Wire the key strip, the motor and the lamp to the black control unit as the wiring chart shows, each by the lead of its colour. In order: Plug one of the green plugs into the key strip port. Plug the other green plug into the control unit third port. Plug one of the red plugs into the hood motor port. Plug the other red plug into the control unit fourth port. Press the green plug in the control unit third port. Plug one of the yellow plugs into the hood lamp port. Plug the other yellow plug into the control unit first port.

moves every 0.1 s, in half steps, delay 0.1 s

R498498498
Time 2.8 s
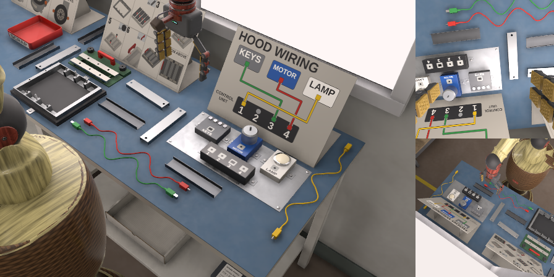C545 R489671490500600500427500569132e419548434

B499497500
B498489500
R501496494 B496478500
B494467501
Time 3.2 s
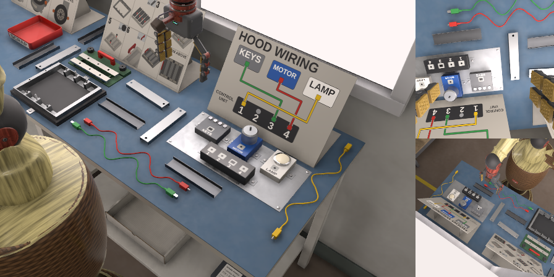C545 R491671487500600499427500569132e421548430

B493457501
B492450501
B490445501
B489443501
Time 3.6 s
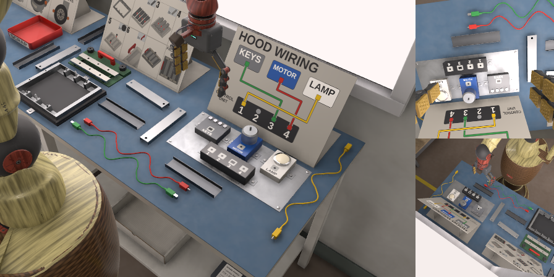C545 R504671470499600500427500569132e434548413

B490442500
B491445500
B491450501
B492456501
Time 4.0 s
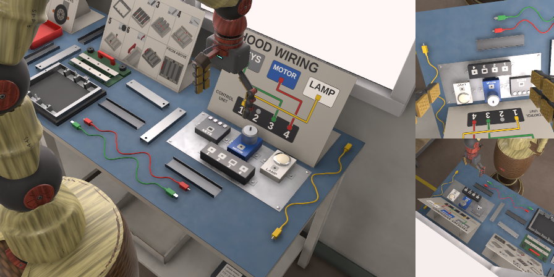C545 R518671451499600500427499568132e448548395

B494465501
B496476500
B498487500
hold
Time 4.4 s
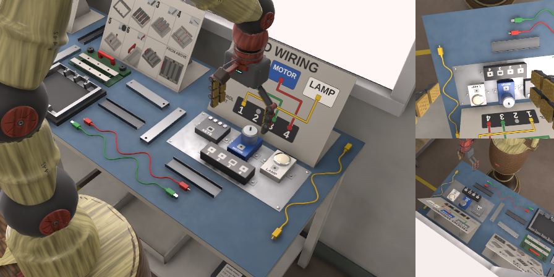C545 R525671442499600500427499568132e455548386

hold
hold
hold
R499496496500500500460
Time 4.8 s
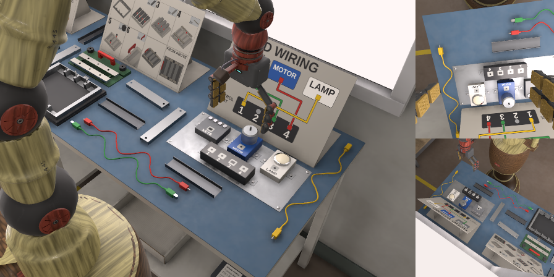C545 R525671442500600500427500568132e455548386

R489498502500498500460
R475500511502494500460
R450506524502486502500
R427510535503480503500
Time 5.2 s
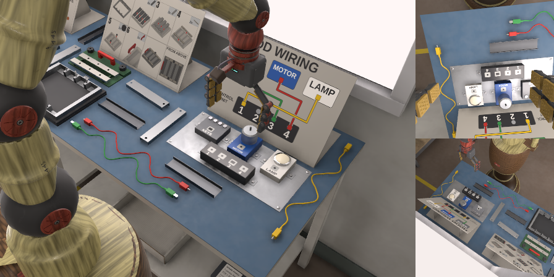C545 R519672445499600500424499564129e453547386

R408518546505472503460
R399524552507466506460
R394530553507462506460
R396534553509460506460
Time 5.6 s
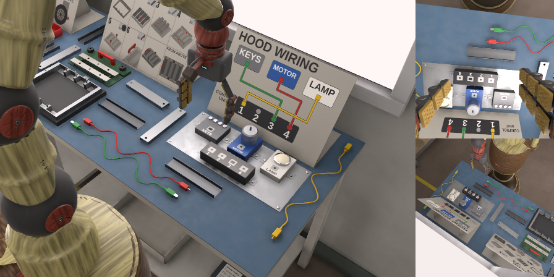C545 R499677456496600503411496545096e448547388

R396538553509460506460
R397540551509460506460
R397542551511460506460
R397544551511460506460
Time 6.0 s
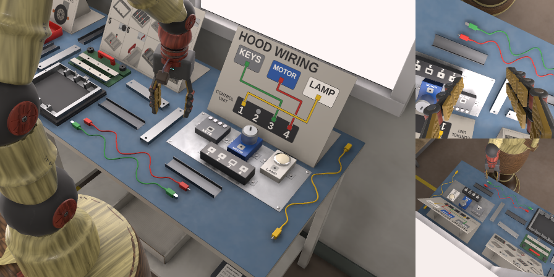C545 R477687468492599507402491516060e445549393

R397546551511458505468
R399548552513458505500
R399548552513458505500
R399550550514460503500
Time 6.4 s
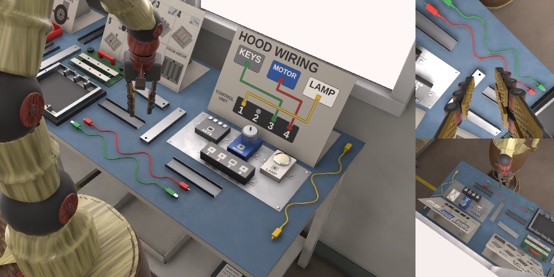C545 R458696478488599510401489489029e443552400

R399552550514460503500
R401552550514460503500
R403554549514460503500
R403556549514460501500
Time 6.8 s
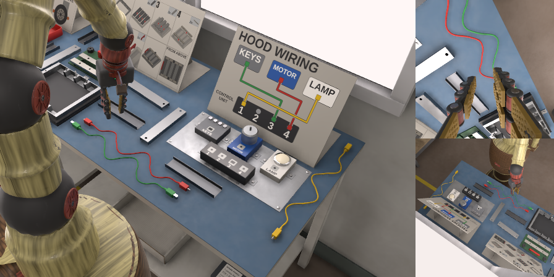C545 R434709491483598514410491457028e436560415

R406558547516460501500
R408560546516462501500
R417562543514466501500
R426560537512470501500
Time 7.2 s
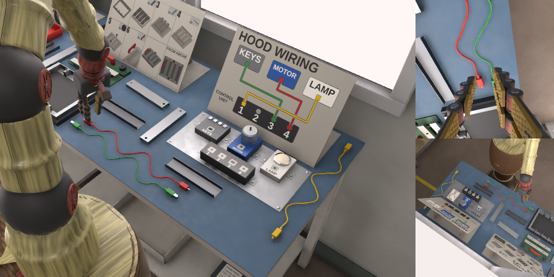C545 R414723501480596518426497433028e429571427

R445552529510478502500
R461542520508486502500
R479526512506492501500
R491512504
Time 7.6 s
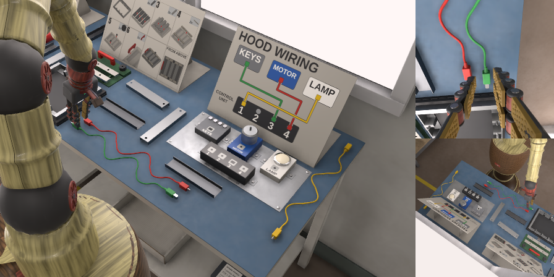C545 R405733506477595519434500425028e425580434

R498502500
hold
hold
hold
hold
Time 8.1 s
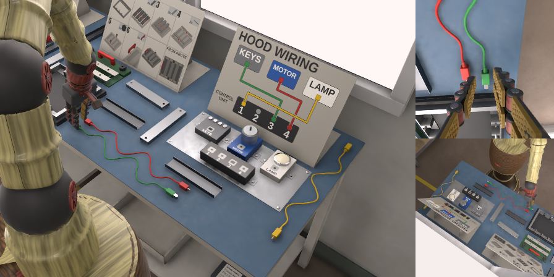C545 R405734506477595520435500424028e425581434

hold
R501494496
hold
R501494496
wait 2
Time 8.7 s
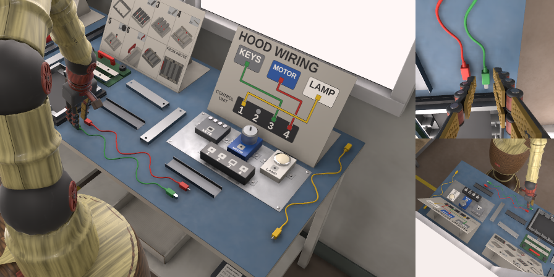C545 R405734506477595520434500424028e425580434

R498504498502500500495
R496514499
R494528501500498500500
R491538502
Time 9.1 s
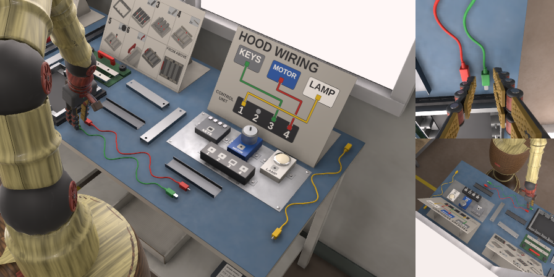C545 R404737507477595520435500424024e424583435

R493534503
R496520501502500500477
hold
hold
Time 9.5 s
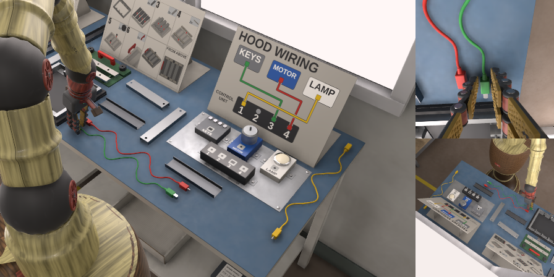C545 R403742507476595520435500424015e424587438

R500502498
hold
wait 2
R502494498
R507482497498500498500
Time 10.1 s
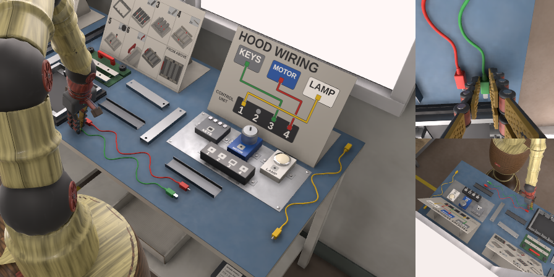C545 R403742507476595520435500424014e424587437

R515466497495500495500
R523454497493500492500
R538448496488500487500
R552448497485500482500
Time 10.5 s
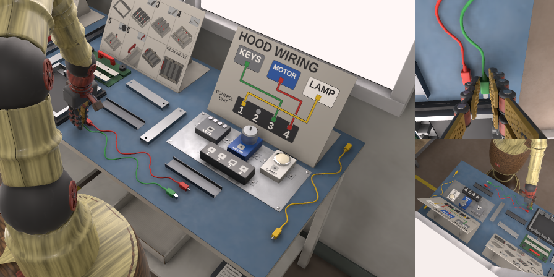C545 R407735507480597517435500424014e425580437

R570454499481500475500
R584460500478500471500
R600464501471500463500
R613468500468500458500
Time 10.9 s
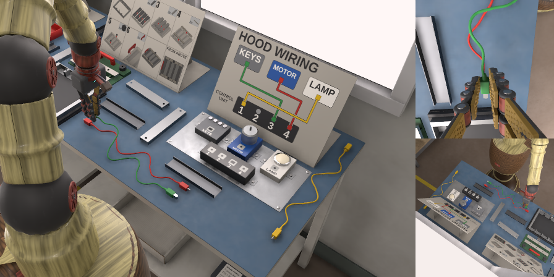C545 R422727508497600502436500423014e427576440

R623472500464500451500
R627476501460500446500
R629480501459500444500
R629484499459498444500
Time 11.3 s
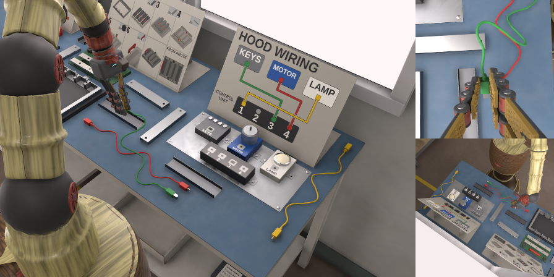C545 R448722508529592475436500423014e428586451

R631488498459498446500
R629492497460500448500
R628496495464500451500
R626500495467498454500
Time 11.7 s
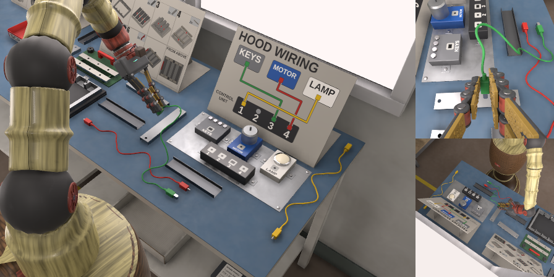C545 R475720508558565451436500423014e433607465

R620506495472496461500
R608514493474498468500
R586518492483498476500
R561520491489498483500
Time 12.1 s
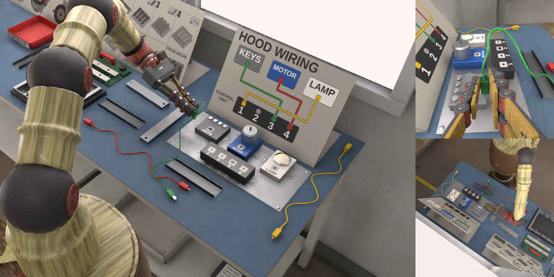C545 R499723508571538441436500423014e442627471

R536512494494496490500
R518508494
hold
R503498497500500500500
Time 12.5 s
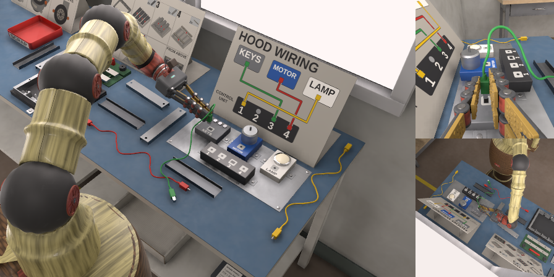C545 R506726507574531440437500422014e444632472

hold
hold
hold
hold
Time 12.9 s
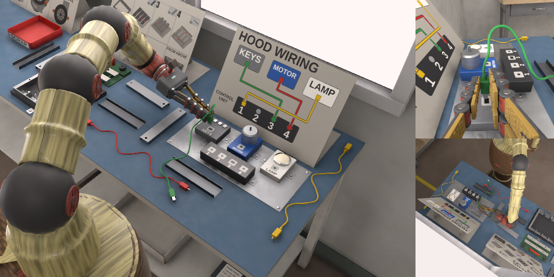C545 R506726507574531440437500422014e444632472

hold
hold
hold
hold
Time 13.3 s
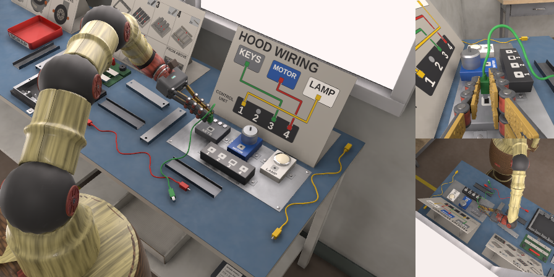C545 R506726507574531440437500422014e444632472

hold
hold
hold
hold
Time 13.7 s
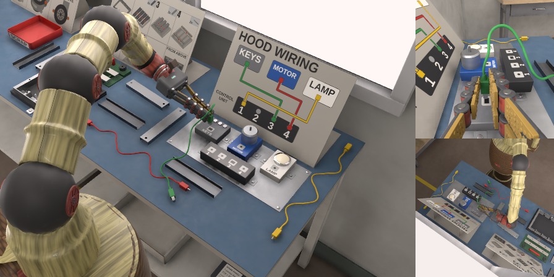C545 R506726507574531440437500422014e444632472

hold
hold
R501500496
R501506494
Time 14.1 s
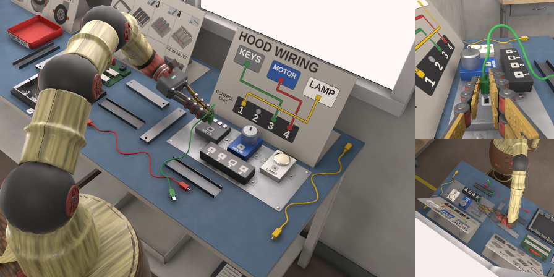C545 R506727507574531440437500422014e444632472

R502512492
R504514491
R504514493
R501512496502498502500
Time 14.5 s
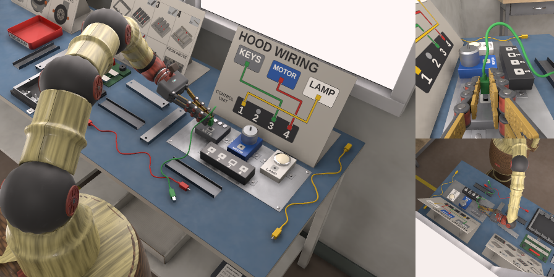C545 R507730506574531440437500422014e445635472

R501512496
R501514496
R501518496502500502500
R503522495503500505500
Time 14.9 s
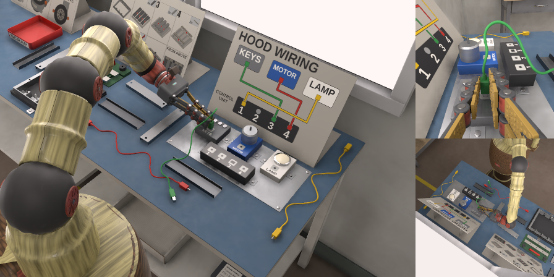C545 R507733506574532441438500422014e445637473

R504522493505500507500
R504518493505500505500
R504518493
R503516495
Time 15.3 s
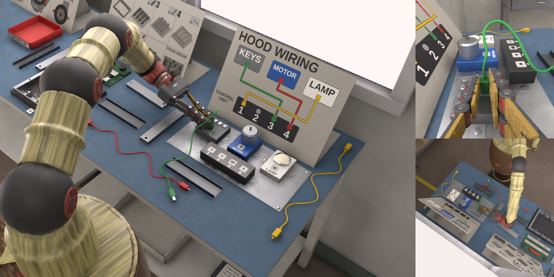C545 R507734506574534441437500422014e445637473

R501508496500500502500
R498498498498500500500
R498496498
R499494496
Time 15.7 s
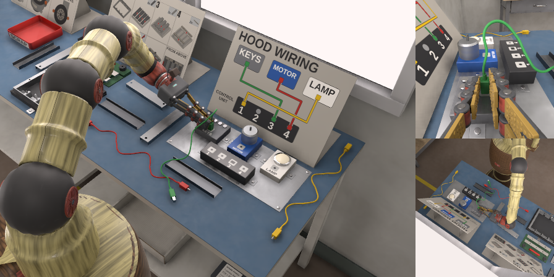C545 R507734506574532440437499422014e445638473

R499494496502498498500
hold
hold
hold
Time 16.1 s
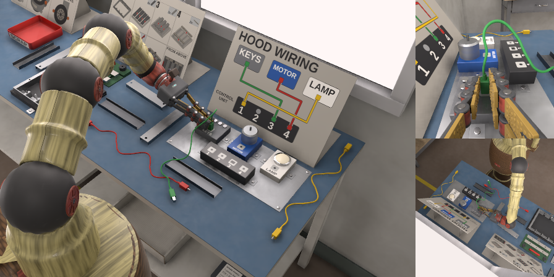C545 R507734506574532441438500422014e444637473

hold
R498494498500502500514
hold
R498494498500500500500
hold
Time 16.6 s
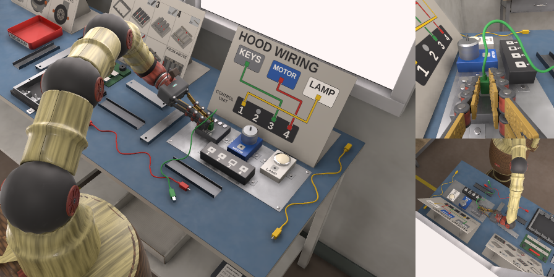C545 R507734506574532441437500422014e445637473

hold
R501498496
hold
hold
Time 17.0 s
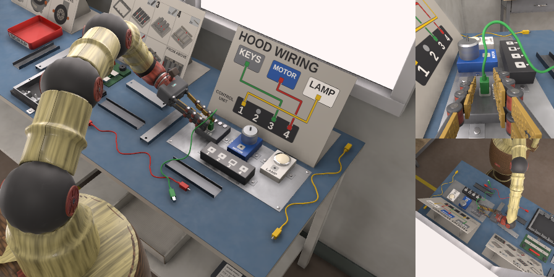C545 R507734506574532441437500422028e445637473

R496494499
R489492504
R477488511507502497500
R464484517516506493500
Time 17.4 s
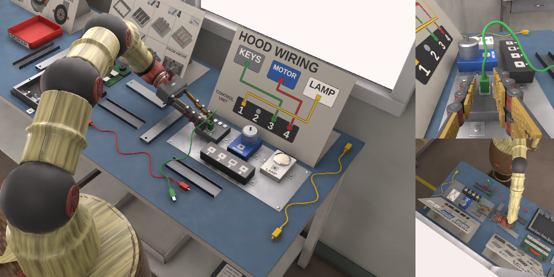C545 R504733508574532441437501422028e443637473

R453480516527512488500
R449482509539520482500
R449484499547526480500
R454486488554528477500
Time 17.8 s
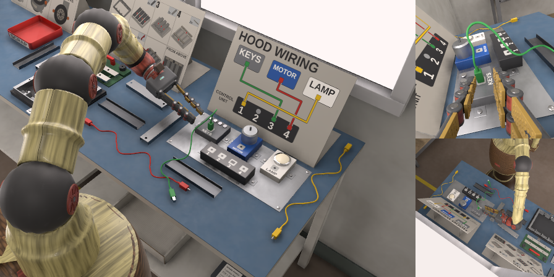C545 R494730510571539441430529435028e438632473

R458488479554530477500
R459490473554534477500
R460490469554536477500
R463490465554538479500
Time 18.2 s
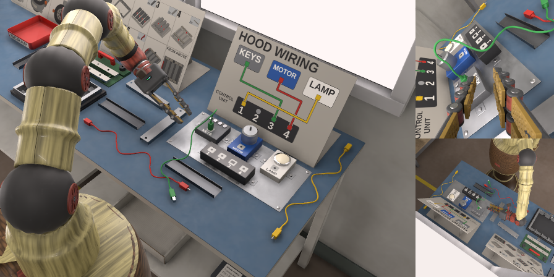C545 R485729506565550443427562471028e435621468

R465490462551540480500
R468490458551544480500
R471492453551546480500
R476492452549548480500
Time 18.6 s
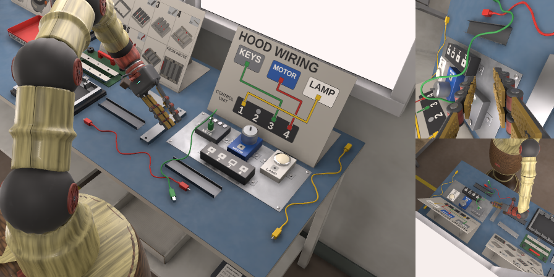C545 R478727497557562446437575520028e434608462

R478494448549552480500
R483494447549554482500
R485494446547556482500
R488492444545560483500
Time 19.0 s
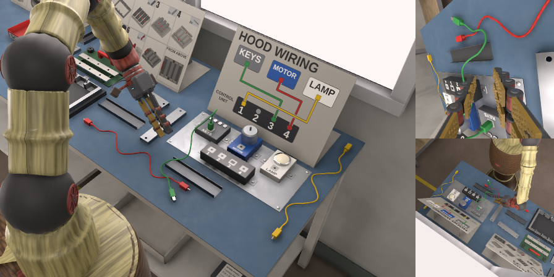C545 R474727486547573450465567565028e436596452

R492494443545562483500
R496496442542562485500
R498496442540564486500
R502496443538566486500
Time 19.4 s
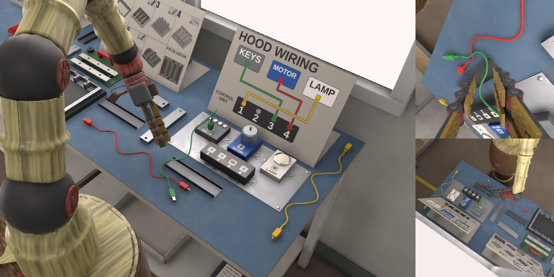C545 R473727474535583456509544589028e440586441

R504498444534568487500
R506500442531568488500
R512502445529570488500
R514504446527570488500
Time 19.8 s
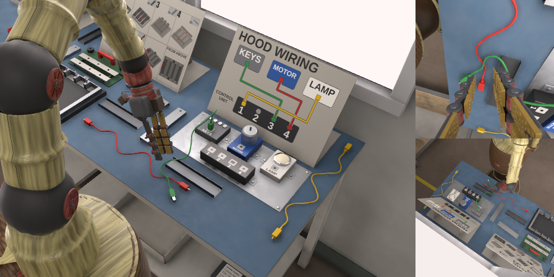C545 R474727463523590463557519580028e445579430

R514508446525570489500
R515512448523568491500
R516516452518558494500
R515520460511544494500
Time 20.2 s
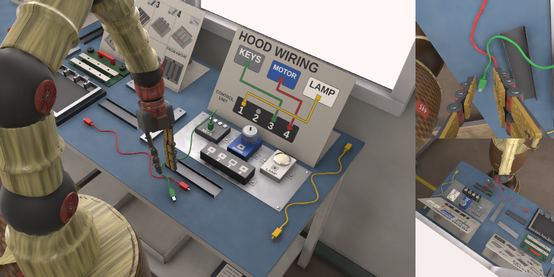C545 R477731452512594469589503545028e450576422

R510518472507530495500
R506514483
R502506490502504498500
Re508502512
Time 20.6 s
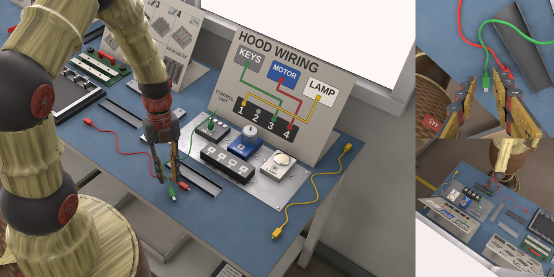C545 R479734449510595471595500532028e452577421

R501496496500500500500
hold
hold
R503504497500500500495
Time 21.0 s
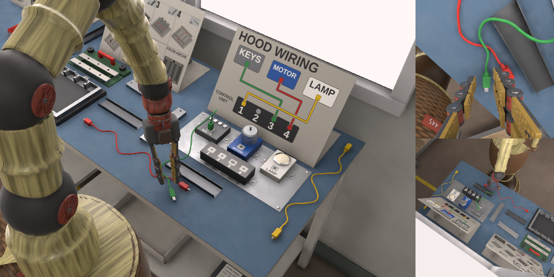C545 R479734448510595471595500532028e453577421

R504514493500502500500
R507526485500504500500
R510532482500506500500
R508530483
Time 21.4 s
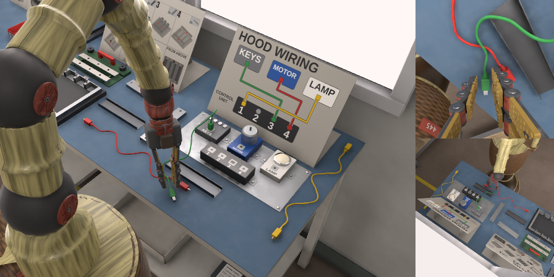C545 R480739447509595470595500530023e454579423

R505520489502502500477
R503506495
hold
hold
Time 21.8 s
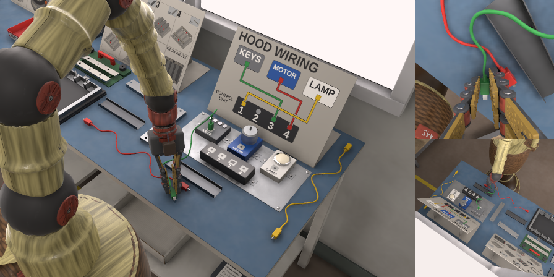C545 R481742445509595471596500528014e456582424

hold
hold
R499500494
R499492494
R501482496501498504500
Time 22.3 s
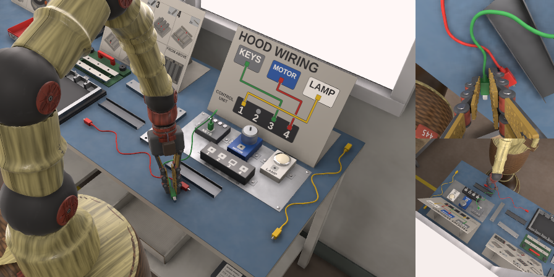C545 R481742445508595471596500528014e456582424

R506466501506494510500
R510456500511492515500
R516454501514492519500
R520454502516490522500
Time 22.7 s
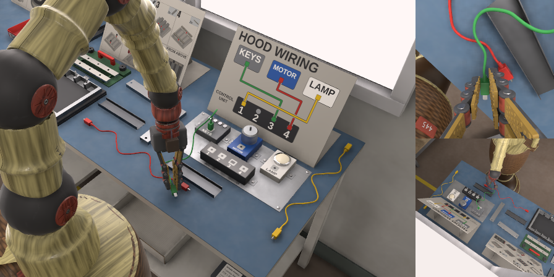C545 R483735445502597477594506533014e458575417

R523458505517490524500
R527464508519490525500
R529470508521490525500
R533472509524490524500
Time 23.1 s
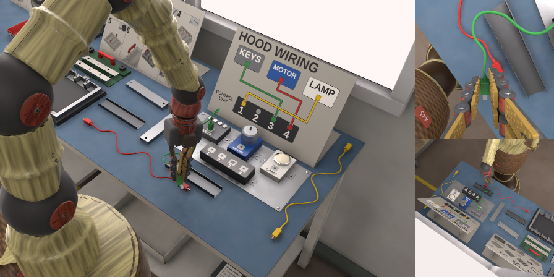C545 R488727447486598490589517541014e464571409

R535476508525490524500
R537478508529492527500
R541480509532492530500
R546480512538490533500
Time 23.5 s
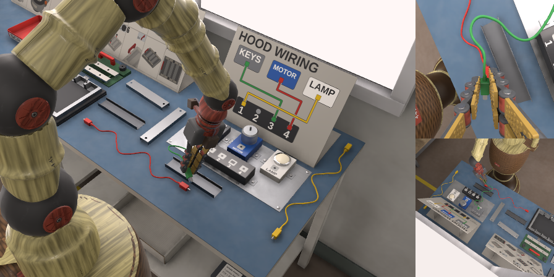C545 R496723450468594508583524551014e474573403

R554480516544490534500
R562482517552490536500
R569484521557490537500
R575488522562490536500
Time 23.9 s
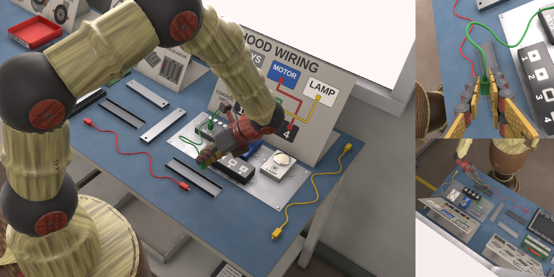C545 R508719454444576534572524565014e494585399

R578498527563492532500
R576508529559494529500
R562518528549496521500
R542524523536498512500
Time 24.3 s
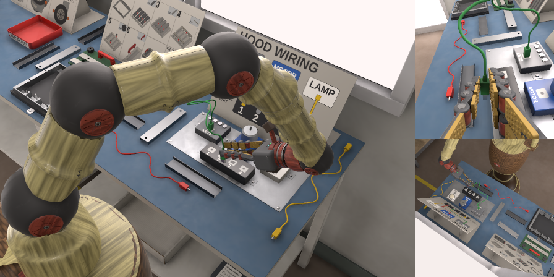C545 R524719459429545554564510576014e512605398

R519520514521500507500
R503512507
R495504503
hold
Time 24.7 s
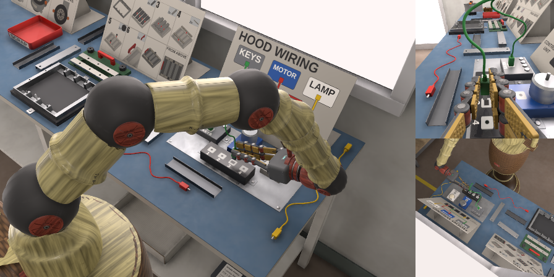C545 R531723463426530560563500578014e519620399

hold
hold
hold
R496498501
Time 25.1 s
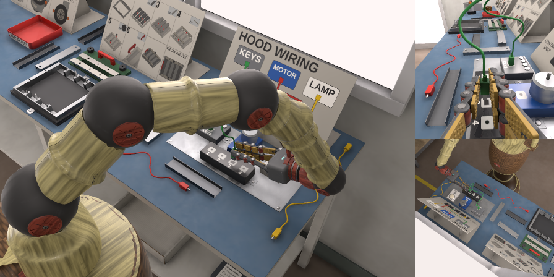C545 R530723463426531560563500578014e519620399

R493498503
hold
hold
hold
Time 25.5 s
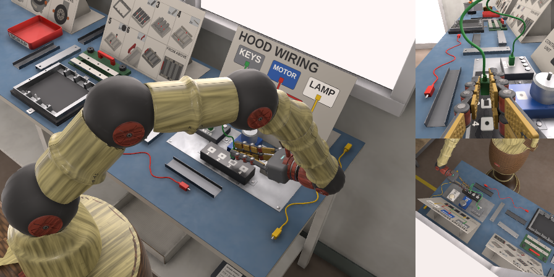C545 R530724463426531560563500578014e519620399

hold
hold
R496502499502500498500
R496508499503500497500
R498514500503500497500
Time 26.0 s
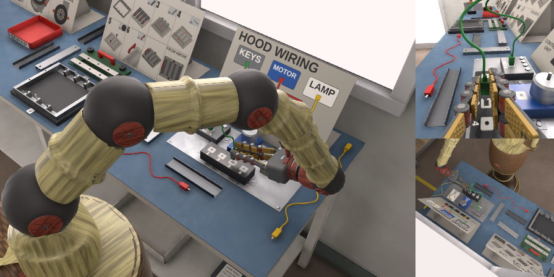C545 R530724463426531560563499578014e519621399

R500516500
R498516500
R496516501500500498500
R494518501499500496500
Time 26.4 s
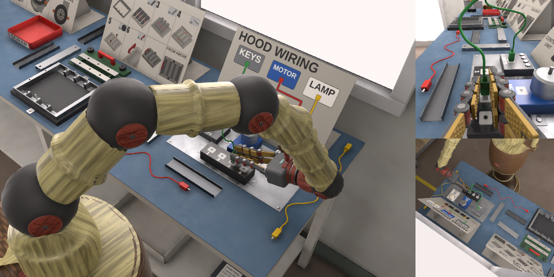C545 R530728463426531560563498578014e520623399

R494522501497500495500
R493522503495500495500
R493522503493500494500
R493518503
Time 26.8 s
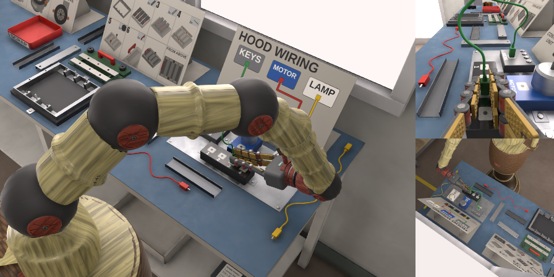C545 R530731463427533560563497578014e520625400

R491516502497500497500
R494504501500500500500
R496494499502500502500
R497490497502500502500
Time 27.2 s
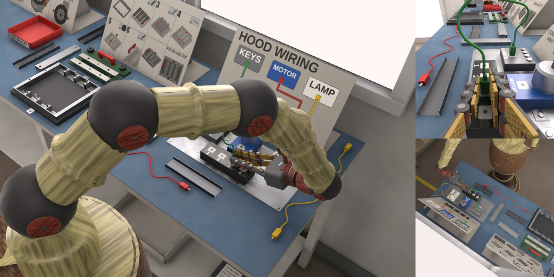C545 R530731463427533560563497578014e521625400

Re497514497
hold
hold
R496490499502500502514
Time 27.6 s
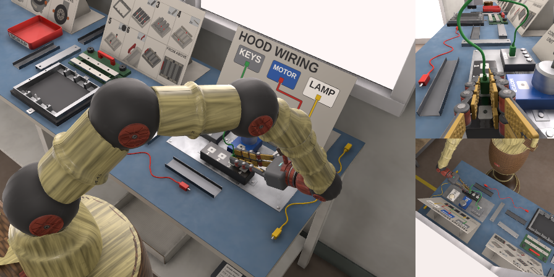C545 R530731463427532560563497578014e520625399

hold
hold
hold
hold
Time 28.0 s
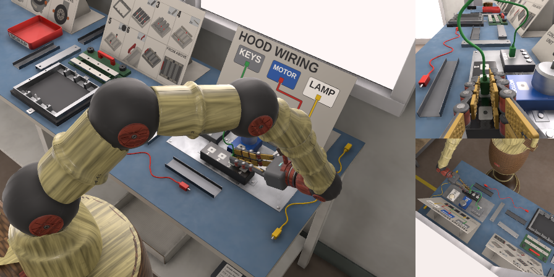C545 R530730463427532560563497578019e520625399

hold
R500500500
R505496495
R509490486500498498500
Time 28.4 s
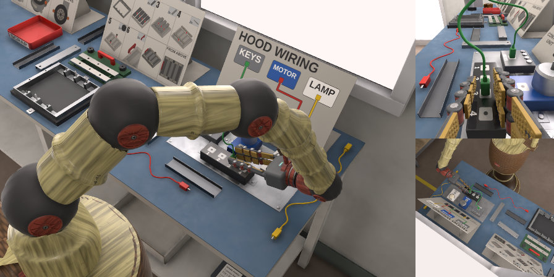C545 R530730463426531560563498578028e520626399

R509482467506494493500
R500476453509490486500
R473474443516480475500
R443474443524472466500
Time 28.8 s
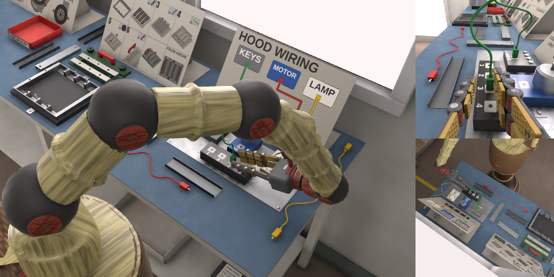C545 R531727455426534558558489581028e519619395

R409478456529464461500
R387482471530460457500
R375486491532456456500
R372488505534452454500
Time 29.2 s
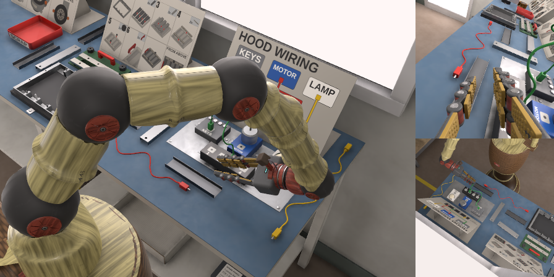C545 R515724448424543549533462586028e510607394

R375492520536450455500
R377494531536448455500
R381498540536446457500
R385498547536444457500
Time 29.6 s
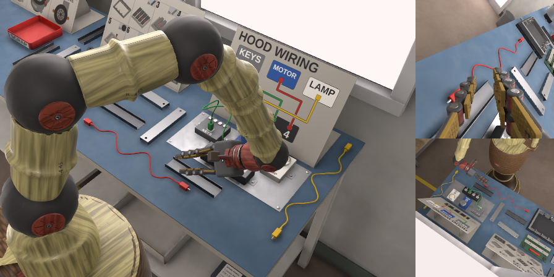C545 R486722452427560534480435573028e486590402

R390498552536444457500
R395498557536444457500
R399502560534444458500
R402502565533442460500
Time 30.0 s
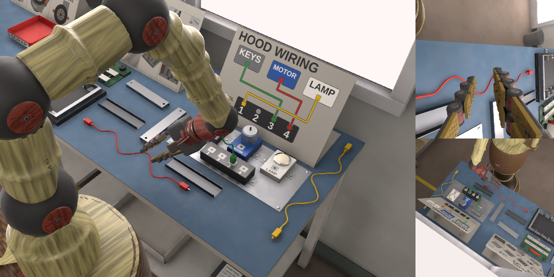C545 R463723464438575523435434538028e465583407

R405502569533440462500
R409504572533440462500
R410506575533438462500
R411506579532438464500
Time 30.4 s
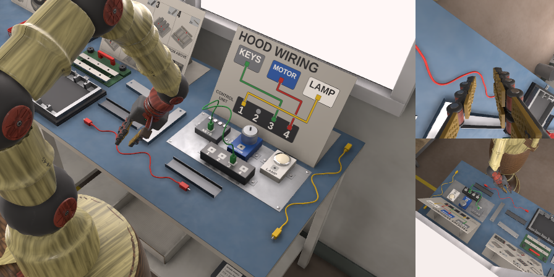C545 R443725479453587516412454490028e448581411

R412510583530436466500
R414514584528438465500
R419518583527442469500
R426518578524448475500
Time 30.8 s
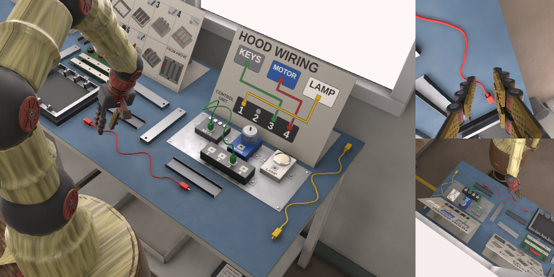C545 R425728497469594516420484443028e436584419

R443520563518462483500
R459518546513476488500
R476514525507488495500
R485508511504496499500
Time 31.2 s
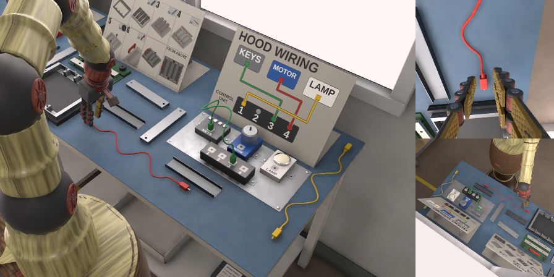C545 R414733509477595519436499423028e430589426

R495502503
hold
Re500518498
hold
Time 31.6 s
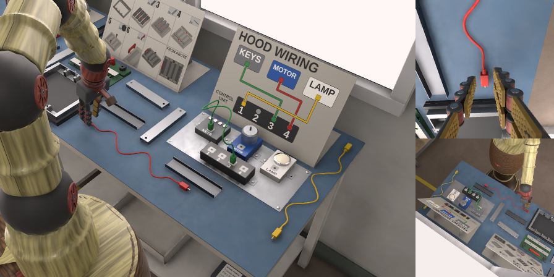C545 R414734511477595520436500423028e430590426

hold
hold
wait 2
R503496495
hold
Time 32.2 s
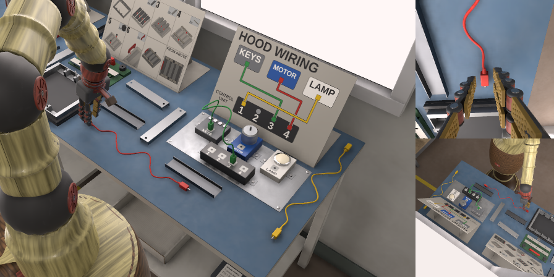C545 R413735511476595520436500423028e430590426

hold
hold
R498504500500500500495
R496512501
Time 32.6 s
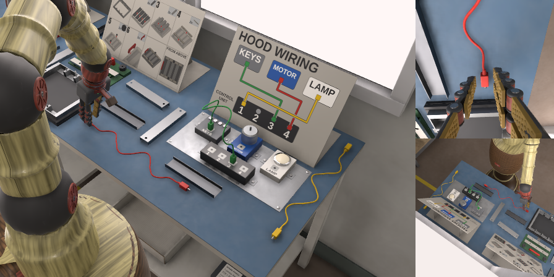C545 R414735510476595520436500423028e430591426

R491524504
R489532506
R491528504
R496518501500500500475
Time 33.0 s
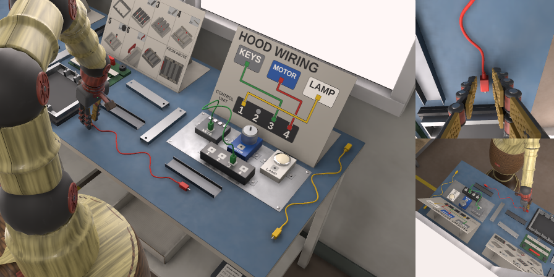C545 R412742512477595519436500423023e429595430

hold
R500502500
hold
hold
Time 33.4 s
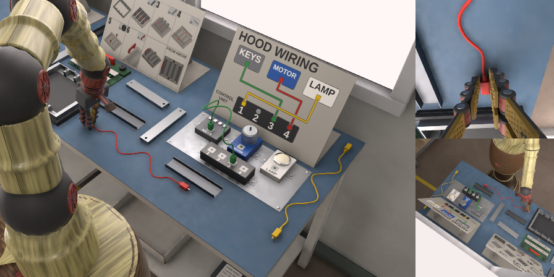C545 R411742512476595519436499423014e429596431

hold
R502498500
R504490499500498498500
R511478496501496496500e501492494
R527458489500492490500e503480484
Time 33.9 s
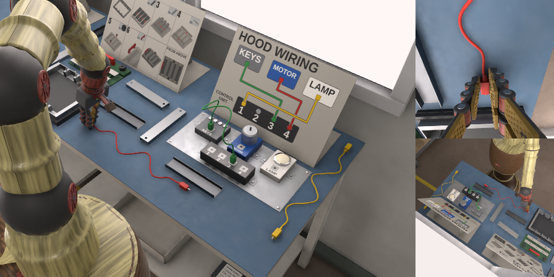C545 R412741512477596519437500422014e429595430

R547444482498486483500
R569436476495480474500
R588442472493476468500
R602452471492474463500
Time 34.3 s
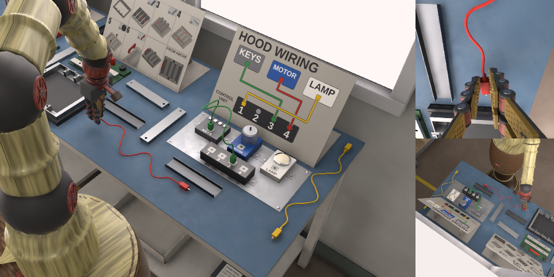C545 R423731508488598515447507415014e431586424

R612462467490474459500
R614470465491474457500
R612474467493476456500
R607480468493476456500
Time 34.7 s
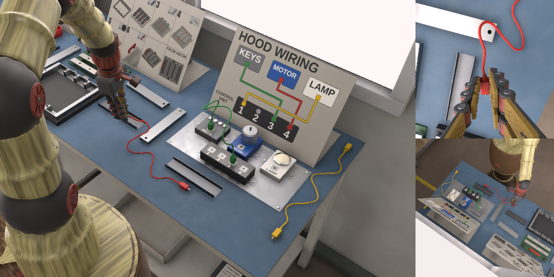C545 R447724502513599510468513406014e433581420

R603482469496476454500
R599486470498478454500
R594488471498480454500
R594490471498482454500
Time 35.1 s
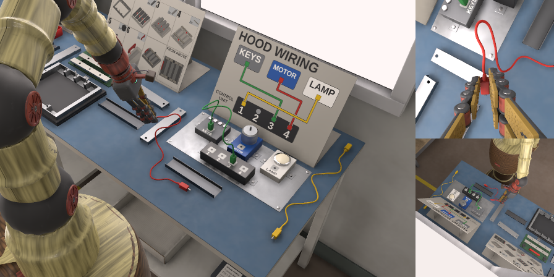C545 R468721496541591511489517402014e434583416

R594490473498482454500
R594492471500480455500
R594494473500480455500
R596496472500482455500e516542501
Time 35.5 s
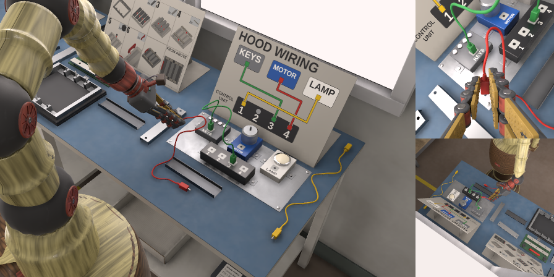C545 R488720491565574517508516402014e436589412

R596498472500482455500
R596502472500482455500
R596504472501482457500
R594508473500484461500
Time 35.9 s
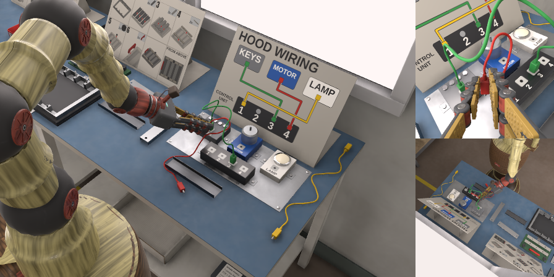C545 R509721485582551526525509404014e441599411

R587512476499486467500
R571518483497490475500
R552518487498492483500
R533514491500496490500
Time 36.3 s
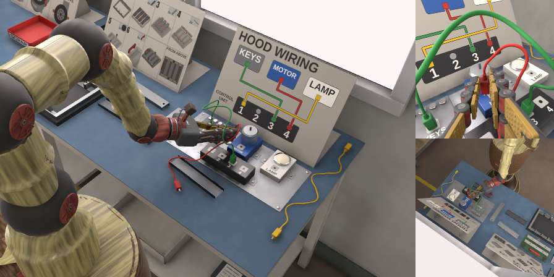C545 R526724482588534533535501406014e449609414

R516506493
R505502495
hold
hold
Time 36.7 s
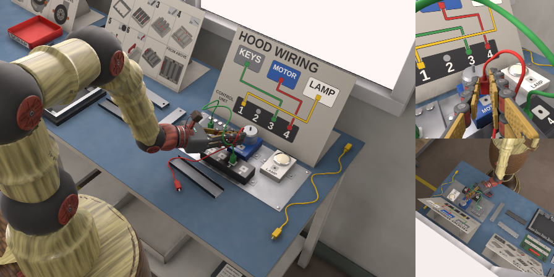C545 R529726481589531534536500407014e450611415

hold
R502502498498500500500
R504506499
R504510499498500500500
R504514499
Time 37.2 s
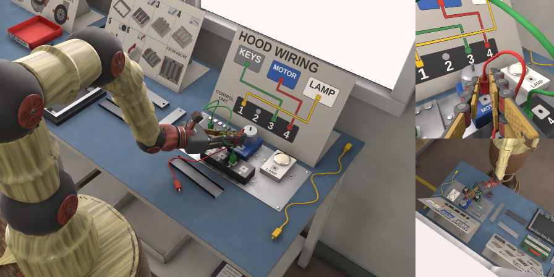C545 R530728481589531534536499407014e451612416

R502516498
R501516496
R500516498497498503500
R504522499497498505500
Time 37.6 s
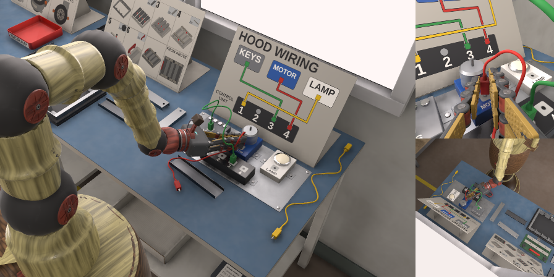C545 R530731481589531534536499407014e452614418

R504524499498500508500
R504524499498500508500
R504518499
hold
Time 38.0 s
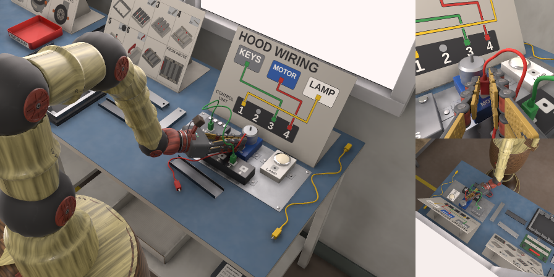C545 R531733482588533533536498407014e452615419

R501508496500498502500
R497498495500498498500
R497496495500500498500
hold
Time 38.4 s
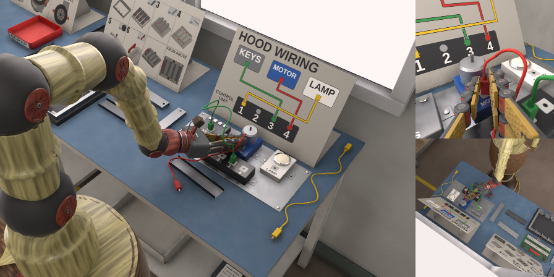C545 R530733482589531534536498407014e452615418

hold
R501502496500500502500
R503510497499500506500
R504514499498500508500
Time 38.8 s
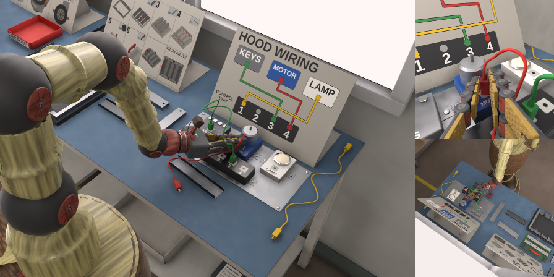C545 R530733482589532534536498407014e452615418

R504516499
R500510498500500502500
R497500495500498498500
R497498495500498498500
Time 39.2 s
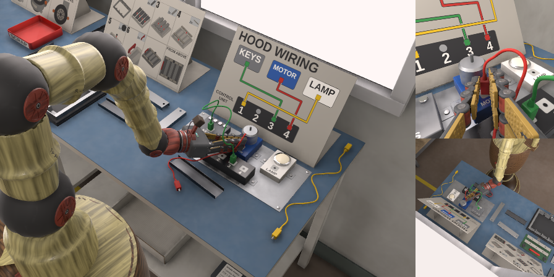C545 R530733482589532534536498407014e452616418

hold
hold
R499498496500500500514
hold
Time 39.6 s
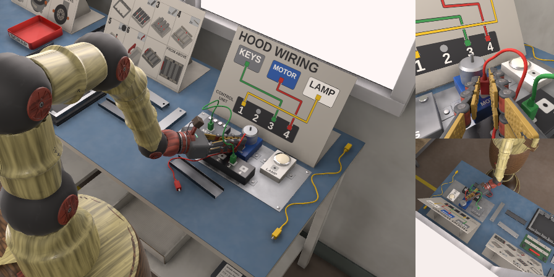C545 R530733481589531534536498407014e452616418

Re515484536
hold
hold
hold
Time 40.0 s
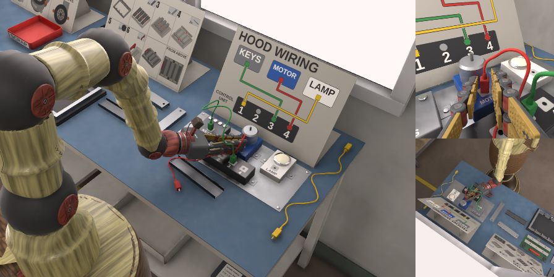C545 R530733481589531534536498407028e453615420

R498494498
R489492494
R476488489
R451478479
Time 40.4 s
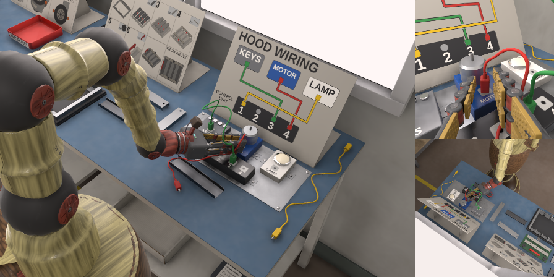C545 R528732480589531534537498407028e451613420

R427468470
R408460462
R399456458
R395454457
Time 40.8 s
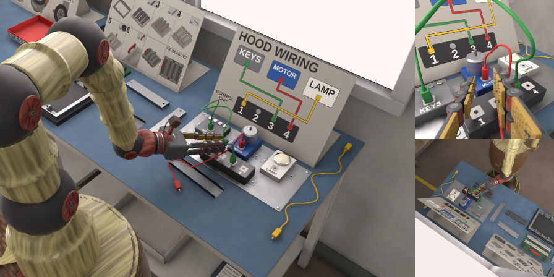C545 R509724473589531534537498407028e440604415

R394454459
R398458459500502500500
R408460464
R433470471
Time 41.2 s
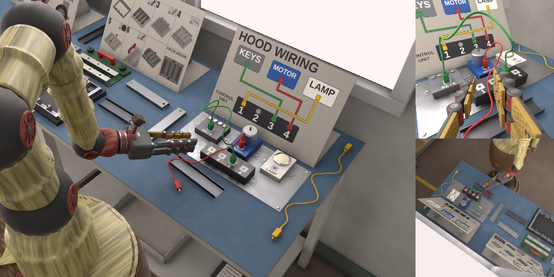C545 R489717466589531534537498407028e430597410

R457480480
R481490492
Re487480561
R500496498
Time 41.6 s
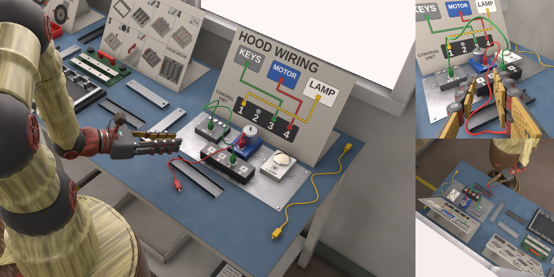C545 R482713463589531534536498407028e424592408

hold
R499498496
R502500492503502503500
R504504491509504506500
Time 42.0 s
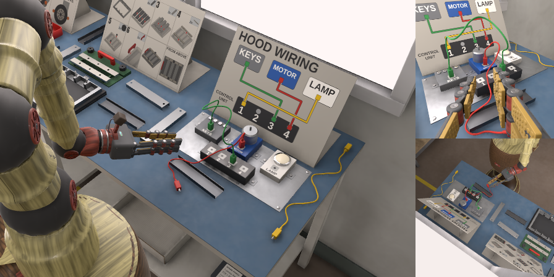C545 R481714462589531534536499407028e424592409

R504510491520510512500
R504512491532516521500
R504510491545524530500
R504508491552532536500
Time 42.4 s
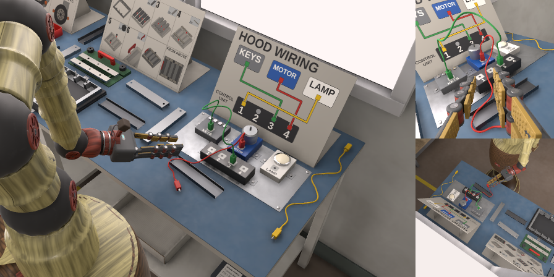C545 R482716461588537531523525406028e425592406

R502506492555536537500
R501504494555538537500
R501506494555540537500
R501506494554544536500
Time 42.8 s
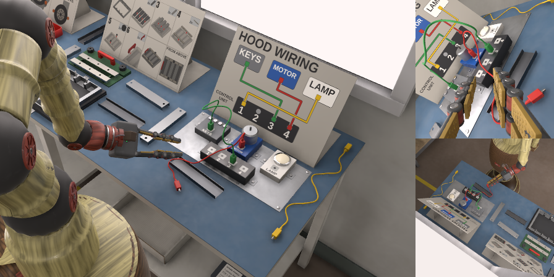C545 R483718460584549525486563423028e427590399

R501506494552546536500
R501504494550548533500
R502506492548550533500
R501504494546552533500
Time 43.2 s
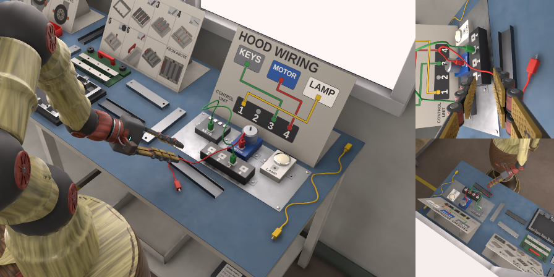C545 R483720459579559517452576457028e429589395

R501504494545556530500
R499506494543558528500
R499506494541558527500
R501504494541560527500
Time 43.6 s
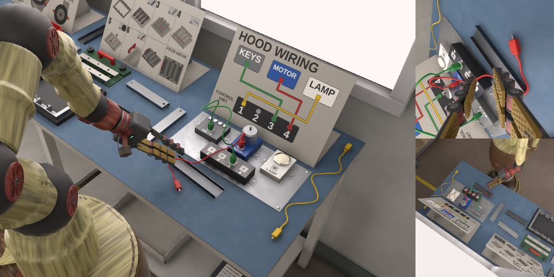C545 R483722458568573507427567514028e432588391

R501504494538564525500
R501506494536566522500
R501506496532566521500
R501506494531568519500
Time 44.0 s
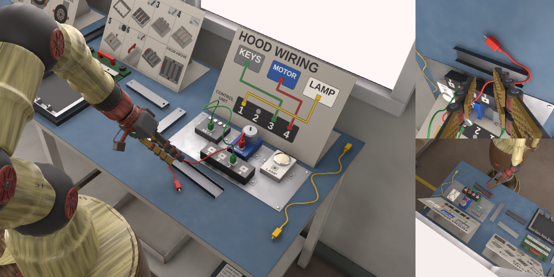C545 R483724458558581499435547559028e433588391

R500506492529570517500
R500506492528570514500
R499504494524572513500
R501504494522574511500
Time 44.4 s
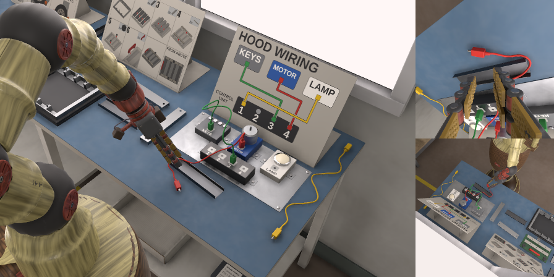C545 R483726457543589488477523595028e437589394

R501506496521574509500
R499506494519574506500
R499504494515574505500
R499504494514576503500
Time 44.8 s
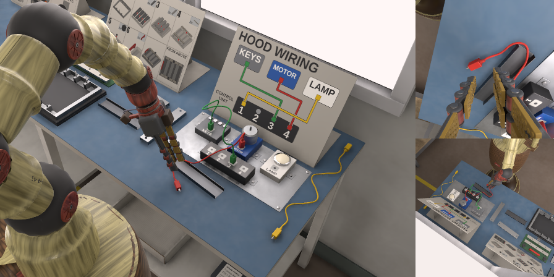C545 R483728457530593480531510595028e440590398

R501506494512576501500
R499506494511576498500
R501506494509574496500
R501508494505568495500
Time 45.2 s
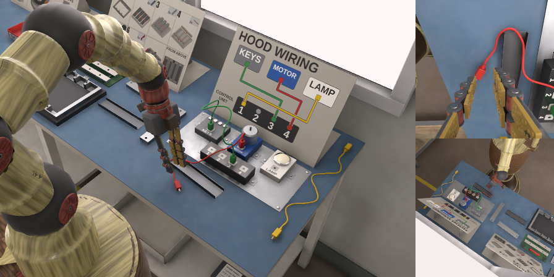C545 R483729456519595475573504568028e443592401

R501512494503556497500
R501516494503540497500
R501514494502522498500
R500510492502510500500
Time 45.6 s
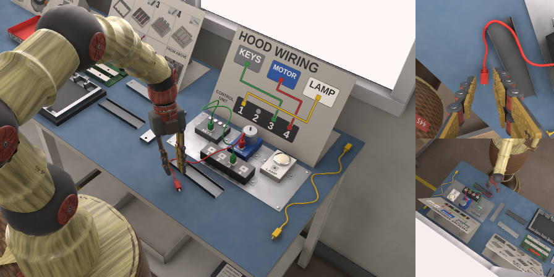C545 R483733455511595471593500536028e446595405

hold
hold
Re520458551
R500498498
R500500498500500500495
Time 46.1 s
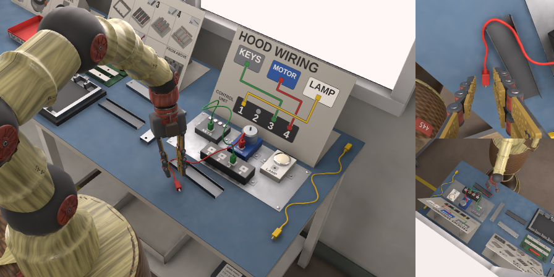C545 R483734455510595471594500535028e446596405

R501506496
R503512495
R504524491500502498500
R507534487500504498500
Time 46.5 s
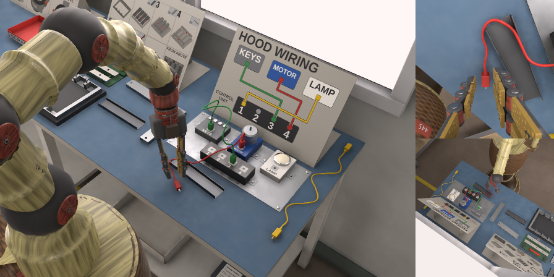C545 R484737455510595471594500535023e447597406

R505530489
R504518493500502500477
R501508494
hold
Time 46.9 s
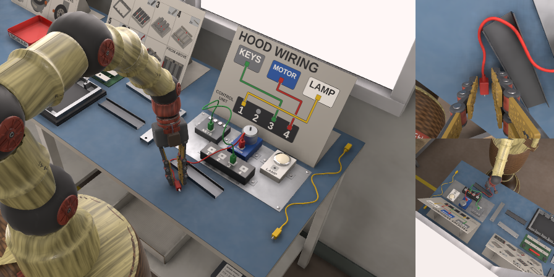C545 R485742453510595471595500532017e448600408

Re513474534
Re514474532
Re511482523
R497500493
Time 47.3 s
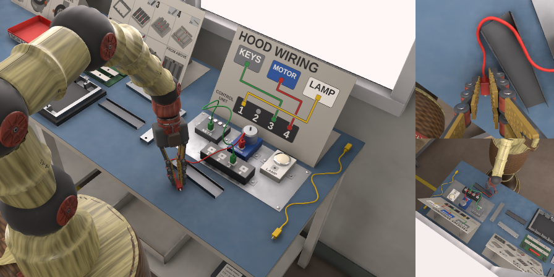C545 R485742453511595471595499533014e450597411

R497490493502500502500
R499474494505500507500
R509446498512502513500
R517426498517506518500
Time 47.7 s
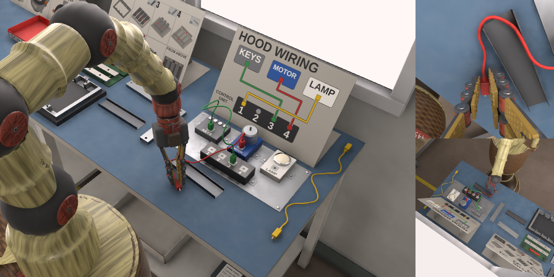C545 R485739453508596473595502533014e450593406

R527416498525508524500
R535418497532508530500
R544432497538508531500
R550450497541508527500
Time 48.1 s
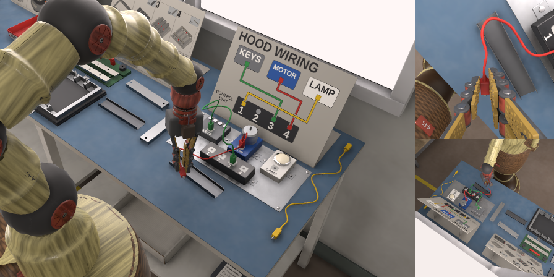C545 R490724453492599490595511529014e451585396

R552464497544508524500
R553474499546508522500
R553482499549508519500
R554488497551508517500
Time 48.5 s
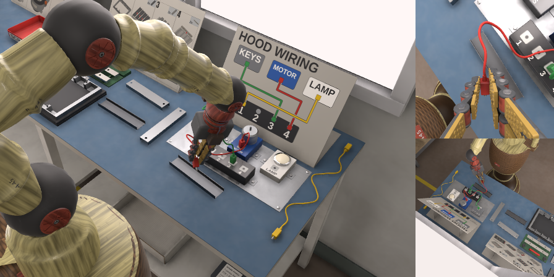C545 R502716453472592527594520529014e459585386

R556492498554510514500
R558498498555512512500
R564504499558514508500
R569512501561514503500
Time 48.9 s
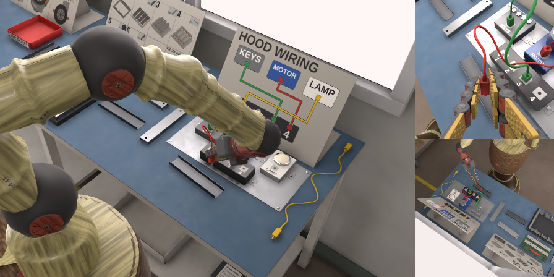C545 R515715453467571562594518529014e469595381

R571522503560516499500
R569530505554518495500
R556534508542516493500
R537534508530514492500
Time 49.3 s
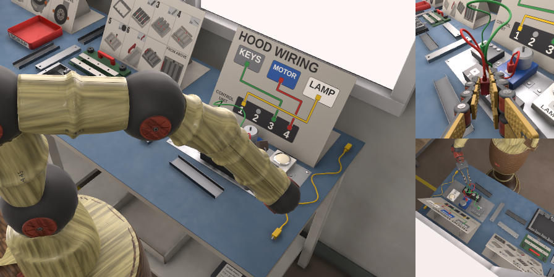C545 R531720454476540589597505524014e484613378

R517526508515508495500
R503516507505504497500
R497506503
R496500501500500500500
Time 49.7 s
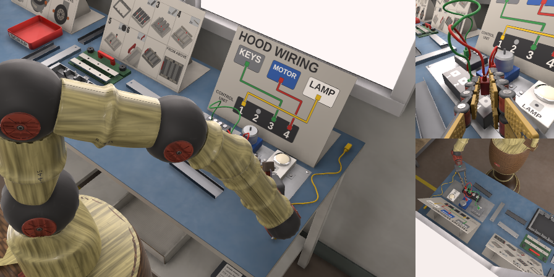C545 R535725455482531593598500519014e488619378

hold
hold
hold
hold
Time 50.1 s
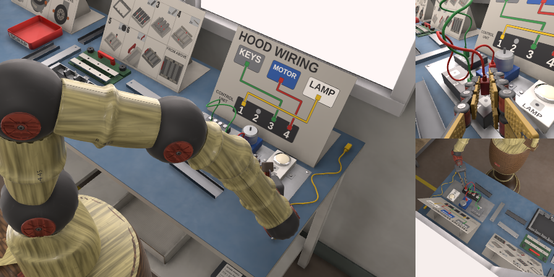C545 R535725455482531593598500519014e488619378

R496498501
R493498503
Re558460515
Re560460517
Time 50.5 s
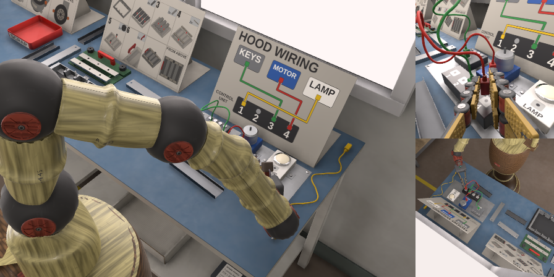C545 R535725456482531593598500519014e488619378

Re561460513
Re561460513
hold
hold
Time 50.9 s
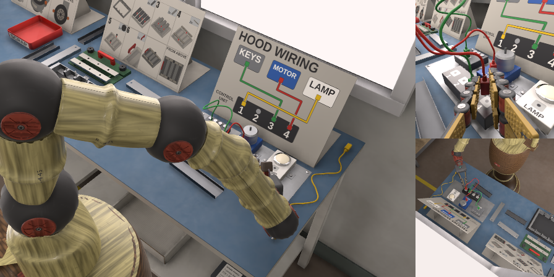C545 R535725456482531593598500519014e488619378

hold
hold
hold
R498500500500504498500
R498504498498506498500
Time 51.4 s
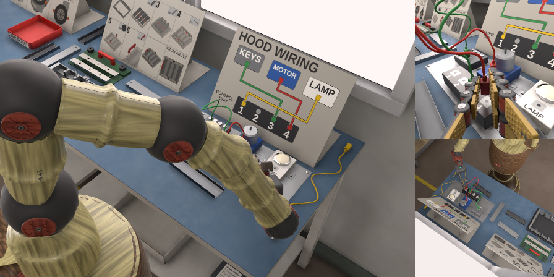C545 R535725456482531593598500519014e488619378

R498508498498506498500
R498510498
R498514500500502498500
R500514500
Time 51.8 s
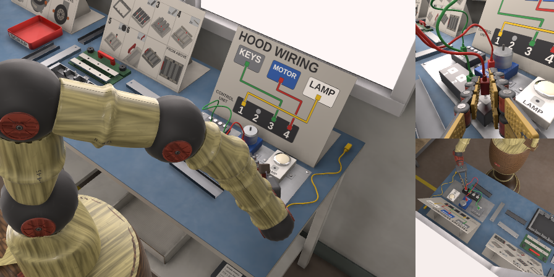C545 R535728455485532594599498516014e488620378

R498516502496500499500
R497520503492500498500
R495522505492502498500
R495522505494502499500
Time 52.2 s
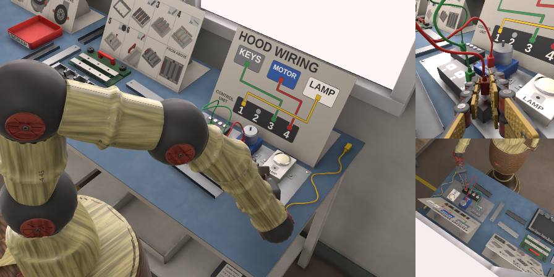C545 R535731456486533593599498516014e489621379

Re543476518
R495514505
R495504503498500500500
R496496499502500500500
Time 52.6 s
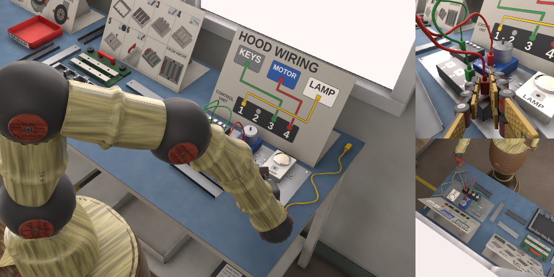C545 R535731456486533593599498516014e490620379

R496494499
R496492499502502500500
Re545478510
R496492499502500500500
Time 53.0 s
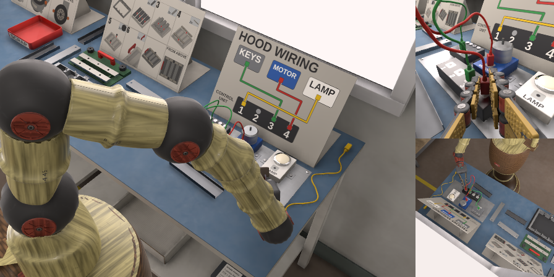C545 R535731455487532594599498515014e490620379

R496492499502498500514
hold
hold
hold
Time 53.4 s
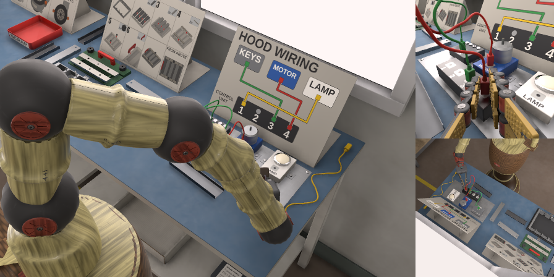C545 R535731455486532594599498515014e490620379

hold
hold
hold
hold
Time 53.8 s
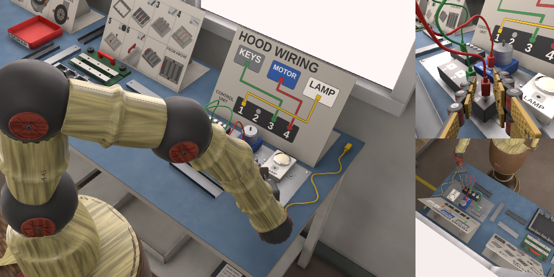C545 R535730455486531594599498516028e490620379

hold
R497494493
R497492485500502500493
R495490476500508500500
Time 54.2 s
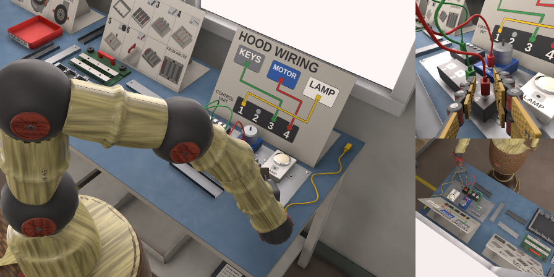C545 R535730455486531594599498515028e490619378

R488488471498516500500
R477484473498526502500
R469484481498534502500
R463490492500538500500
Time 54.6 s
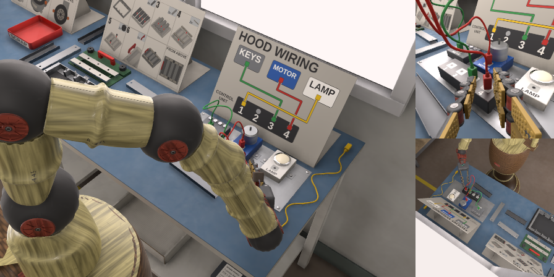C545 R532728449500532595600499500023e483611375

R461494500500538500500
R462496504500536500500
R467494509502534500500
R471498512502532500500
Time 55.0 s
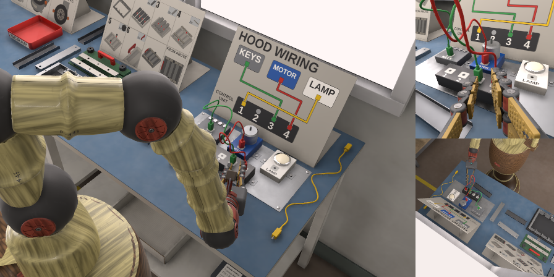C545 R526727449523533591597499476021e477605377

R474500515502530500500
R481500520504528501500
R489500524504524501500
R495502523502518500500
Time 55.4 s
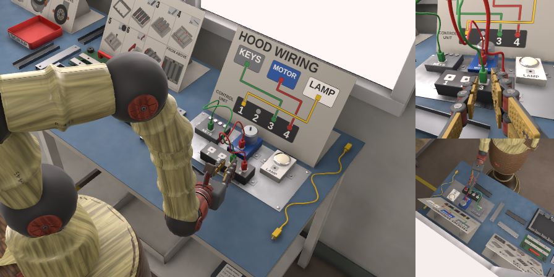C545 R520727453545532583588500452021e471603388

R499502522502514498500
R502502517
R504500511
Re568492554
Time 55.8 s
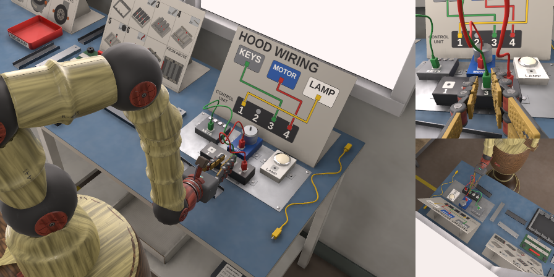C545 R520728458552531580584500445021e470604393

Re569490552
Re569490552
Re569490552
Re569492552
Re569492552
R500498498
R503498497
Re569490548
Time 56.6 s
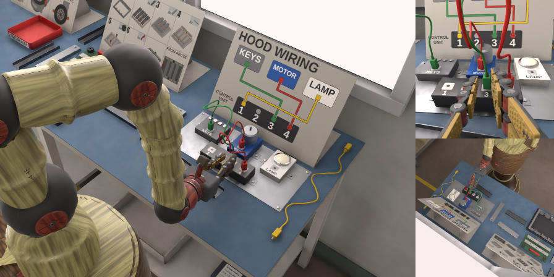C545 R521729458552531580584500446021e470604393

hold
hold
R502498500500502500500
R505500505500504500500
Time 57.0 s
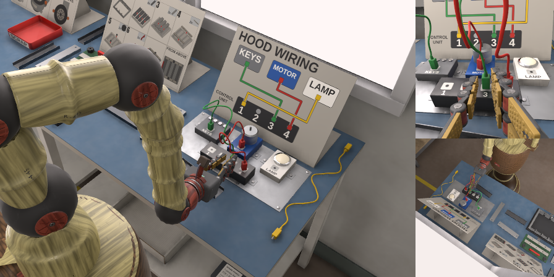C545 R521729458552531579584500445021e470604393

R512504513500506500500
R515506518
R513504515
R508502510500502500500
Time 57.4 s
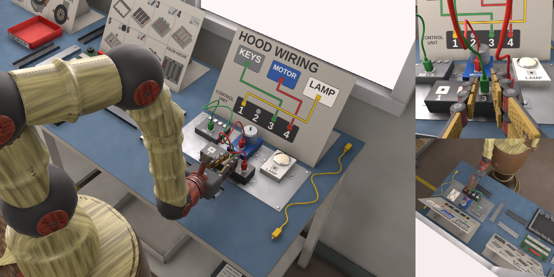C545 R524730461554531578582500443021e471606396

R503500505
Re549496537
hold
R500498498502500500479
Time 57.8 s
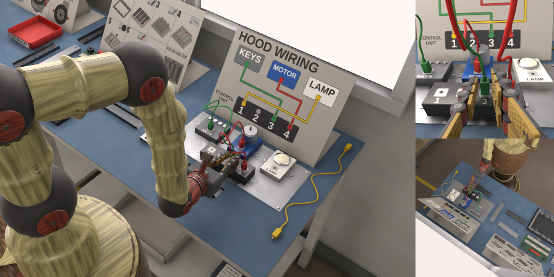C545 R524731462555531578582500442021e473606399

Re524498520
R499496496500500500500
R500496498
hold
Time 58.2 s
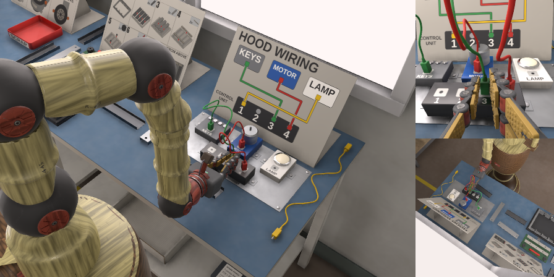C545 R524731462555531578582500442015e475606400

hold
hold
R500502500498500502500
R502508500497500503500
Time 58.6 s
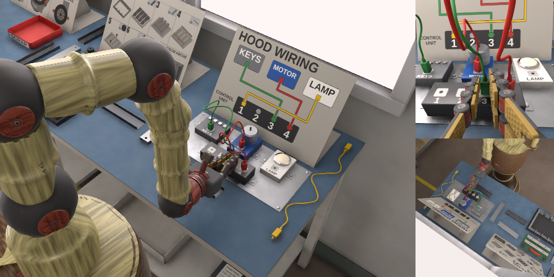C545 R524731462555531578582500442014e475606400

R503514503495500503500
R503518503495500503500
R502518502
hold
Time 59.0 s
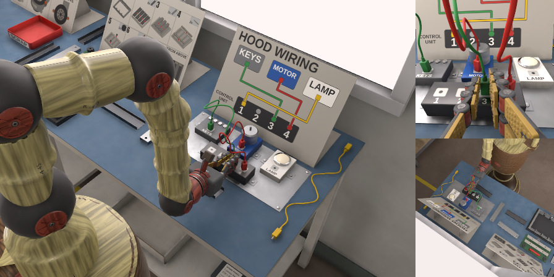C545 R525731462554532578582500443014e475606400

R500508498500500502500
R499498496502500498500
R497494495
hold
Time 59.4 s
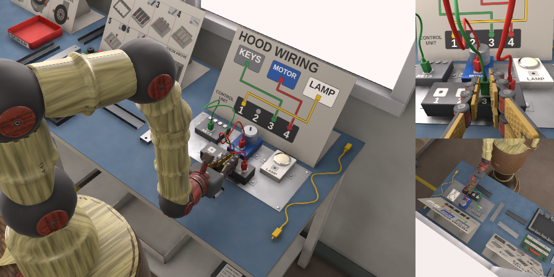C545 R524731462554531578582500443014e475606400

hold
hold
hold
R499494496500500500510
R499494496500500500507e534498524
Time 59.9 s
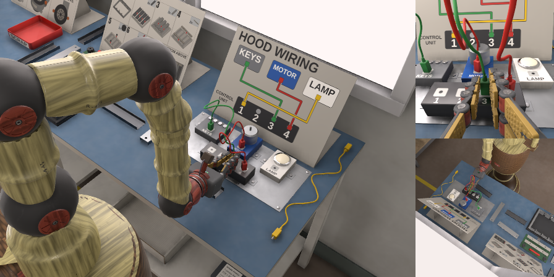C545 R524731462555531578582500443014e475606400

hold
Re525500518
Re516500512
hold
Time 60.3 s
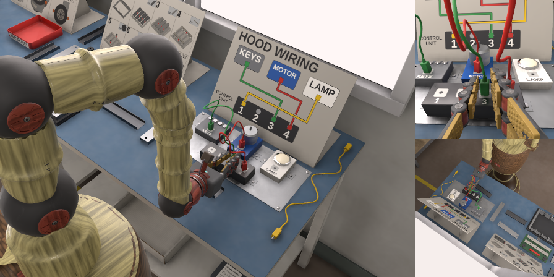C545 R524730462555531578582500443021e478605402

R497498495
R492496488
R485492474502500500507
R479490456
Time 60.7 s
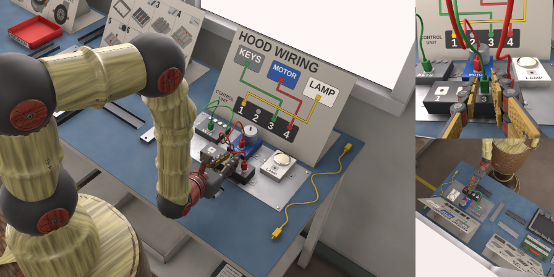C545 R523730460555531578582500442021e479605402

R479492438497498505500
R485492427491498512500
R497494430484496519500
R510498437478494528500
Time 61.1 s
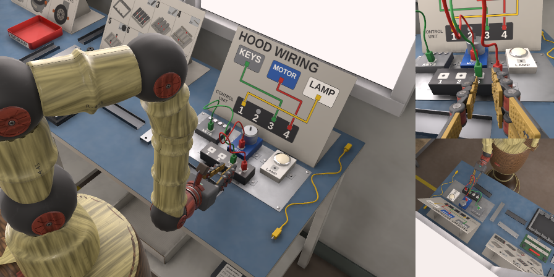C545 R519729446550540576583504444028e480597391

R521498449470494534500
R526498456465494537500
R528494465463494537500
R527494469464496535500
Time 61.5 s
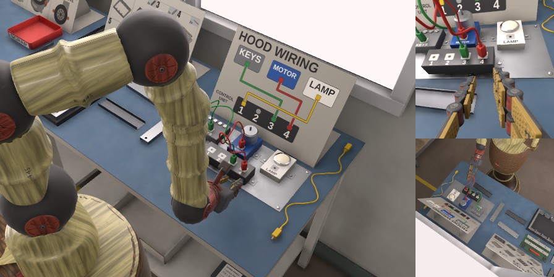C545 R524729436533567566583513446028e481580384

R526494473465496531500
R524494476467496528500
R523494480471498522500
R520494484473498519500
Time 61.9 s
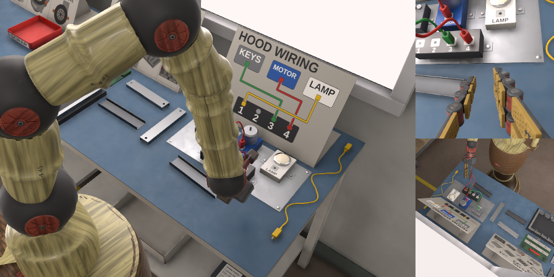C545 R529728431515586549581518444028e486570386

R518494485476498515500
R515496489479498514500
R512496490483498513500
R512496492485500511500
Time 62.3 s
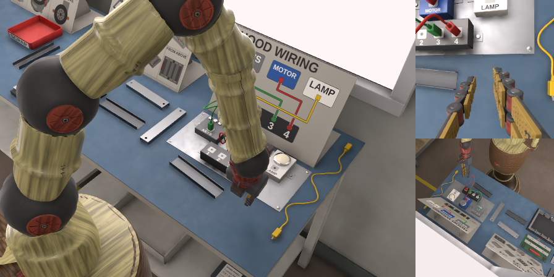C545 R532728429505593536580518443028e493566390

R512496492486500509500
R512496492484500509500
R512496490483498511500
R514496491483498511500
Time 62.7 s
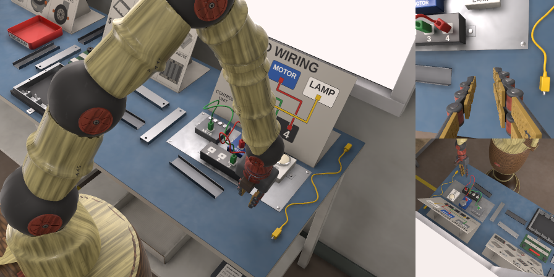C545 R535727427497597525579517441028e497565393

R517496487481500510500
R521494486479500512500
R531496482473500512500
R542496474466500515500
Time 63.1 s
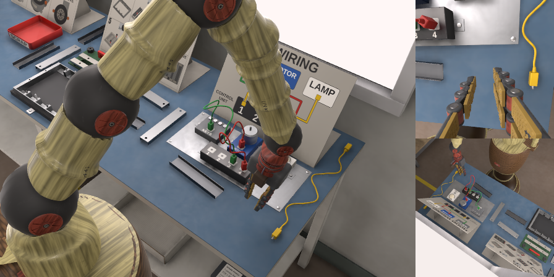C545 R540727424488599510577515439028e500568396

R556502469460500514500
R565510465461500510500
R559520466466500505500
R545524471475502501500
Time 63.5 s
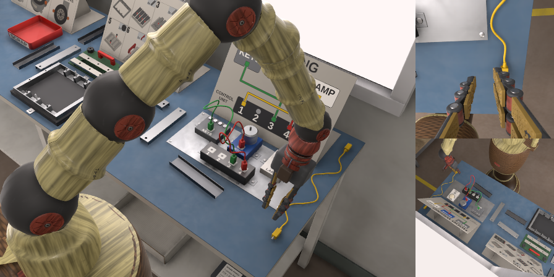C545 R553730417480597484576505436028e509579402

R527524479484500499500
R510516490492500498500
R498508498
hold
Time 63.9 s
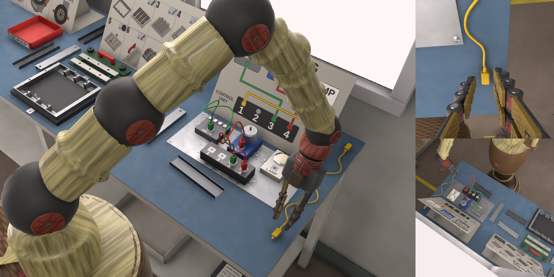C545 R557734414480595477576500435028e513584404

hold
R498498500
hold
hold
hold
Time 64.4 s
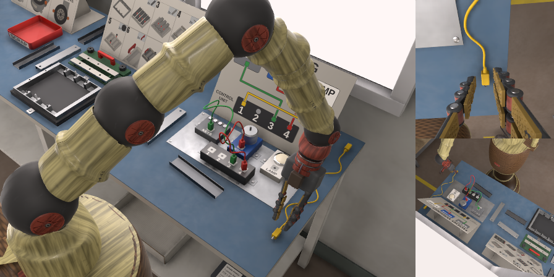C545 R557734414480595477576500435028e513584404

R496496501
hold
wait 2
R496502499500500500495
R495512497
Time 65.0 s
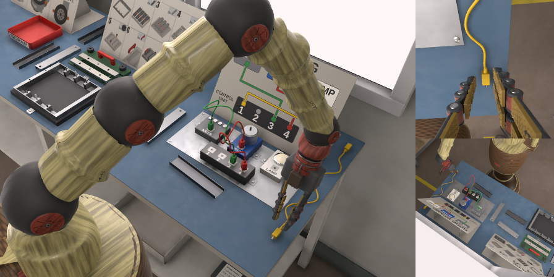C545 R557734414480595477576500435028e513584404

R493526492
R494532490
R493528492
R495518495500500500477
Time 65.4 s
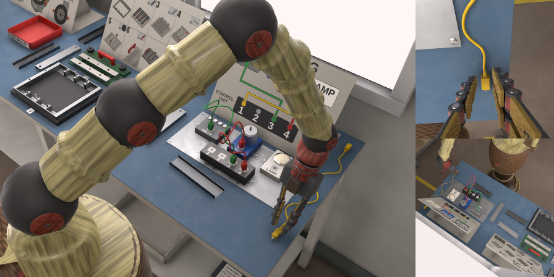C545 R556740413479595477576500435023e516588405

hold
hold
hold
hold
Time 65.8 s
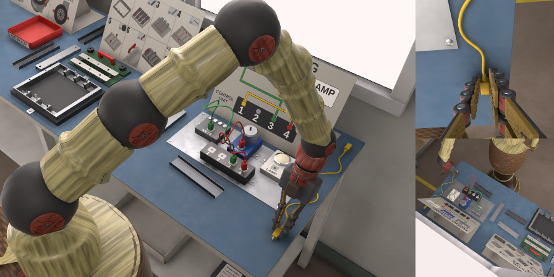C545 R556742413479595477576500435014e516589405

hold
hold
R496490501502498500500
R498480502506496501500
R499466506512492503500
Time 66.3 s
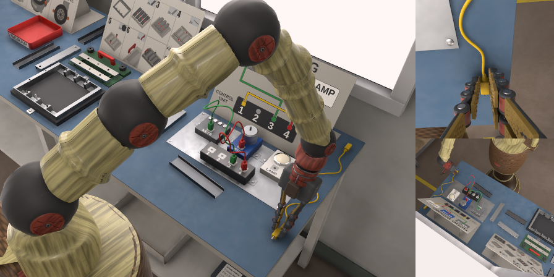C545 R556742413479595477576501435014e516589405

R500458508520490504500
R499452514528486504500
R500452520536482506500
R500456527540482507500
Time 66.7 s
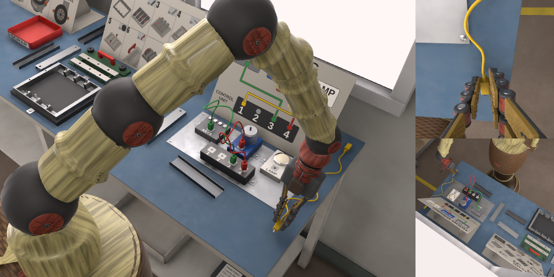C545 R556733415478597491582513444014e512580397

R501462531540482505500
R501468533540484503500
R501472535543484501500
R498478536545486500500
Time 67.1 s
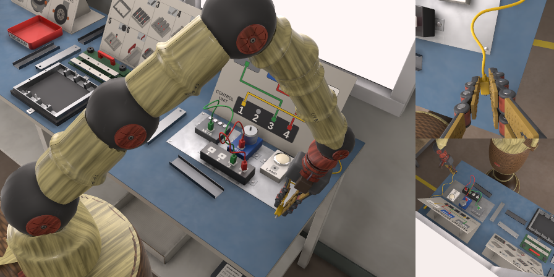C545 R557726422476596516588529461014e511577391

R498480538545486500500
R499482541546486498500
R503486544546488494500
R500490545547490492500
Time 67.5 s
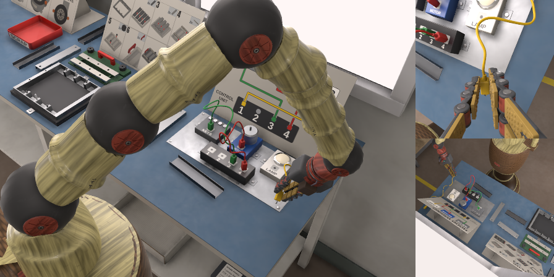C545 R557722430474587543591536482014e514579386

R500490545549488490500
R500492547552488489500
R502496549552490485500
R501500553553492483500
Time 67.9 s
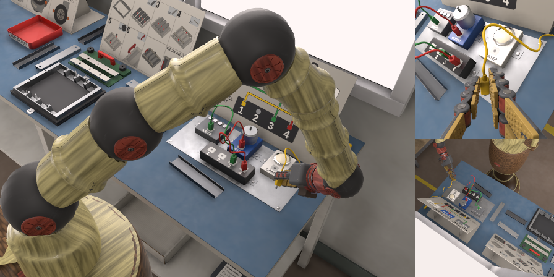C545 R558721440475569568595532502014e520586383

R500504557552492478500
R500512557550494476500
R500518555546494475500
R498522547537496479500
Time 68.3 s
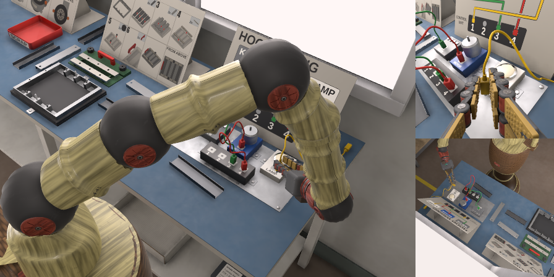C545 R559723452480544587598513516014e528600384

R496522536526498485500
R497516524514500491500
R495510513507500495500
R495504505
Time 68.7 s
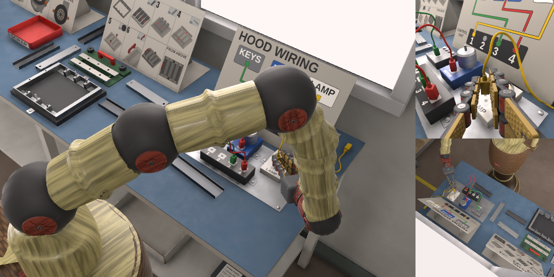C545 R560728459482531593598500519014e531609387

hold
hold
R498502500498500500500
R498506500
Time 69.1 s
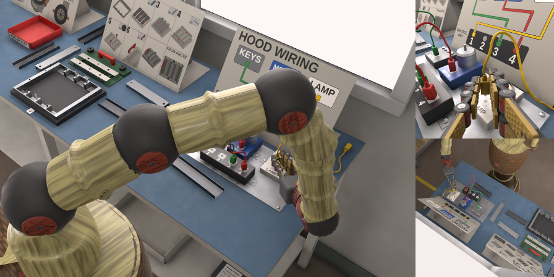C545 R559729460482531593598500519014e532610387

R496512499498500498500
R496514499498500498500
R496514499
R498514500498500500500
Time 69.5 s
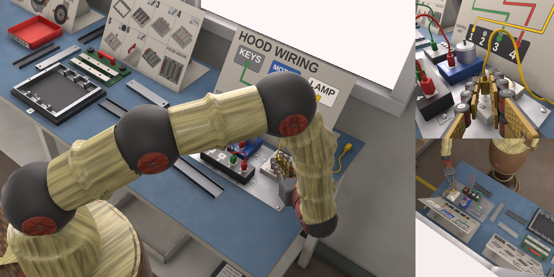C545 R559732459482532593598499519014e532612387

R496516501496500499500
R495520503494500499500
R495522505492500498500
R497522505492500498500
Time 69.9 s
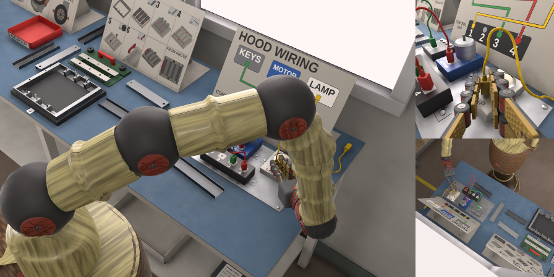C545 R559734460482534592598499519014e533614388

hold
R495516505
R495506503500502502500
R496496499503502503500
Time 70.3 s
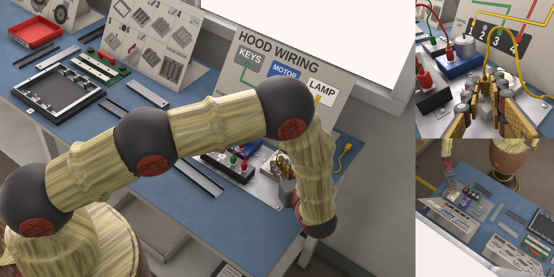C545 R559734459482534592598499519014e533614388

R496494499
hold
hold
R496494499502500498514
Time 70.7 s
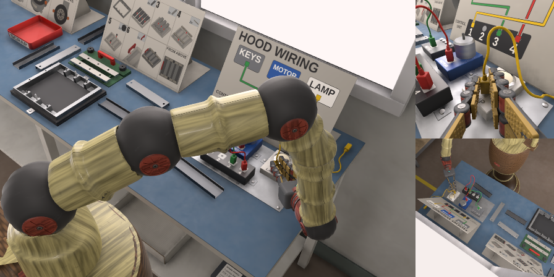C545 R559734459482533593598500519014e533614387

hold
hold
hold
hold
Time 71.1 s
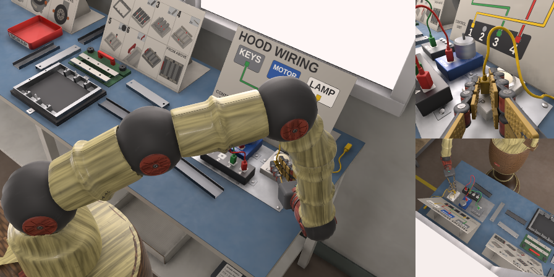C545 R559734459482532593598499519018e533614387

hold
hold
hold
R499494496
R499490487
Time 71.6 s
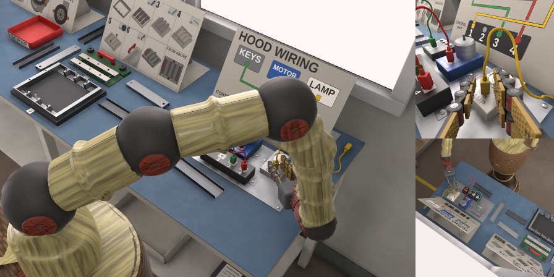C545 R559734459482532593598499519028e533614387

R503484468
R508476442
R515466421498500498500
R522462407498498491500
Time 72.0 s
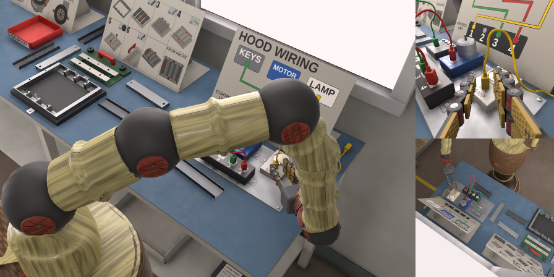C545 R561731452482532593598499519028e533612382

R531464413498494481500
R542474431497488467500
R553484462494482452500
R563494493491478439500
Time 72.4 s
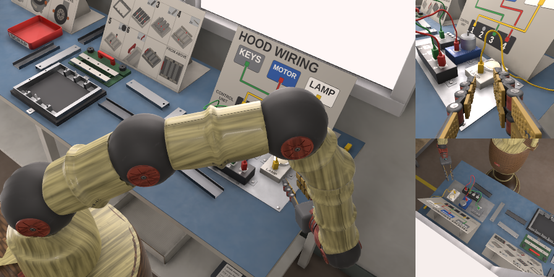C545 R569725433484537592595481524028e532605369

R564500518489474430500
R563502530489472430500
R563500538487470430500
R560500546486468432500
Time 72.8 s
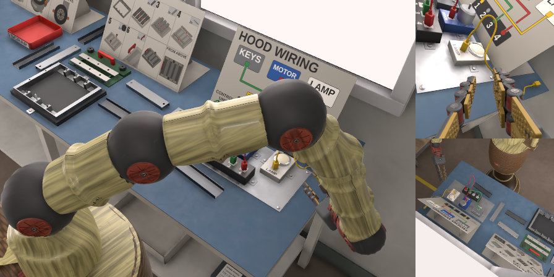C545 R583725437488551585569443544028e531603375

R557500549484464433500
R554502553482462433500
R551500556481460435500
R547500557481458438500
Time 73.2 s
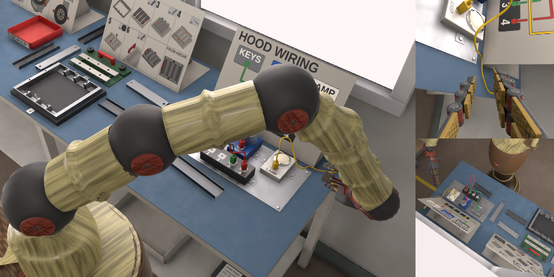C545 R596727448495565576520426564028e529603385

R546500559480456440500
R544502561478454442500
R542502562477452444500
R541504564477450446500
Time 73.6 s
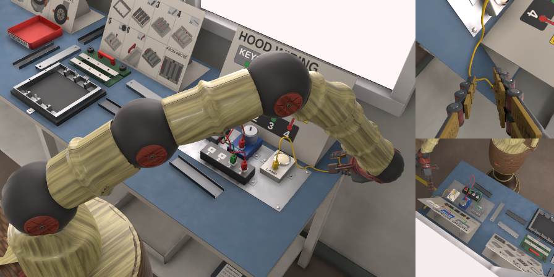C545 R606728461501577564466440572028e528606396

R537508563476450450500
R535512563477452454500
R530516558481458463500
R523520546486468472500
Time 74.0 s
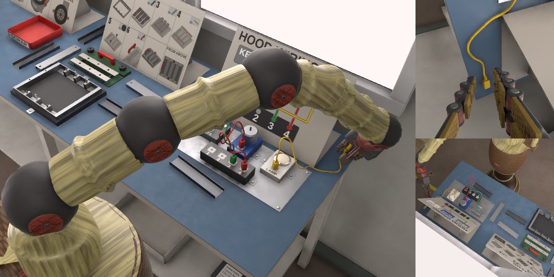C545 R614730473507584553428467561028e528612404

R514518532490480481500
R506510518496492491500
R498504508
hold
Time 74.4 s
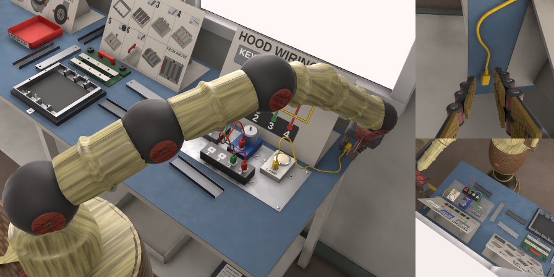C545 R618735481510587548415482550028e528620410

hold
hold
hold
R499504504500500498495
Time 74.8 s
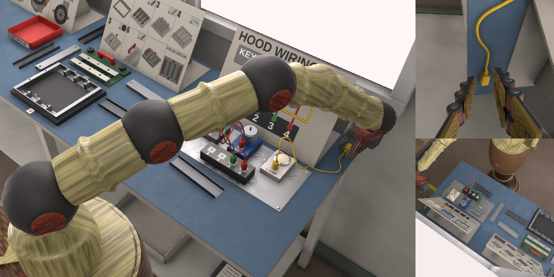C545 R618735481510587548415482550028e528620410

R500512510
R500524518
R503528523
R502524521
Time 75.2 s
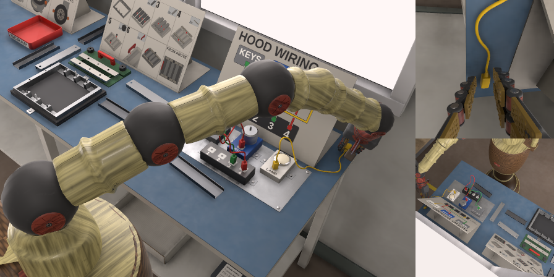C545 R619740484510587548415483550023e529626413

R499514514500498498477
R497504505
hold
R498500500
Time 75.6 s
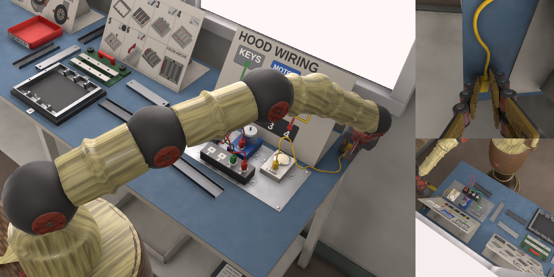C545 R620742486510587548415483549015e529629413

hold
hold
R496498499
R493490492
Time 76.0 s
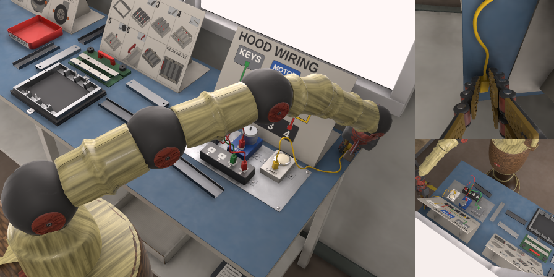C545 R620742486510587548415483549014e529630413

R489476483498498498500
R481454467494492499500
R467436452488486497500
R453430434482478498500
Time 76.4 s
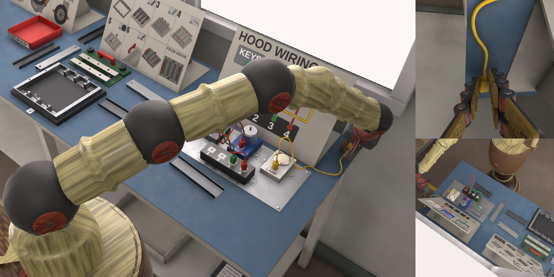C545 R616735480510589545412486545014e527618411

R442428420476470497500
R431436413470466496500
R425446412466464495500
R418454415463464492500
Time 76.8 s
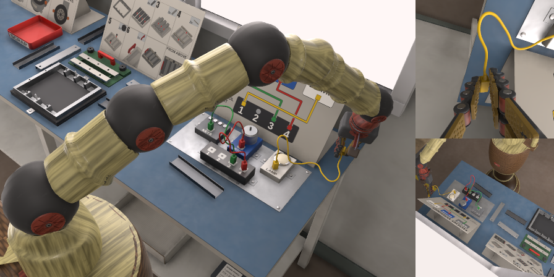C545 R605723465505594533404496528014e522601407

R414460416461462492500
R407464418459462489500
R404470422459462489500
R403474430458462487500
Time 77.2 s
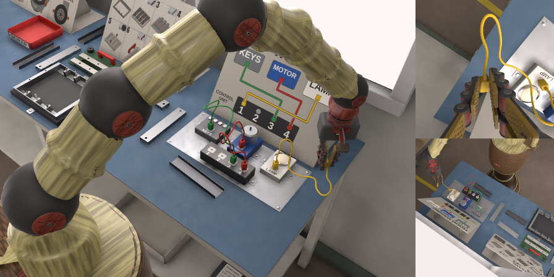C545 R584715445509599505400509497014e505578405

R401478438458464485500
R399480445458466485500
R398484451460466485500
R396488461463466484500
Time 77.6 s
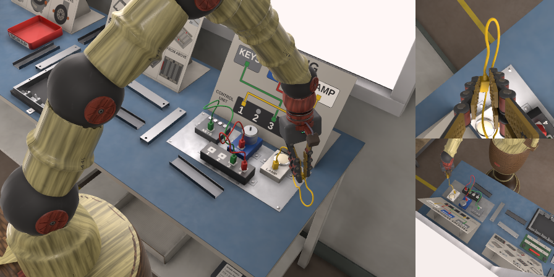C545 R563712433522596481407515468014e489567406

R394492469463466484500
R388496478463466482500
R384500487463464482500
R381504501465464482500
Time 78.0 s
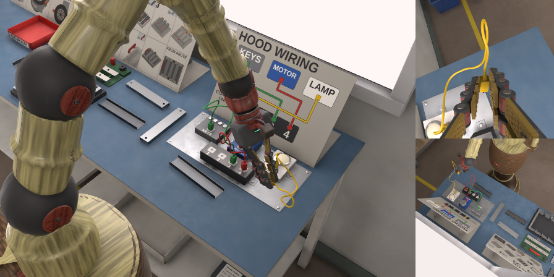C545 R540711428541584465421515441014e473563412

R381506513467464483500
R386512526471466483500
R393516542472466486500
R403520559474468486500
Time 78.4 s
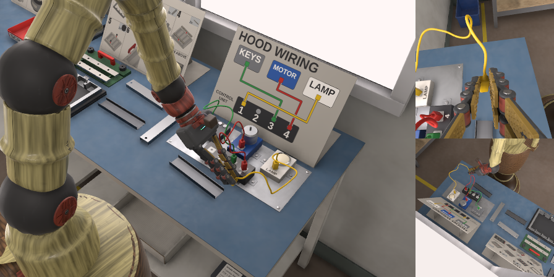C545 R515713434561569461441508420014e457568427

R413522571478468487500
R430524585480468488500
R449526595482468488500
R472528602484468488500
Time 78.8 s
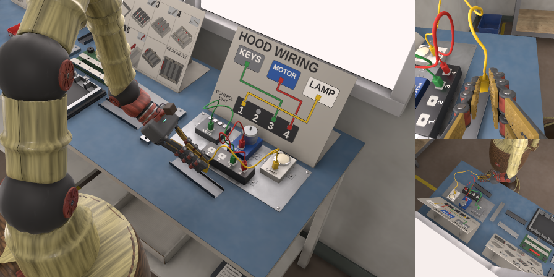C545 R500719452577556468462499408014e441580443

R494526605486468489500
R516522596490472490500
R530518580493478492500
R534512559495484495500
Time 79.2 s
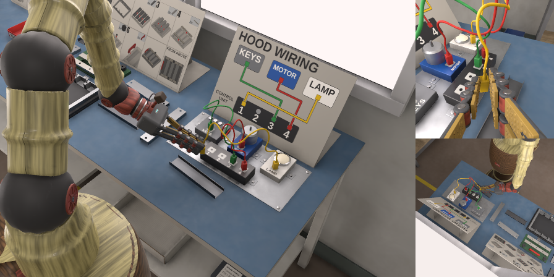C545 R500723471585547478479493403014e438590452

R530506539498490498500
R522502521500494500500
R514500509
R507498504
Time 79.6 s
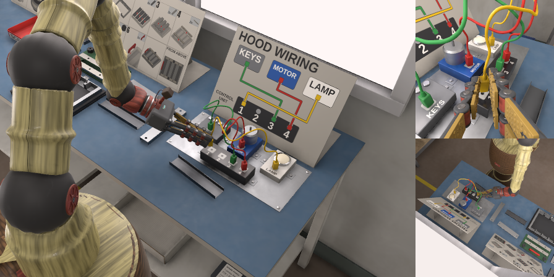C545 R506725479587546483485491402014e440595455

Re504502529
Re504502528
R501498496
Re502502527
Re502502527
R501496496
R503498495
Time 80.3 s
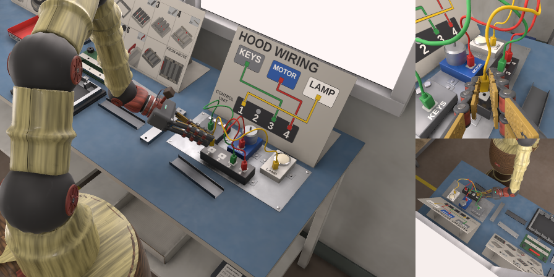C545 R506726479587546483485491402014e441595455

R503498495
hold
hold
R499500496498500498500
R499504496498498498500
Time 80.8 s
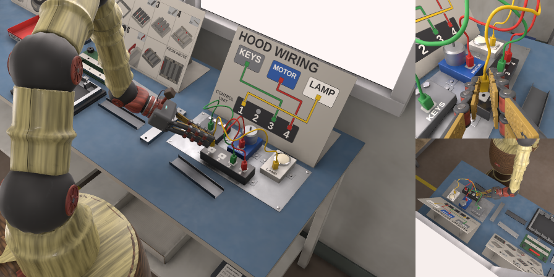C545 R507726479587546482485491402014e441596456

R501508496498498498500
R501512496498498500500
R500514498
R500514498
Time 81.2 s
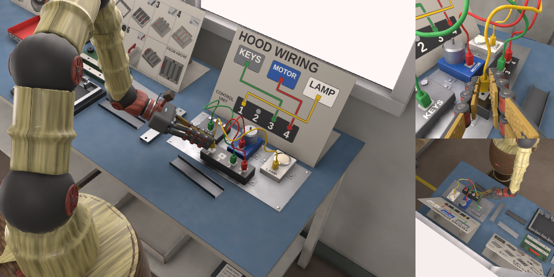C545 R507729479588544483486489402014e441599457

R503516497501500504500
R505522495501500506500
R507522495500500508500
R508518493501500506500
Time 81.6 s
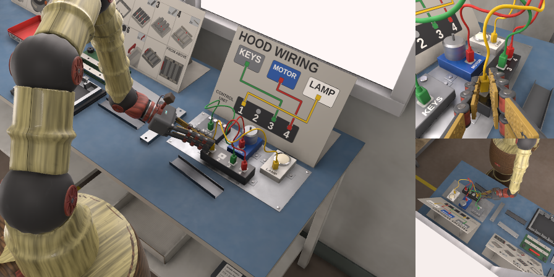C545 R507731479588545483486490401014e442600458

R508518493
R508516493
R503506495500500502500
R499496496498500500500
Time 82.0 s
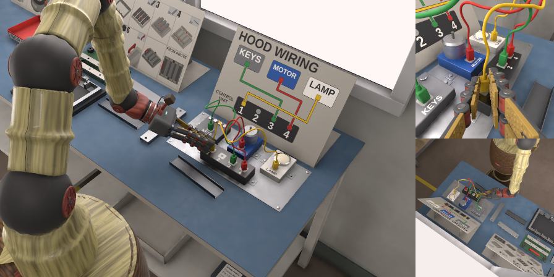C545 R507731479588545483486490401014e442601458

R499494496
R499494496500500500500
hold
hold
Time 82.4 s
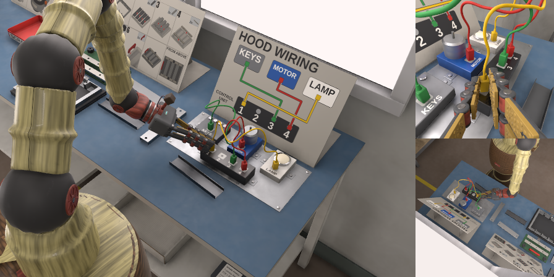C545 R507731479588545483486489402014e441600458

R503502495500500502500
R505508495501500504500
R508512493501500506500
R507516495
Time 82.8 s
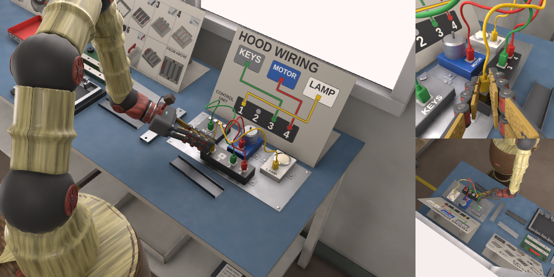C545 R507731479588545483486490401014e442600458

R503508495498500502500
R499498496498500498500
R499496496
R499496496500500500500
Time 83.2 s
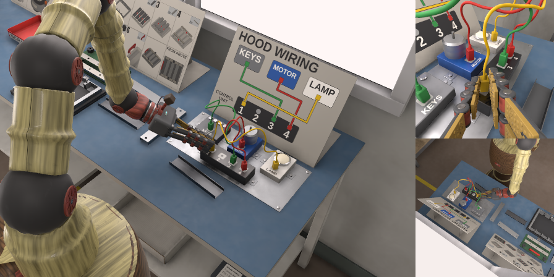C545 R507731479588545483486490401014e441600458

hold
hold
R499496496500500500514
hold
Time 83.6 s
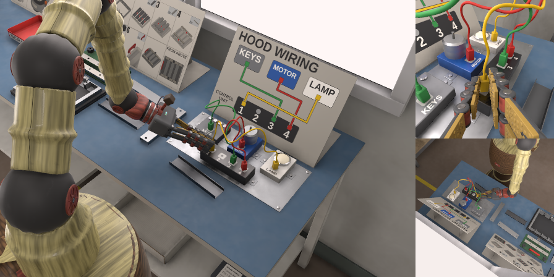C545 R507731479588545483487490401014e441600458

hold
hold
hold
hold
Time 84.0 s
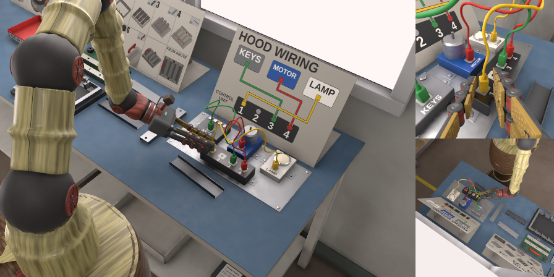C545 R506731479588545483487490401028e441600458

R498494500
R490492500
R475484501
R458474505
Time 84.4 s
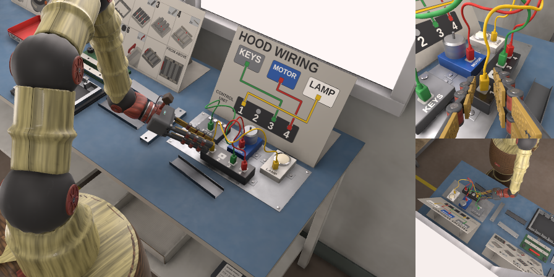C545 R505730479588545483486490401028e440600458

R441464510
R426456513
R417450513
R415448514
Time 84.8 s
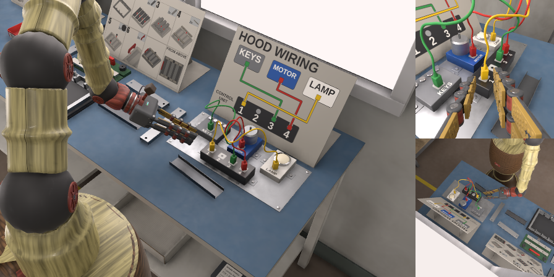C545 R489721482588545484487490401028e428592455

R419452513500502500532
R430458509
R447468507
R466478505
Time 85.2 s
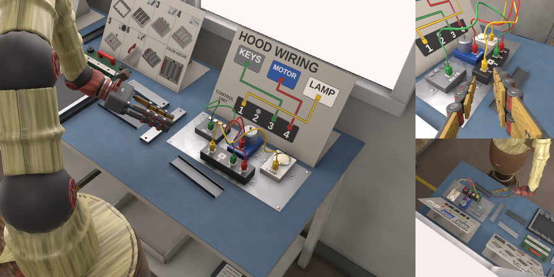C545 R475713485588545483487490401028e420588452

R483486502
R494492499
hold
hold
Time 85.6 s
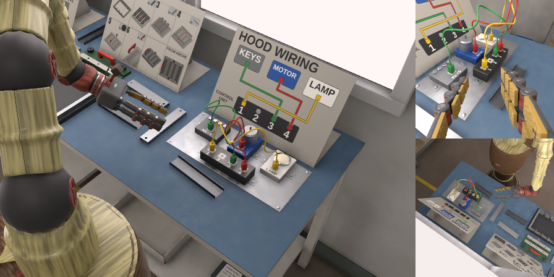C545 R471711485588545483486490401056e417586450

hold
hold
hold
hold
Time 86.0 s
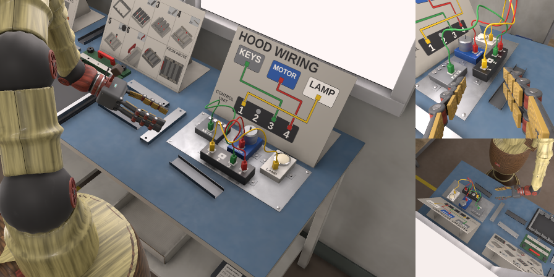C545 R471711485588545483486490402060e417586450

hold
hold
hold
hold
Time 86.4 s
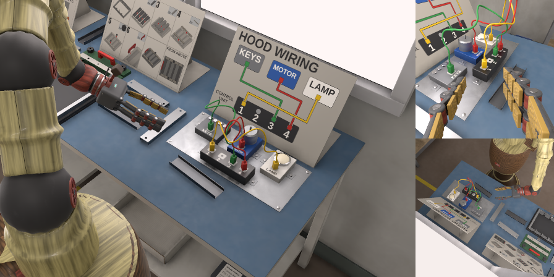C545 R471711485588545483486490402060e417586450

done
